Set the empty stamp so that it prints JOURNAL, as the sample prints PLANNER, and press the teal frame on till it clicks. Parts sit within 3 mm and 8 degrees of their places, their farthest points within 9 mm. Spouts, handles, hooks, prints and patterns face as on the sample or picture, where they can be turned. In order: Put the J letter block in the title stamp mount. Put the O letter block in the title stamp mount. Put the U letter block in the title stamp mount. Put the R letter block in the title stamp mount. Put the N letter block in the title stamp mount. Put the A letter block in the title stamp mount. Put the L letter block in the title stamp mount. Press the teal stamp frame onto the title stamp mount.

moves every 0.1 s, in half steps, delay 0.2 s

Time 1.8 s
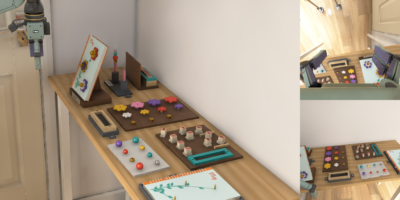C524 R410648651500600500476500597120e329620626

hold
B504499500
B514496500
B527492500
B540488500
B551484500
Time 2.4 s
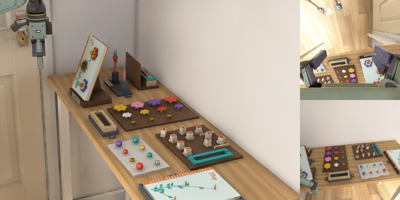C524 R415648650500600500476500597120e335620626

B556483500
B558483500
B556483500
B552484500
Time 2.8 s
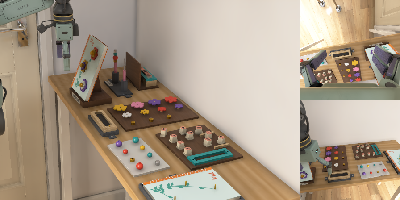C524 R443648649500600500476500597120e359620624

B544487500
B532491500
B518495500
hold
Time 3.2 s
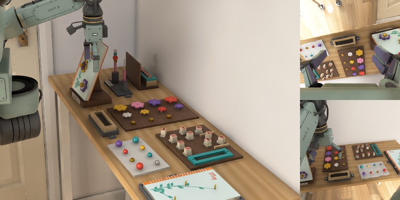C524 R461648648500600500476500597120e380620623

hold
hold
hold
hold
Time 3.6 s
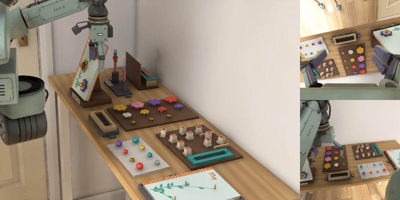C524 R462648648500600500476500597120e381620623

hold
R509500496500496500500
R522500490500492500500
R545500479500486500500
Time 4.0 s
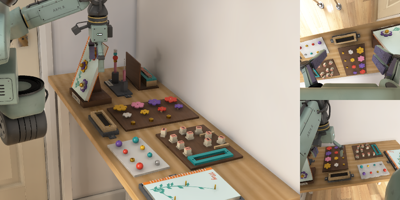C524 R462648647500600500475500597120e382620623

R566500468500480500500
R584500460500474500500e565488521
R593500455500468500500e579492524
R599500453500466500500e587496524
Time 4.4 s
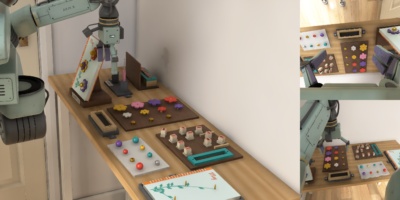C524 R476648641500600500461500592120e392617626

R602500451500466500500e594502521
R599502453500468498500
R602502451500466498500e595494507
R602506451500466498500e597498503
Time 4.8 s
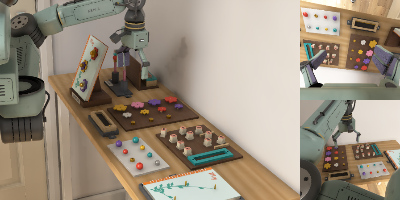C524 R497648630499600500440499580120e412616630

R601518453498468498500e596506499
R599538453498468498500e589512495
R595554454500468498500e586512491
R588562457500470498500
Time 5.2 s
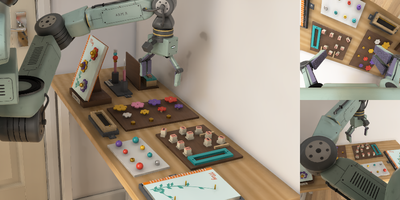C524 R519652620499600500421500562120e433616630

R574560466500474498500
R552546476500482498500
R529528488500490498500
R511512496
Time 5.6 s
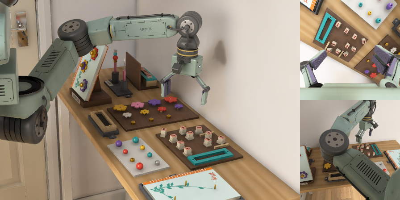C524 R536664611499600500411499546120e448620627

hold
R500502500
hold
R502500500500502500460
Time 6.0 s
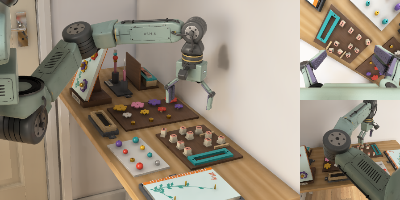C524 R537666611500600500410500544120e449621627

R505500503500508500460
R511502506500516500460
R526514511500532500460e523512497
R539528518500550500460e536522495
R549548520500564500460e542536494
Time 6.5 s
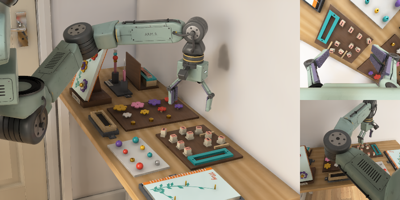C524 R540667612500600500417500556097e452622627

R553560523500570500460e544544493
R551564522500566500460e543542490
R545560519500558498460
R530544512500540498463
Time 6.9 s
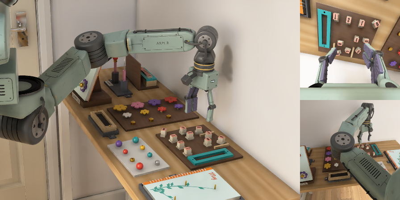C524 R551679617499600499454500589061e462631625

R517528507502524498500
R507512504502510498500
hold
hold
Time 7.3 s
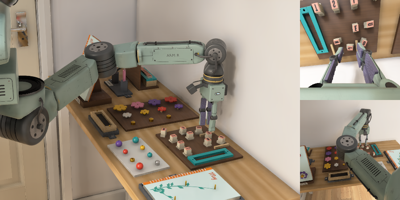C524 R556686619500600500474500596029e466636624

hold
hold
R500508500500502500500
R500518500
R500522500
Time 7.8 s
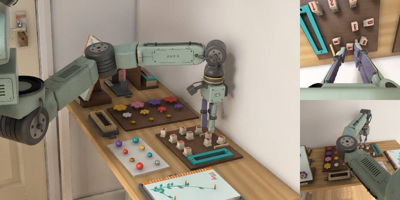C524 R556686619500600500474500596024e466636624

R500522500
R500518500
R500512500
hold
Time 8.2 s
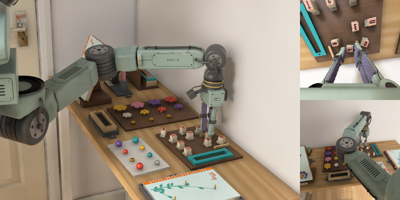C524 R556691619500600500474500597024e466639625

R500502500
R500500500500500500492
hold
hold
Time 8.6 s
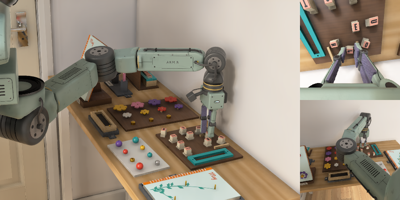C524 R556692619500600500474500597024e466639625

hold
hold
hold
R500492500
R500482500
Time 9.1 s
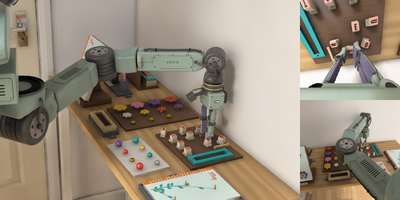C524 R556692619500600500474500597018e466639625

R494470501500504500500
R483464503500508500500e481476504
R458470508500520500500
R431482510500532500500
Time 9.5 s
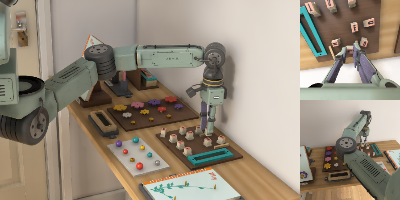C524 R554686619500600500477500597018e464636625

R407492516498542500500
R392496517498550500500e394504540
R384498517500554502500e385504534
R382500517500554502500e391506525
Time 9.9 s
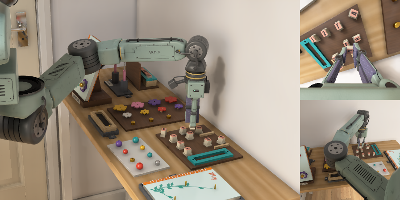C524 R535683622501600500507500600018e446635633

R384502517500554502500e388512518
R382502519500556502500e385516512
R380500519498556502500e385518503
R382500517498556502500e381504492
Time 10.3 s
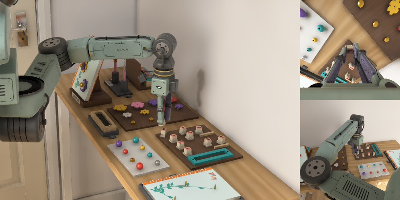C524 R510684626501600501546499589018e421637637

R382500517500554502500e382488480
R384500517500554502500e387502475
R395502515500550502500e402510472
R409502514500542502500e409490465
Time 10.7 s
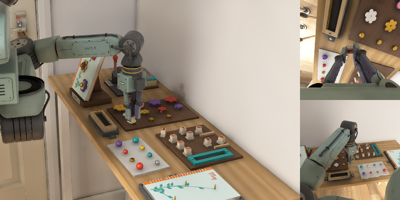C524 R485683630501600500578499563018e396638634

R434502511500530502500e437484471
R460502506500518502500e463494482
R483502503e485502493
R496500501500502500500e496500497
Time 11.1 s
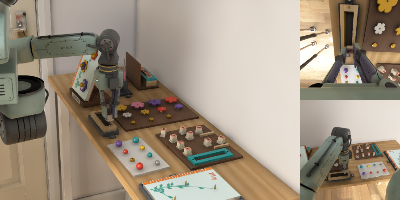C524 R470684632500600500590500543018e381637629

hold
hold
hold
R499502504
R496502507
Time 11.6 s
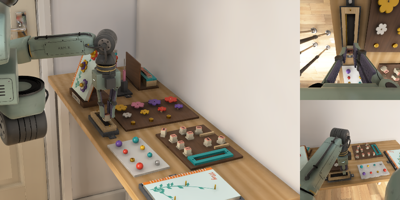C524 R470684632500600500591500542018e380637628

R494502511
R494502511
R494502511
R496502509500502500500
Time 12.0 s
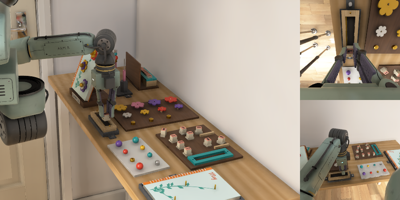C524 R469684634500600500591500542018e379638628

R496502509
R494502511
R494502511
R496502507
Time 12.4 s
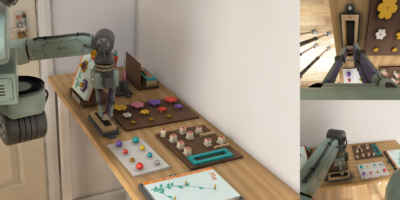C524 R467685637500600500591500541018e379639628

R500506502
R500508500
R500508500
hold
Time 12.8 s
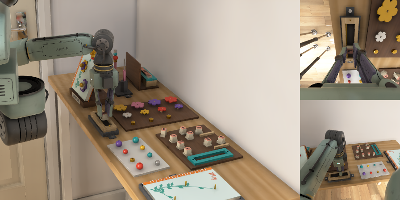C524 R467686638500600500591500541018e378640628

R502504500
R502504500
R502504500
R500504498
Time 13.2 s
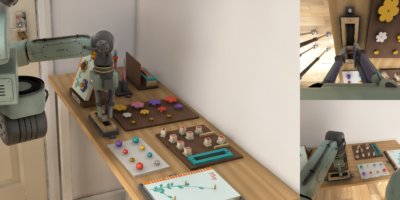C524 R467687638500600500591500541018e378640628

R503504495
R504504491
R504502489e504494501
R504502491e504494501
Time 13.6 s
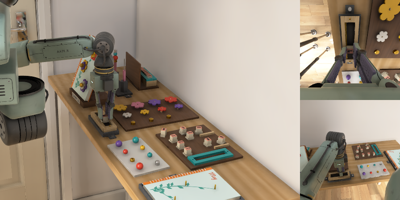C524 R468688637500600500591500541018e379641628

R506500491e504494501
R504502491
hold
R500502500
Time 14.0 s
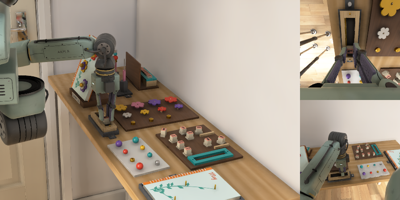C524 R469688634500600500591500542018e379640628

hold
hold
R500500500500500500506
hold
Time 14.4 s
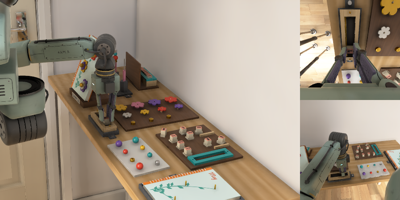C524 R469688634500600500591500542018e379640628

hold
hold
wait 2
R500494500
R502486498
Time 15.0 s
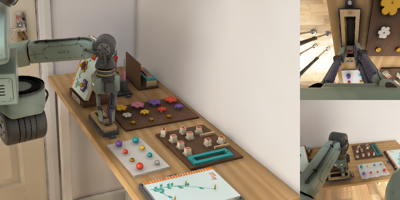C524 R469688634500600500591500542024e379640628

R511478498500502500500
R523472498500504502500
R546478497500506502500
R569486493500510500500e569482524
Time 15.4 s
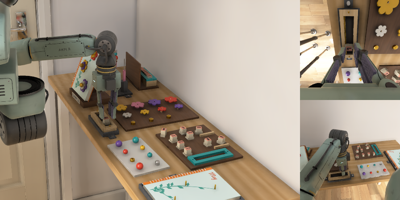C524 R472683634500600500592500540024e382638629

R587496493500512500500e584486527
R599498494500514500500e596494528
R606500493500514498500e602498523
R606502491500514498500e603496515
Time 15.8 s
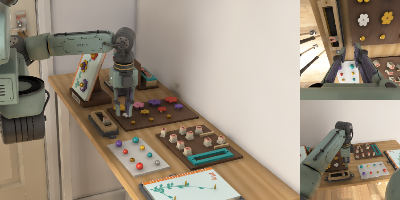C524 R492682632499600500595501531024e401635635

R608502489500516498500e604498509
R606500491500516498500e606496501
R606500493500514498500e605498495
R606502493500514498500e604500488
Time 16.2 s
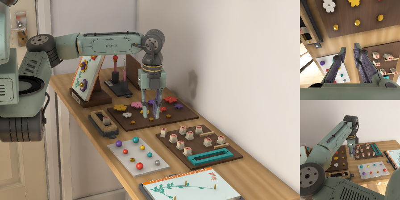C524 R513682630499600499598501521024e424634637

R606504493502514498500e604502482
R606508493502516498500e603506476
R593514492500514498500e587512475
R579520493500510498500e572514476
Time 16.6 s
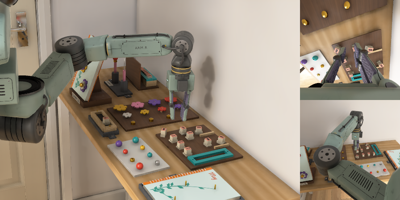C524 R535683628499600500599501510024e447635633

R553518499502506498500e544510482
R531512500502504498500
R512506500500502498500
R504502501
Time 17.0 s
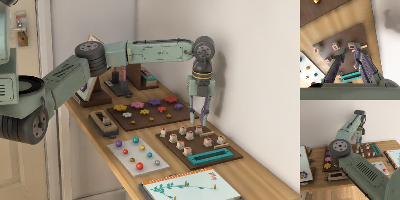C524 R548686627499600500600501504024e459637628

hold
hold
hold
hold
R500508500500498500500
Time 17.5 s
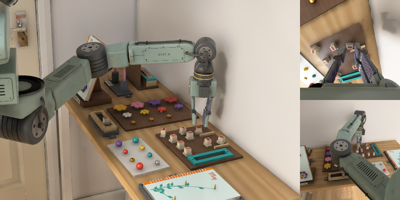C524 R548687627500600500600500504024e459637628

R500518500500496500500
R500522500
R500522500500498500500
R500518500
R500512500
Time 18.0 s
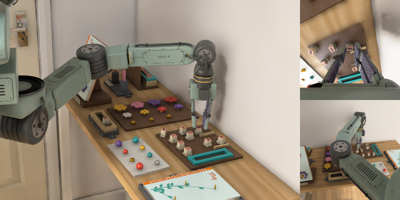C524 R548690627500600500600500506024e459639629

R500506500
hold
R500502500500500500492
hold
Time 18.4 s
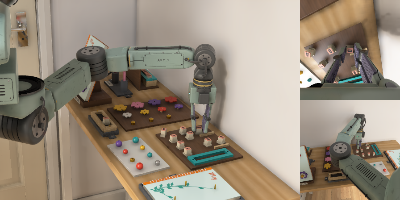C524 R548692627500600500600500506024e459640629

R500500500
hold
hold
hold
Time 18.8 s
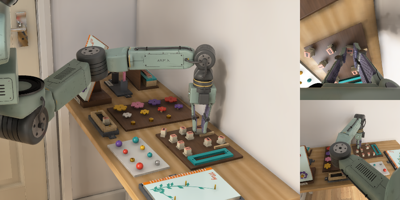C524 R548693627500600500600500506018e459640629

R500492500
R500482500500498500500
R494466501500490500500
R483456503500480500500e485470501
R466456505500462500500e466468507
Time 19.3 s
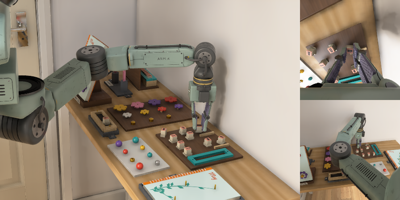C524 R548689627500600500600500510018e458639629

R451464509500442500500e450476514
R439478510500424500500e439480518
R431490508500416500500e431482519
R429498508498414502500e427484516
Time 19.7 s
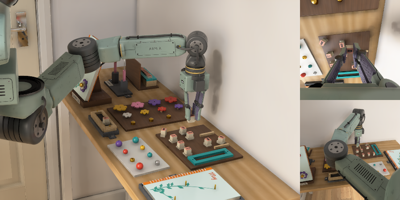C524 R536681629500600500584499555018e448633632

R428500512498410502500e428484512
R428500512500412502500e429484508
R427500510500412502500e425484505
R429498510500412500500e431478500
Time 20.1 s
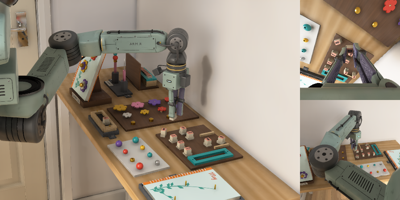C524 R523681631500600500540500591018e432629635

R431500510500412502500e429478496
R429500510498410502500e430478492
R429500510498410500500e429474488
R429500510500412500500e430500494
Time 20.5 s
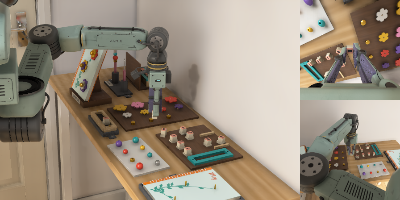C524 R505681634500600500467500594018e417625634

R428500512500412502500e432510494
R428500512498410502500e429498486
R429500510498412502500e433486478
R429500510500412502500e432506482
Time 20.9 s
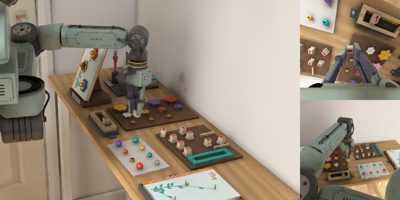C524 R492681636500600500421500561018e401624632

R429500510500412502500e435508481
R431500510500414500500e436492473
R435500509500418500500e440498474
R445504507500430500500e451516482
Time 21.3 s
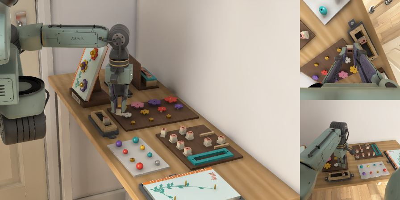C524 R476681638500600500400500500018e386623627

R458510508498446502500e464516487
R473516505500468502500
R487520502500484502500
R496518499
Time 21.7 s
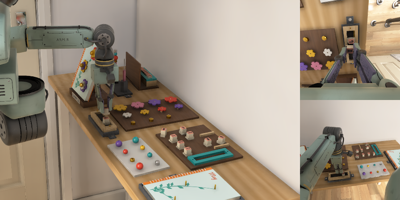C524 R467683640500600500408500461018e378626623

R500514500
hold
hold
R500500500
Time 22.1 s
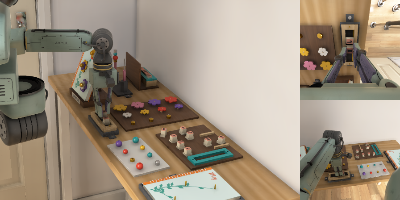C524 R466686640500600500409500458018e377627624

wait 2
R503502496
R504504493
R504504489
R504504491
R503504496
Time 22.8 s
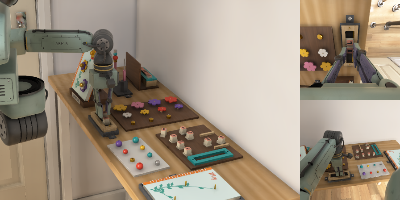C524 R467686639500600500409500459018e378627624

R500506500
R502506500
R502504498
R502504498
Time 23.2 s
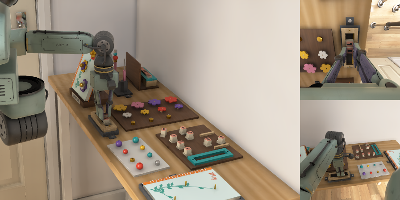C524 R467687638500600500409500459018e378627624

R500504498
R500506498
R500506500
R500506500
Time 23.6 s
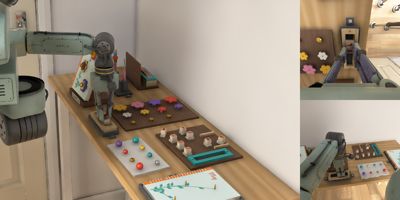C524 R467688637500600500409500459018e378628625

hold
R500502500
hold
hold
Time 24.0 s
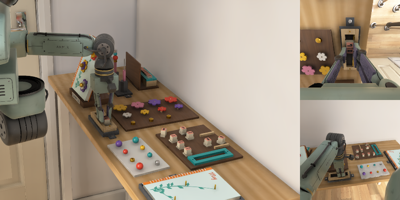C524 R467689637500600500409500459018e378628625

R500500500500500500506
hold
hold
hold
hold
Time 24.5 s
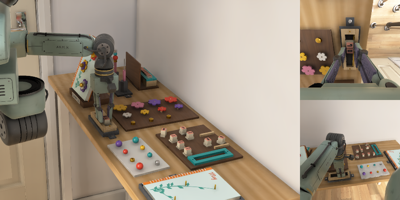C524 R467689637500600500409500459024e378628625

hold
R500494500
R502486500
R508474500500506500500
R521468498500514500500
R542474492500528500500e540488516
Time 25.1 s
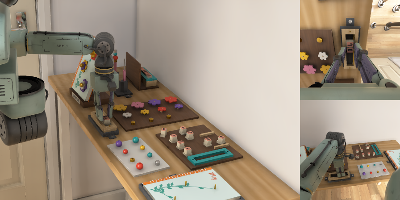C524 R468686637500600500408500460024e379627625

R564486488500542500500e560494526
R584494486500554500500e579506534
R599498485500564500500e596514538
R608500483500570498500e603514533
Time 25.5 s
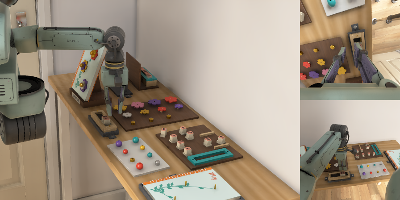C524 R481682635500600500401500488024e391626630

R608502481500570498500e607514526
R606502483500570498500e607514517
R605500485500568498500
R605502485500568498500
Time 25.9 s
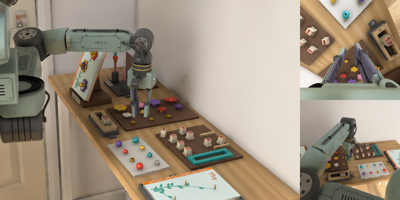C524 R504682631500600499408500540024e414629635

R603504484502568498500
R591510486502560498500e587512491
R578514487500552498500e576512489
R553512492500536498500e549512491
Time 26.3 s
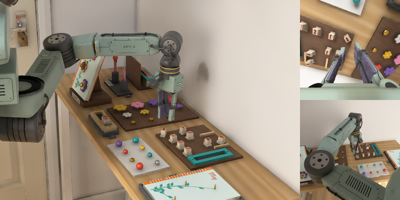C524 R526683628499600500438500579024e437633635

R531508496500520498500e530506494
R515504499500508498500
hold
hold
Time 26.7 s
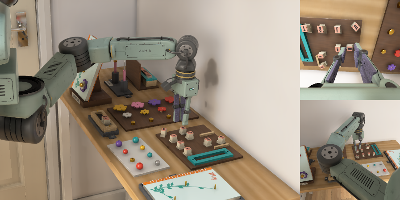C524 R534685626500600500454500589024e445635633

hold
hold
R500508500
R498518500
R498524500
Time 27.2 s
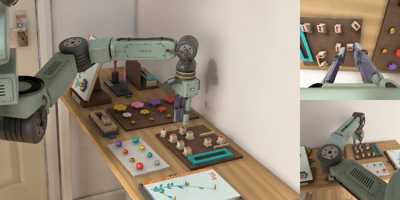C524 R534686626500600500454500589024e445635633

R500522500
R500518500
R500512500
R500506502
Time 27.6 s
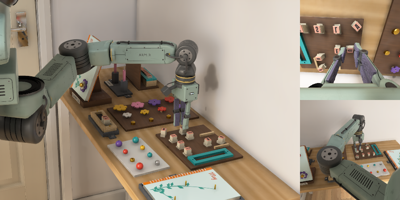C524 R534691626500600500454500589024e444638634

hold
R500500500
R500500500500500500492
hold
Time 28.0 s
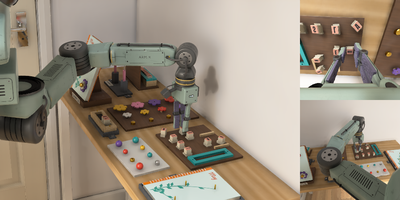C524 R534691626500600500454500589024e444638634

R500500500
hold
hold
hold
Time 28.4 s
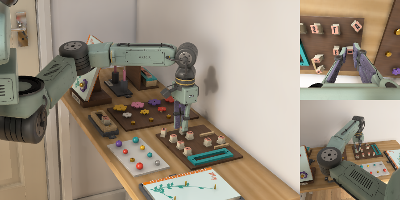C524 R534691626500600500454500589018e444638634

R500490500
R498480500
R489464502500506500500
R476454505500516500500e480474500
R453456513500532500500e456476505
R427466518500550500500e428490512
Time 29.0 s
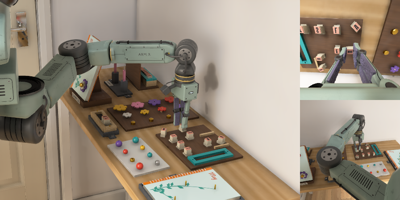C524 R532684627500600500459500591018e442635634

R403480523500564500500e409502514
R391494525500574500500e398514512
R387500526500576500500e393522507
R387500526500576502500e387496494
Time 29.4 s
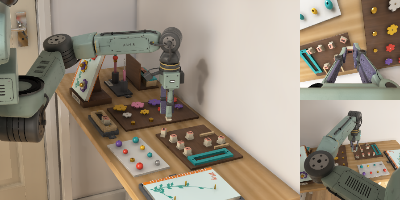C524 R515679631501600500495500600018e423635637

R385500526500578502500e387494485
R385500526500578502500e386494477
R386502528500578502500e390494470
R391502527500574502500e399500465
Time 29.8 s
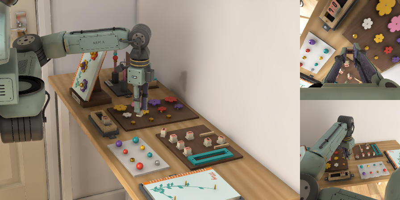C524 R491679636501600500551499586018e398635634

R406502520500564502500e415496465
R427506516500550502500e435494468
R457516510500530502500e463504482
R481522504500514500500e485516495
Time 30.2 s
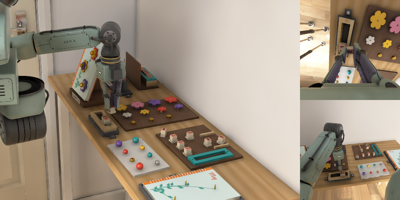C524 R469680642500600500586500551018e379634627

R495520503e494510499
R500514500
R500508500500500502500
hold
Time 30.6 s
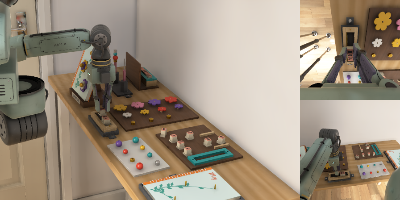C524 R465684643500600500591500542018e377636626

hold
hold
R502500498
R503504495
R504506491
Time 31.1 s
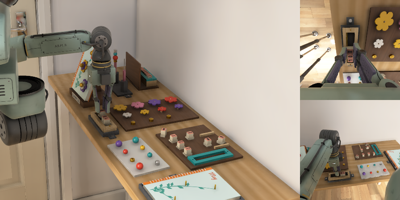C524 R465685643500600500591500542018e377636626

R503506495
R500504498
R502504500
R502504498
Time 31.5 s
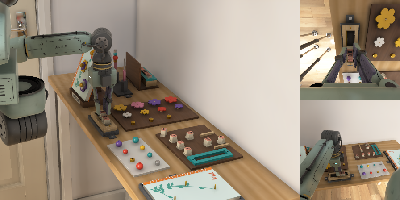C524 R465686642500600500591500542018e377637627

R502504498
R502506498
R500506498
R500506500
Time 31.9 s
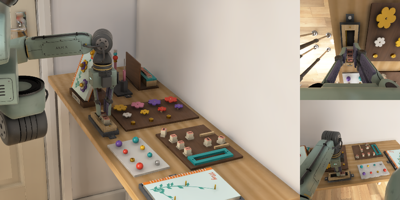C524 R466687641500600500591500542018e378637627

R500506500
R500506500
hold
hold
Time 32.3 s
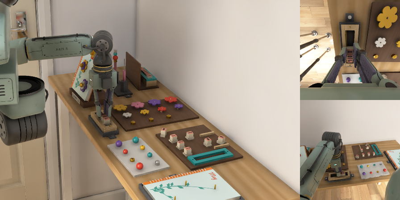C524 R466688641500600500591500542018e377638627

R500502500500500500506
hold
hold
hold
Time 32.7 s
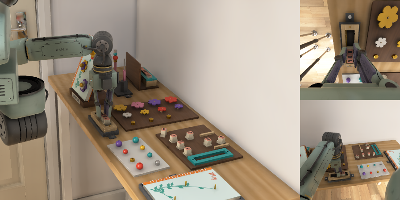C524 R466688641500600500591500542024e377638627

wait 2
R500498500500500500492
hold
R500500500
hold
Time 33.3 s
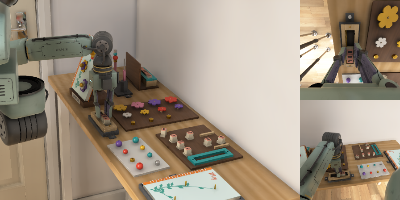C524 R466688641500600500591500542018e377638627

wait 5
R498502500
hold
R500502500
hold
hold
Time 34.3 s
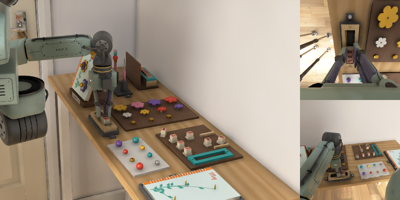C524 R466688641500600500591500542018e377638627

R501502496
R504502493
R504502491
R506502489
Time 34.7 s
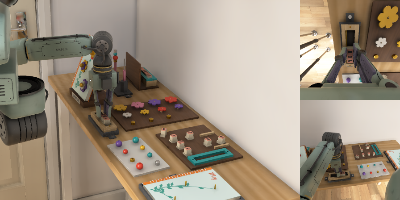C524 R466688641500600500591500542018e377638627

R506502489
R506502491
R504502491
R504502491
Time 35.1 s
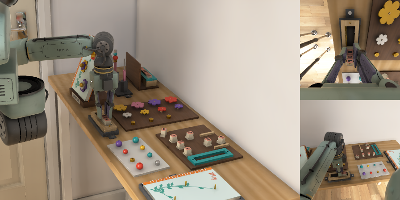C524 R467688639500600500591500542018e378638627

hold
hold
hold
R500502500500500500506
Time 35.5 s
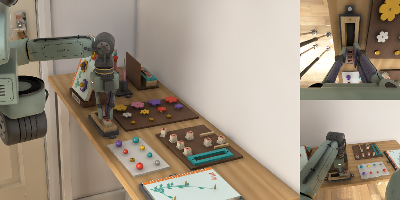C524 R468688637500600500591500542018e379638628

Re496492497
hold
hold
hold
hold
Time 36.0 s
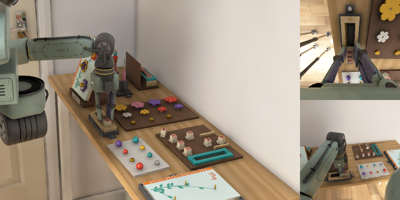C524 R468688637500600500591500542024e378637627

hold
R500492500
R502484498500498500500
R515476497500490500500
R532474492500482500500
R558480485500466500500
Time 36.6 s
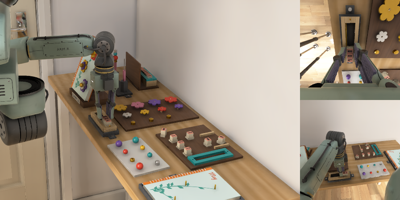C524 R468686637500600500590500543024e380636628

R582490480500452500500e575468523
R601498475500442500500e595462523
R606500472500438500500e600468520
R608500471500436498500e605476515
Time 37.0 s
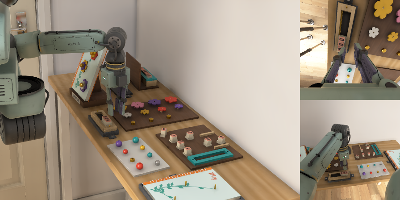C524 R485683633499600500570501571024e396629632

R610500471500434498500e607476507
R610500471500434498500e608476499
R614500470500434498500e612498500
R610500471500434500500e611518498
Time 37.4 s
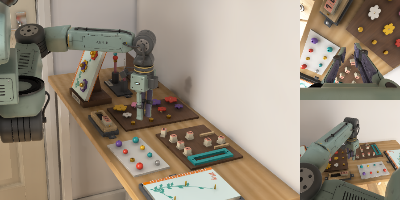C524 R506682627499600500534500594024e419623634

R612502472500432500500e613512488
R610502471500434498500e607500477
R612500472500434498500e609496467
R610502471502434498500e606500460
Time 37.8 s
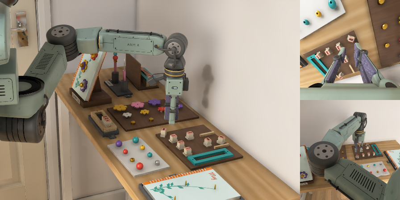C524 R530682620499600500485500599024e444625631

R608504473502436498500e603502454
R597510475500442498500e593510454
R582514480500452498500e576514456
R558514487502466498500
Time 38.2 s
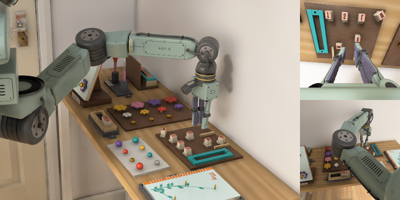C524 R554683614499600500441500581024e467626621

R532512494502480498500
R513506498500490498500
R504502501
hold
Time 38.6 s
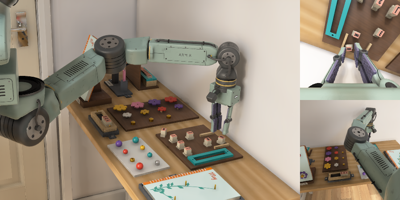C524 R565685611500600500424500565024e475628615

hold
R500508502
R500518502
R500524500
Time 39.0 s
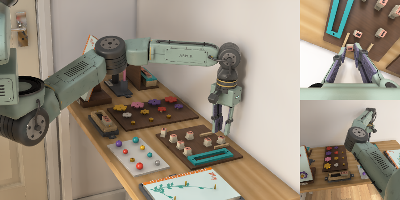C524 R565686611500600500424500565024e475628615

R500524500
R498518500
R500510500
R500504500
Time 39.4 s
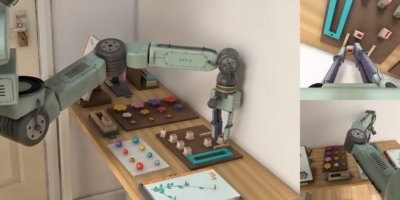C524 R565691611500600500424500565024e475631616

R500502500
R500502500500500500492
hold
R500500500
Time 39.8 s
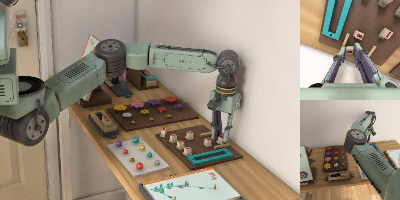C524 R565691611500600500424500565024e475631617

hold
hold
hold
R500492500
R498480500
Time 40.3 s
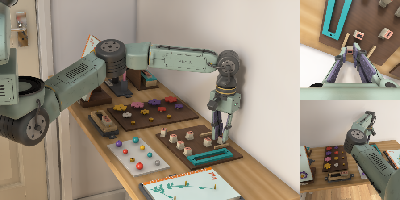C524 R565691611500600500424500565018e475631617

R491466502500504500500
R482456507500512500500e481472504
R459458512500524500500e462470519
R435464519500538500500e438474532
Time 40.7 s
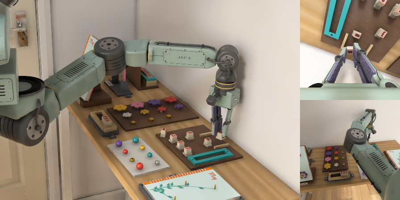C524 R562684612500600500428500570018e473628617

R411478527500550500500e418482545
R398490532500558500500e400490549
R391498533498562502500e395496544
R387502534498566502500
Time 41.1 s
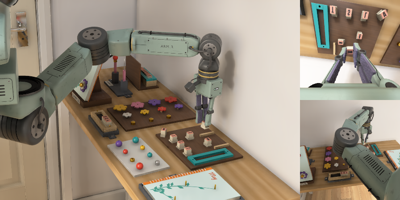C524 R546680617501600501454500589018e455623626

R387502532500566502500
R387500532500566502500e391512525
R389500533500564502500e392512517
R387502534500564502500e389520512
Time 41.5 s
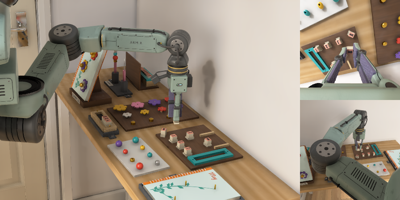C524 R519680625501600500507500600018e432625633

R389500533500564502500e393522505
R389500533500564502500e393522497
R391500533498564502500e396528491
R391502535500564502500e397532485
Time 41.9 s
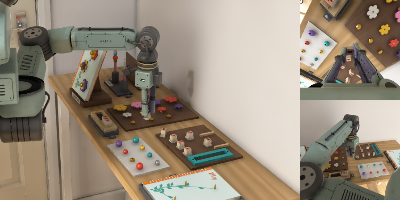C524 R498680632501600501547499588018e407629635

R391502533500564502500e400534480
R400500529500558502500e411526474
R417504526500548502500e423496466
R437510520500536502500e441488470
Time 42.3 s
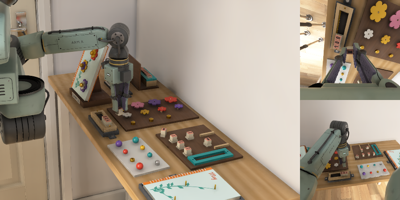C524 R472680639501600500584499554018e386636630

R463516511500522502500e468504485
R485522505500510500500e485512495
R496520501
R500512500
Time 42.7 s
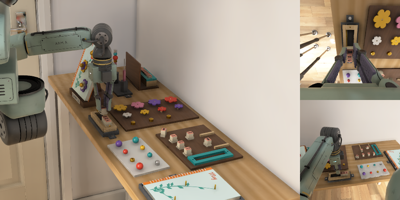C524 R465683642500600500591500541018e377636626

R500506500
hold
hold
hold
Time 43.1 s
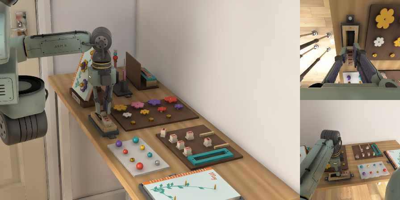C524 R465685642500600500591500542018e377636626

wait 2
R500502500
R500506498
R500508498
R502506500
R502504500
R502504498
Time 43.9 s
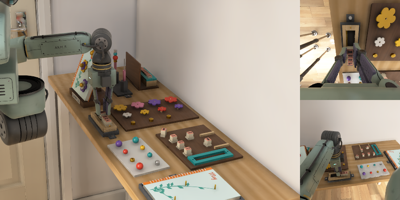C524 R465686641500600500591500542018e377637626

R503504496
R502506498
R502506498
R500506500
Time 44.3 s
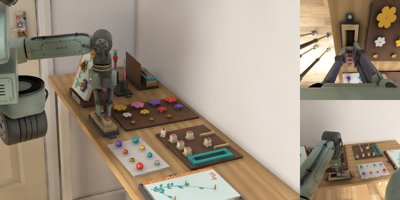C524 R466687641500600500591500542018e377638627

R500506500
hold
R500502500
hold
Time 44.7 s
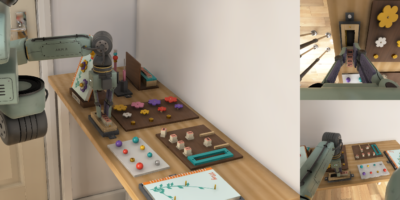C524 R466688641500600500591500542018e377638627

hold
R500500500500500500506
hold
hold
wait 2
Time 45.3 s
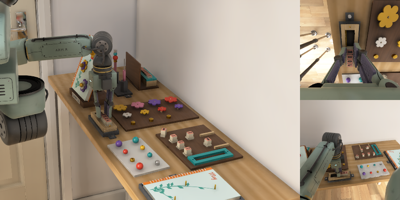C524 R466688641500600500591500542024e377638627

hold
R500492500
R502484498
R518476493500492500500
R535472487500480500500e533472511
R562480478500466500500e556464517
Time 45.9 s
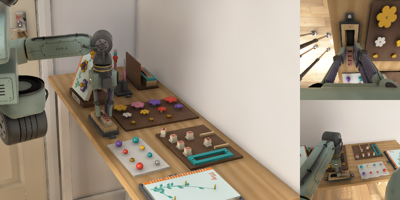C524 R468685640500600500590500544024e379637627

R586490466500454500500e579464524
R602498461500446500500e597468526
R609500457500442500500e605472523
R611500457500440500500e609472516
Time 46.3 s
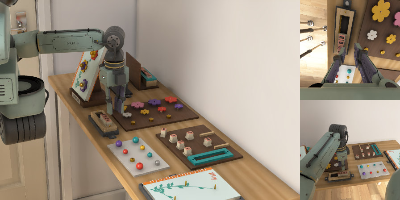C524 R482682635500600500575500566024e395629632

R611500457500440500500e609472508
R611500457500440498500e610474500
R611500457500440498500e610502502
R613500457500438498500e615518499
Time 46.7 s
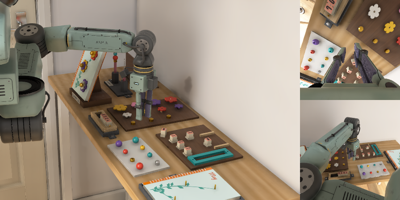C524 R506682625499600500540500592024e419623634

R613502457500438498500e613512488
R613502457500440498500e611496474
R610502459500440498500e611494465
R601508463500444498500e597500464
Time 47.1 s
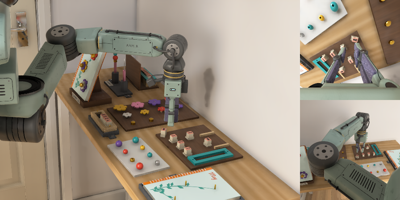C524 R533682615499600500490500599024e444625631

R584514468500454498500e582504466
R560514477500468498500
R535512489500480498500
R515506497
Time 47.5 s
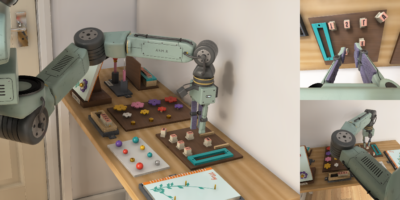C524 R550684608499600500459500591024e462625623

hold
hold
R500500502500500500500
hold
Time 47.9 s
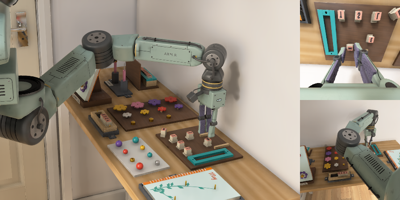C524 R553685607500600500453500588024e464626622

R500506500
R498514500
R500520500
R500522500
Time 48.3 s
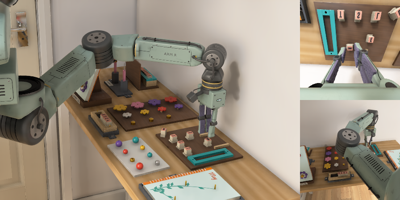C524 R553686607500600500453500588024e464627623

R500520500
R500514500
R500508500
R500504500
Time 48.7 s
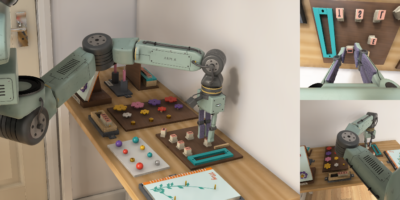C524 R553690607500600500453500588024e464629623

R500502500
R500500500500500500492
R500500500
hold
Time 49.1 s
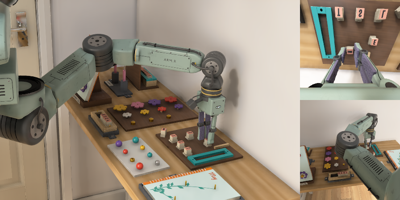C524 R553691607500600500453500588024e464629623

hold
hold
hold
R500492500
R498480502500502500500
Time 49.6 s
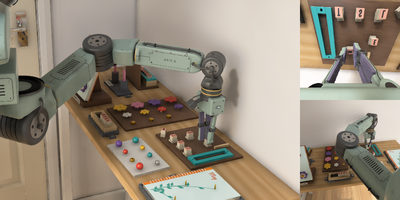C524 R553691607500600500453500588018e464629623

R489464504500506500500e488478500
R475454511500512500500e474472505
R451456521500526500500e452476517
R427466530500538500500e427484528
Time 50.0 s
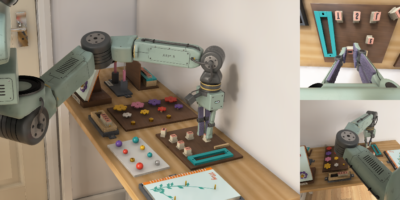C524 R551685608500600500457500590018e461625624

R406480540500548500500e407492534
R397492545500554500500e397502534
R391500545500556502500e392510531
R389500547500558502500e389512524
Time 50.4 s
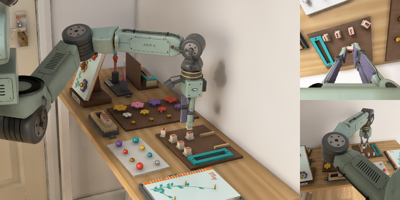C524 R532680616501600500489500599018e443623631

R390500547498558502500e388518518
R390502547498558502500e390520510
R390502547500558502500
R389500545500558502500
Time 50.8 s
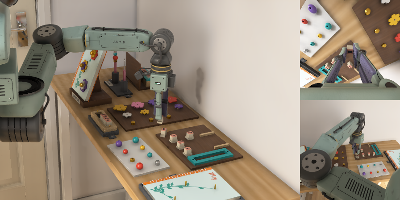C524 R508680626501600500532500595018e418627635

R391500545500558500500e396526489
R390500547500556500500e398524481
R395500546500554502500e406530479
R400502541500552502500e414512470
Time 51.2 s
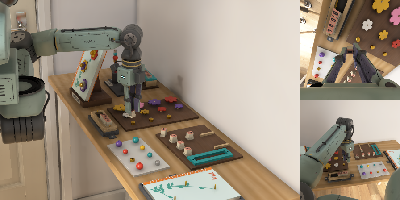C524 R484680636501600500569499573018e395633633

R415504536500546502500e426488465
R433508529502536502500e442498472
R460516516500522500500e468512485
R484522507500510500500
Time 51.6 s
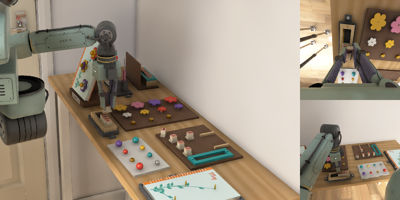C524 R466680644500600500589500546018e378634627

R495520503
R500514500
R500508500
hold
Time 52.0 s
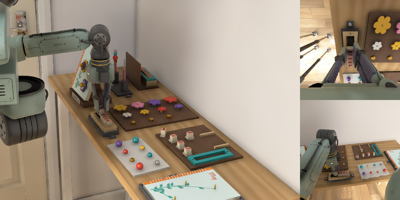C524 R464684645500600500591500542018e376637626

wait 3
R500502500
R500504498
R500506498
R500506500
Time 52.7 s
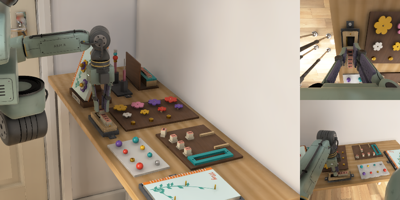C524 R464685645500600500591500542018e376637626

R500504500
R502504498
R504504499
R503504496
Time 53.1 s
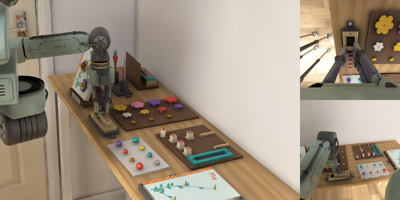C524 R464686645500600500591500542018e376638626

R500506498
R500506498
R500506500
R500506500
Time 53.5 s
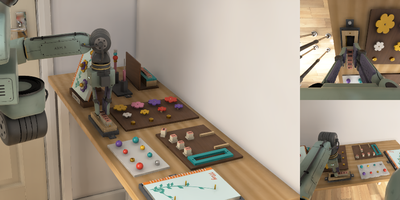C524 R464687645500600500591500542018e376638626

hold
hold
R500502500500500500506
hold
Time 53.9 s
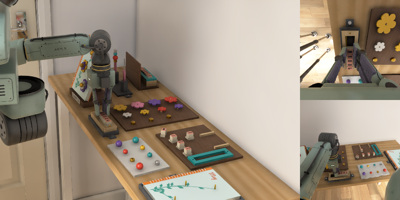C524 R464688645500600500591500542018e376639627

hold
hold
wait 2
R500492500
R502484498
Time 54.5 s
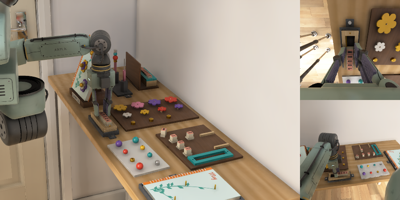C524 R464688645500600500591500542024e376639626

R513476495500494500500
R529474489500488500500e523472507
R551480482500478500500
R571490473500468500500
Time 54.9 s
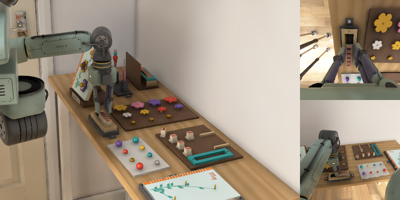C524 R467684643500600500589500546024e379636627

R587498464500460500500
R595498462500456500500e589472524
R598500461500456500500e592470519
R600500459500454500500e595476515
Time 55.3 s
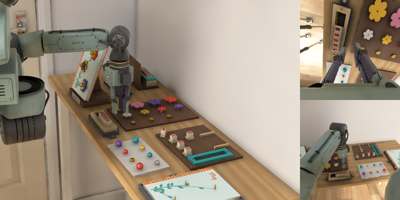C524 R485682636500600500573500569024e395630632

R600504461500454500500e598480510
R600506461500454498500e597486505
R589514465500460498500e586492501
R573518472500466498500e572498498
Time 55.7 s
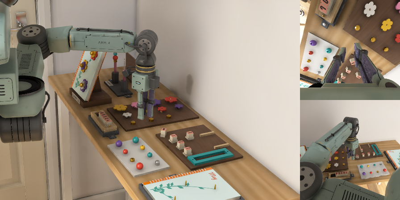C524 R507683627499600500545500589024e417626634

R551516480500476498500e549502498
R529512489500488498500e527504499
R511506496500494498500
hold
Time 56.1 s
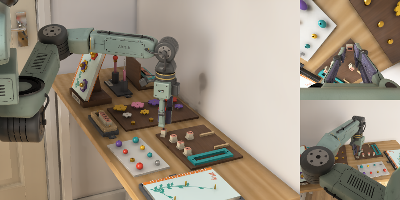C524 R519687623500600500528500596024e429625634

R500500500
hold
R500502500
R500508500
R500516502500498502500
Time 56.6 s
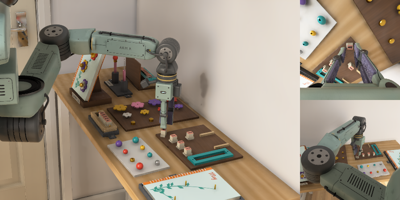C524 R519687622500600500527500596024e429626634

R500522500
R500524500500498500500
R500518500
R498510502
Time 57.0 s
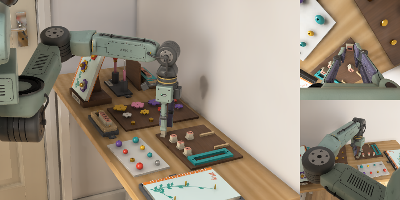C524 R519690622500600500526500596024e430628635

R500506500
hold
hold
R500500500500500500492
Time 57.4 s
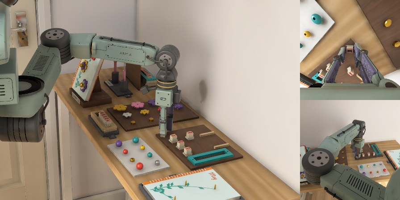C524 R519693623500600500526500597024e429629635

hold
hold
hold
hold
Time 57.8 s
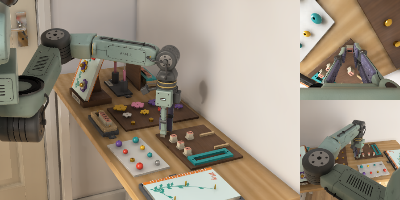C524 R519693623500600500526500597018e429629635

hold
R500490500
R498480500e499486496
R491466504500492500500e489476494
R482456509500480500500e479472494
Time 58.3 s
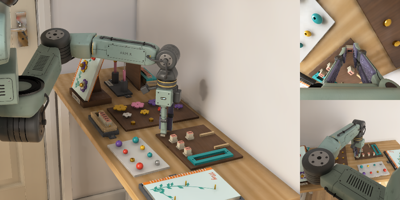C524 R519691623500600500526500597018e429628635

R464456515500460500500e464488499
R448464524500440500500e446504503
R432480531498424500500e431496498
R426494534498416500500e424482491
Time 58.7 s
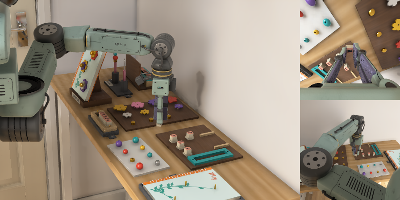C524 R512682626500600501497499600018e421625634

R421500535500410502500e424500493
R421500535500410502500e426512493
R423500536500410502500e426500485
R421498537500408500500e426484475
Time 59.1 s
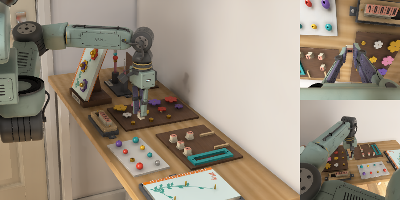C524 R495681633500600500437500578018e404624633

R420500535500408500500e427504479
R420500535500410502500e430516482
R424502534498412502500e436502475
R426500534500414502500e438482465
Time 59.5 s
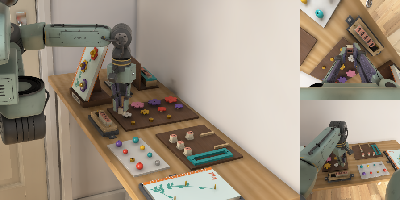C524 R478681641501600500402500521018e388625628

R435502530500426502500
R449508522500440500500e461506480
R469516514500462500500e475526495
R486522507500484502500e491530506
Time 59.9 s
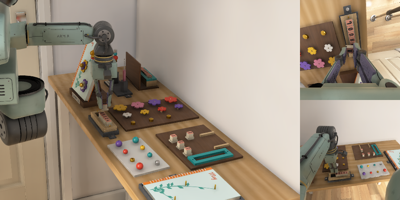C524 R464682648500600500406500465018e377623622

R495520503500494502500
R500516500
hold
hold
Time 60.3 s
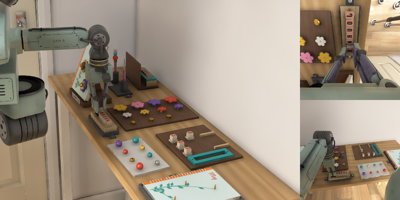C524 R462686649500600500409500458018e375628623

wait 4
R500498500
hold
hold
hold
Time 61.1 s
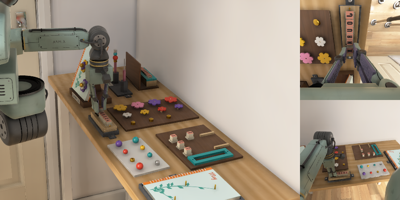C524 R462686649500600500409500458018e376628623

R500502500
R500506498
R500508498
R500508498
R502506498
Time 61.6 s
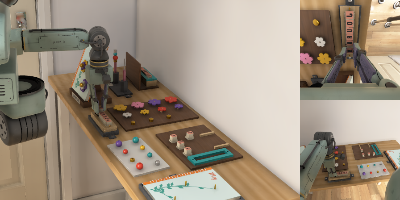C524 R462687648500600500409500458018e375628623

hold
R502504498
R502504498
R502506498
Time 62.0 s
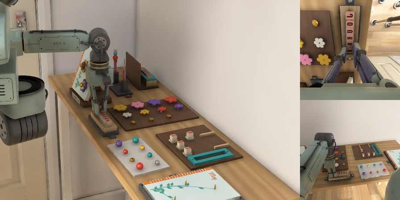C524 R463688648500600500409500458018e376629624

R500506500
R500506500
R500506500
hold
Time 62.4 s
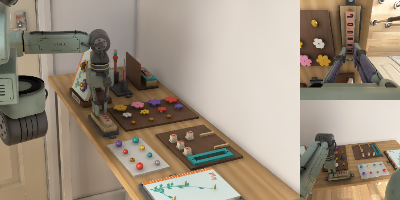C524 R463689648500600500409500458018e376629624

hold
hold
hold
R500502500500500500506
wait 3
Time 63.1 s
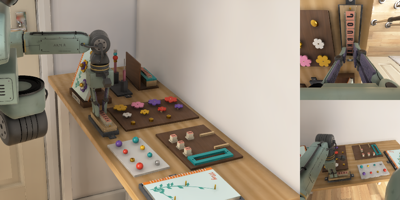C524 R463689648500600500409500458023e376630624

hold
hold
R500492500
R502484498
R509474494
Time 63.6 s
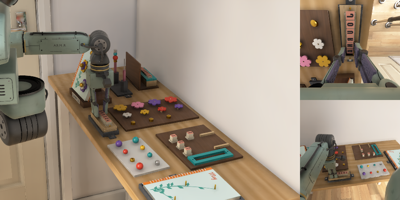C524 R463689648500600500409500458024e376630624

R521466488
R543472478
R564484466500498500500e549478518
R583494453500496500500e567478524
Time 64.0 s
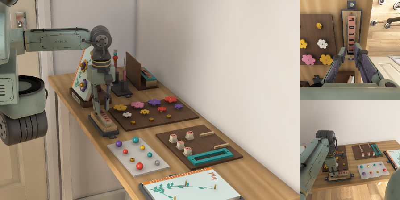C524 R466683646500600500409500458024e380627625

R592498447500496500500e580482526
R599502446500496500500e589486526
R599502446500496500500e592506529
R597500446500496498500e594522527
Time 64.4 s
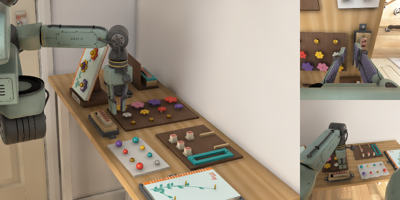C524 R484682636500600500410500456024e397622630

R599500446500496498500e598518520
R599502446500496498500e600502508
R597506446500496500500e602496500
R585514452e591500496
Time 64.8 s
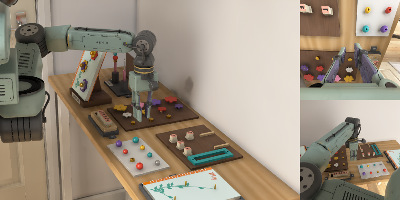C524 R506682624500600500412500453024e419625634

R573518460500498498500e575508495
R551518471e550510496
R530512484500498498500e525504497
R511506494
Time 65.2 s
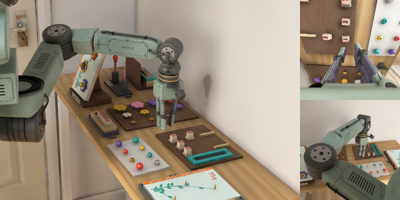C524 R523685614499600500413500451024e436626633

hold
hold
hold
hold
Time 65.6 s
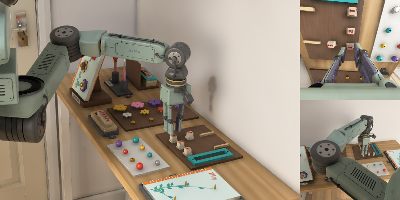C524 R526687613500600501413500451024e438626633

R500508500498504500500
R502518500498506500500
R502524500500504500500
R500522500
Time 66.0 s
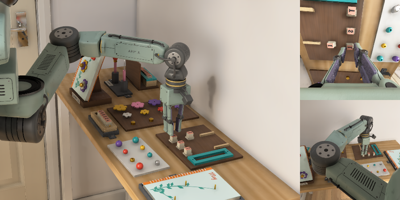C524 R526688613500600500412500453024e437627633

R500516500500502500500
R500512500
hold
hold
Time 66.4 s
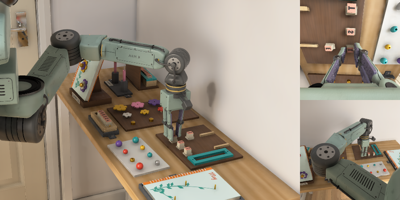C524 R526692613500600500411500454024e438629634

R500500500500500500492
hold
hold
hold
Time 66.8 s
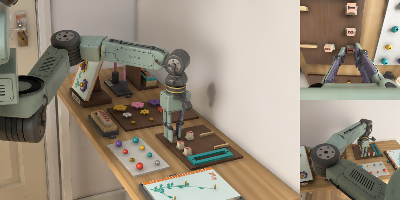C524 R526693613500600500411500454019e438630634

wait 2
R500492500
R498482502
R493468505
R484458509e485474495
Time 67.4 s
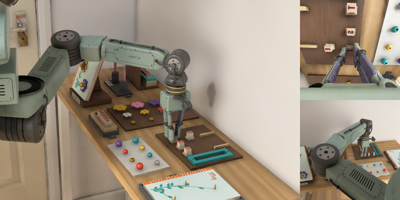C524 R526691613500600500411500454018e438629634

R467456520
R445462532
R426476544500502500500
R412490552
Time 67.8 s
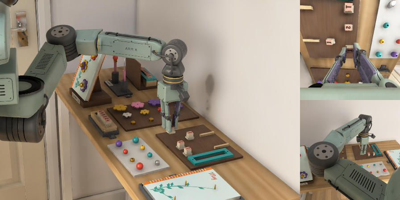C524 R521683616500600500411500454018e430624633

R407498555500502500500e404504499
R405500556500502502500e404502493
R407500555500502502500
R407502555500502502500
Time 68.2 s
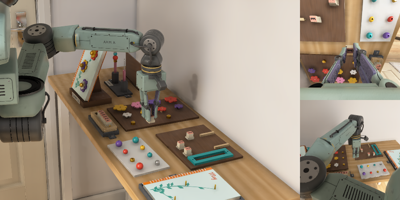C524 R501681627501600500411501455018e408625634

R405500558500502500500
R405500556500504500500e415510475
R410500553
R412502554
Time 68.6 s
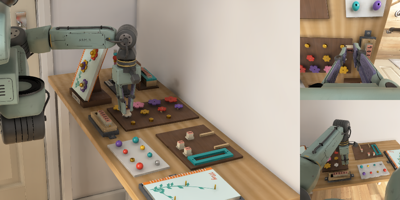C524 R481681640501600500410501457018e389629630

R428504545
R444510534500502502500
R468516518
R484522509
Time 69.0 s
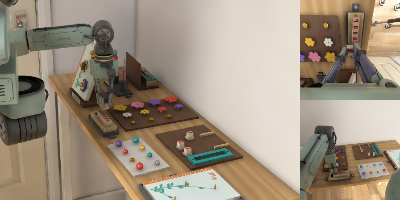C524 R464681650501600500409501458018e376632625

R495520503
R500512500
R502506500e498492498
Re500490498
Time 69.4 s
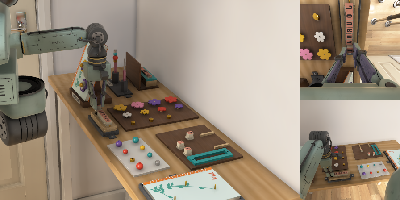C524 R460685652500600500409500459018e375634625

R500500500
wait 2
R500502498
R501506496
R500508498
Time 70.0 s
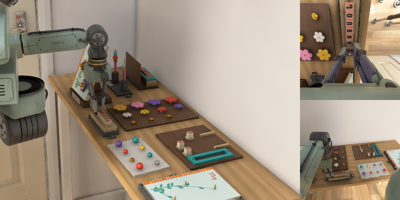C524 R461686652500600500409500459018e375633624

R502506500
R502504500
R502504500
R502504500
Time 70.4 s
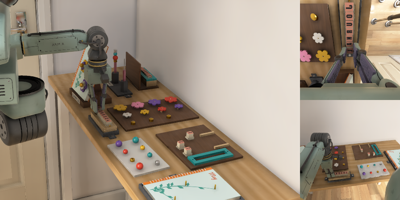C524 R461687652500600500409500459018e375634625

R500504500
R500504500
R500506500
R500506500
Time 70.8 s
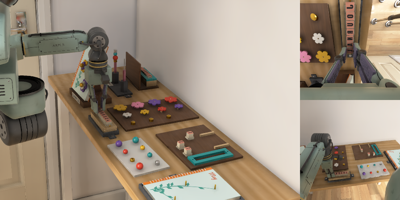C524 R461688652500600500409500459018e375634625

R500506500
hold
hold
hold
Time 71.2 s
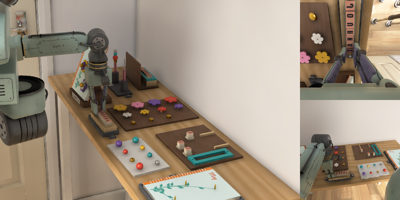C524 R461689652500600500409500459018e375635625

hold
R500502500500500500506
hold
hold
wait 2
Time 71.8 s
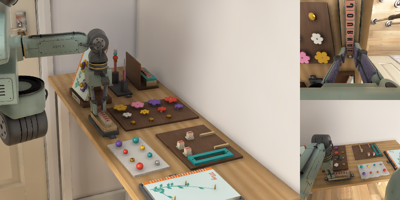C524 R461689652500600500409500459024e375635625

hold
R500492500
R502482498
R509474494500504500500
R519470487500510500504
R542474474500520500500
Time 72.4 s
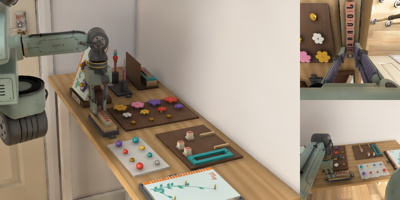C524 R461687651500600500409500459024e376634625

R562486457500530500508
R582494445500538500500e563494529
R592498439500544500506e576492530
R595500435500546500500e584494529
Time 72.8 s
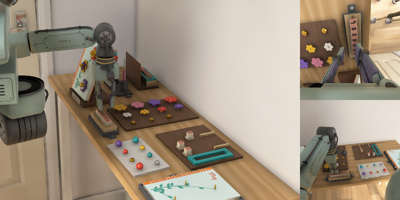C524 R472682644500600500403500476032e386632629

R595502435500546500505e591498526
R597500434500546498500e598500522
R597500436500546498505e599502516
R595500435500546498500e602504510
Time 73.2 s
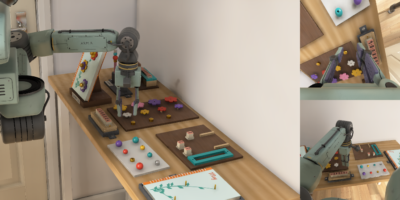C524 R493682630499600500401499510041e406631635

R595500435500544500506e607502503
R597500434498546500500e611502496
R597500436498546498505e606504489
R597500436500546498500e606506483
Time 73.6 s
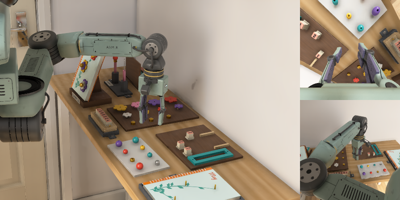C524 R513682616499600500410499543050e429631636

R597502436500546498505e607506475
R597506434500546498500e604506468
R592512437500544498500
R585518444500540498500
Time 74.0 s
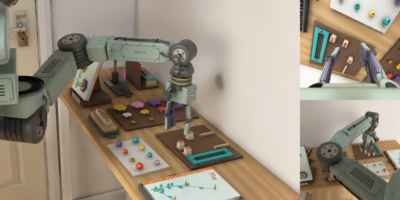C524 R534683601499600500430500572058e453632630

R575524452498534498500
R551522468500524498500
R528516481500514498500
R511508494
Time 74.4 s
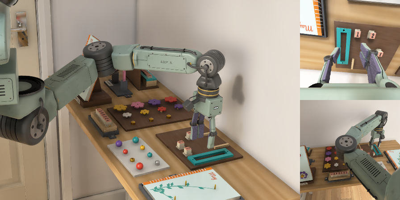C524 R552686589499600500453500588058e469636622

hold
hold
R500500500
R500502500
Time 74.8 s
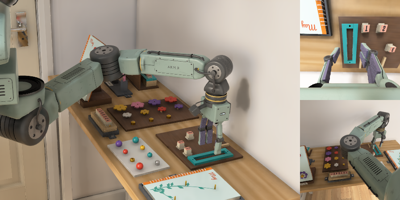C524 R554688588500600500456500590058e471637621

R500510500
R500520500e502504500
R500528500e500506502
R500530500
R500524500
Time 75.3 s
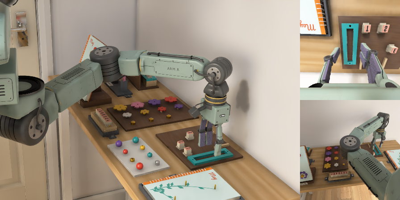C524 R554691588500600500456500590058e470638622

R500514500
R500506500
R500502500
R500502500500502500476
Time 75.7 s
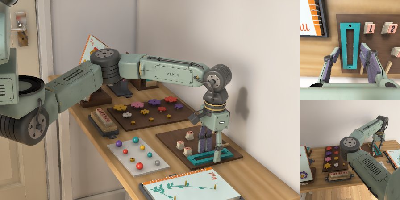C524 R554695588500600500456500590058e470640622

hold
R500500500500500500500
hold
hold
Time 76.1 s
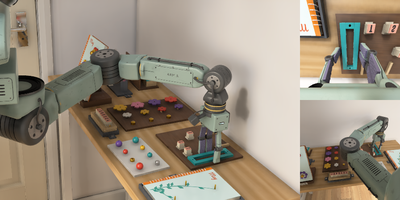C524 R554696588500600500457500590048e470640622

hold
hold
hold
hold
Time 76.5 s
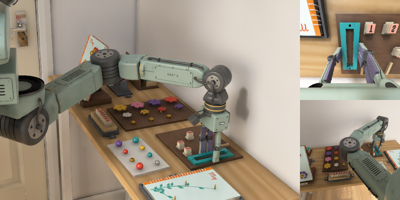C524 R554696588500600500457500590045e470640622

hold
R500492500
R498482500
R496468501500498500500
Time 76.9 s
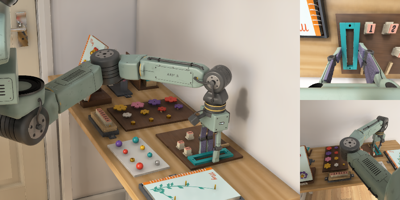C524 R554695588500600500457500590045e470640622

R489458506500494500500
R472454519500484500500e471472512
R449460530500474500500e448470524
R428472543500464500500e428478534
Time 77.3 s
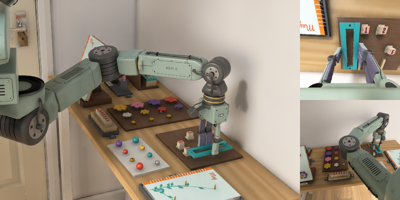C524 R551687589500600500452500587045e467636623

R416488550498458502500e415488538
R407496557498454502500
R405500554500452502500
R403500556500452502500
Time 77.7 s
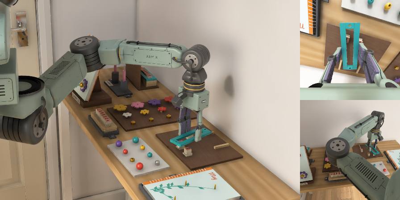C524 R534683600501600500428501569045e449632631

R403500558500452502500e392492519
R405500556500452502500e392490511
R403500556500450502500e393492503
R405500556500452502500e394496497
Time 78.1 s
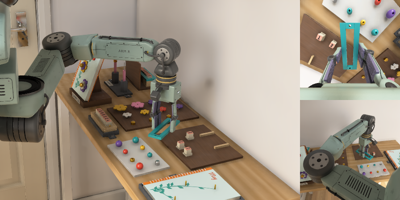C524 R513683612501600500408501539045e425631636

R405500556500452502500e398494490
R405500556500452502500
R405500556500452502500
R407500555500454500500
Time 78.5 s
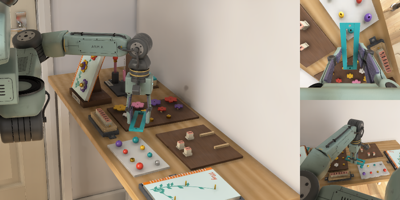C524 R492683625500600500400500502045e402630634

R410502553500454500500e411498468
R419506549500458502500
R433510539500466502500
R456510526500478502500
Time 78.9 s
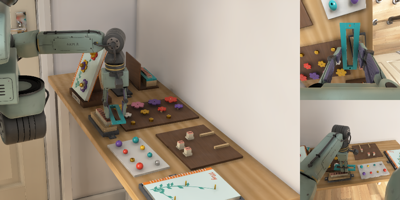C524 R473684636501600500405501469045e383631628

R477506514500490500500
R491502504502496500500
hold
R500500500
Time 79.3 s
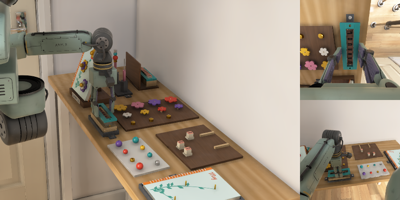C524 R466685640500600500409500459045e377632625

hold
hold
R502504500
R502506502
R502508502500502500500
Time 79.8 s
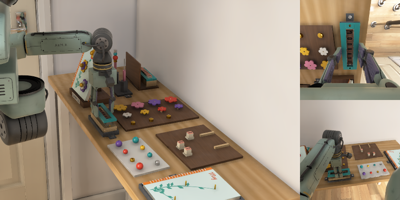C524 R466686640500600500409500459045e377632625

R500508500
R500508500
R500510500
R500512500
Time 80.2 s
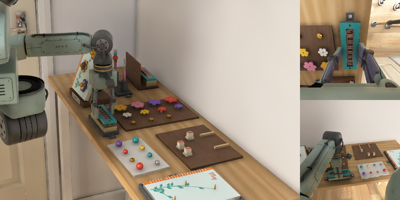C524 R466687640500600500408500460045e377633626

R500500500
hold
hold
hold
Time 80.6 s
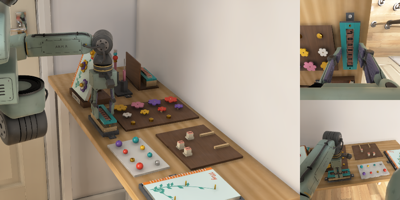C524 R466687641500600500408500460045e377633626

hold
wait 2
R498500498
hold
hold
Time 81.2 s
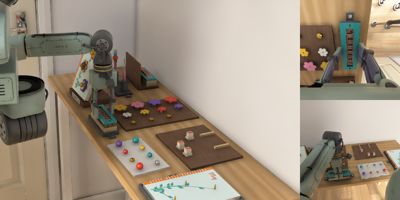C524 R466687640500600500409500460045e377633626

R500500500
R500502500
R500506500
R500508500
R500508500
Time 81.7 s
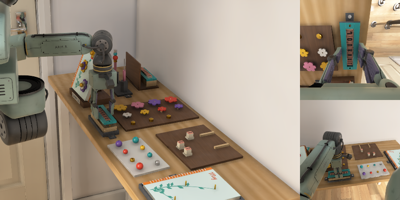C524 R466688640500600500409500460045e377634626

R500506500
R500506500
R500506500
R500506500
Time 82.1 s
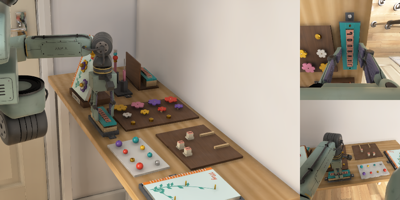C524 R466689640500600500409500460045e377634626

hold
R500502500
hold
hold
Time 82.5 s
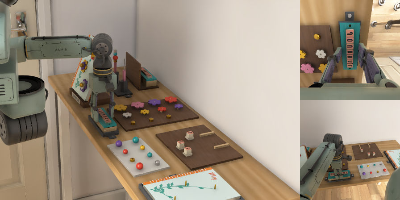C524 R466690640500600500409500460045e377635626

R500504500
R500510500
R500514500
R500518500
R500522500
R500526500
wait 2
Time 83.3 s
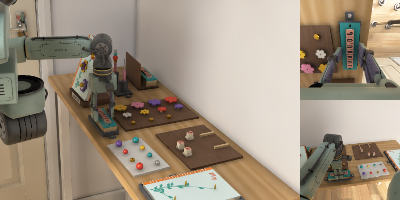C524 R466690640500600501409501460045e377635626

hold
R500518498
R500510498
R500506498
R500500498
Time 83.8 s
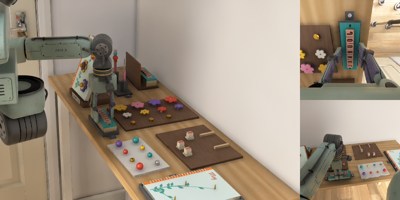C524 R466690640500600501409500460045e377635626

R500498498
R500496498
hold
hold
R500498500498500500500
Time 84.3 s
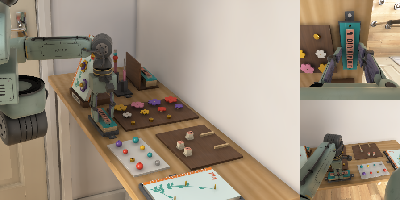C524 R466690640500600501409500460045e377635626

hold
hold
R500502498
R500504498500500500511
hold
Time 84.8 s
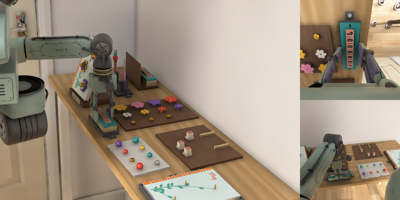C524 R466690640500600500409500460045e377635626

hold
hold
hold
R500494500
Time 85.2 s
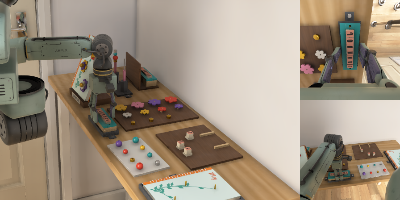C524 R466690640500600500409500460056e377635626

R500484500500500500514e502488498
R500468502e503480496
R500454502500500500528e503474495
R500442500e503474495
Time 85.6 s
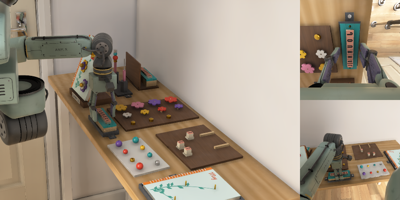C524 R466688640500600500409500460059e377633626

R500438500500500500531e507472495
R500440500e506470493
R500448500
R500462500
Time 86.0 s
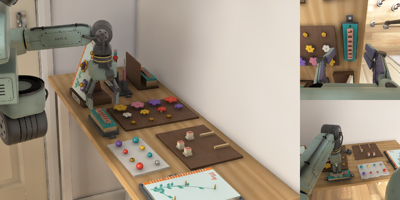C524 R466675640500600500409500460091e378627624

R500478500
R500490500
hold
hold
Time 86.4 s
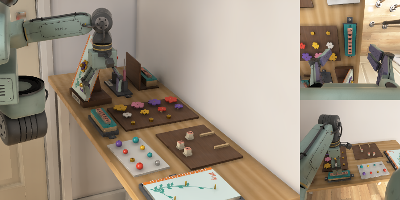C524 R466668640500600500409500460100e379625624

hold
hold
hold
hold
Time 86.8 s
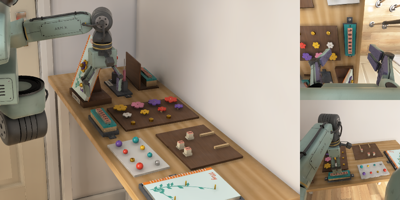C524 R466668640500600500409500460100e379625624

hold
hold
hold
hold
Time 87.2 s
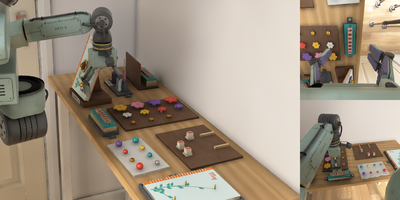C524 R466668640500600500409500460100e379625624

done
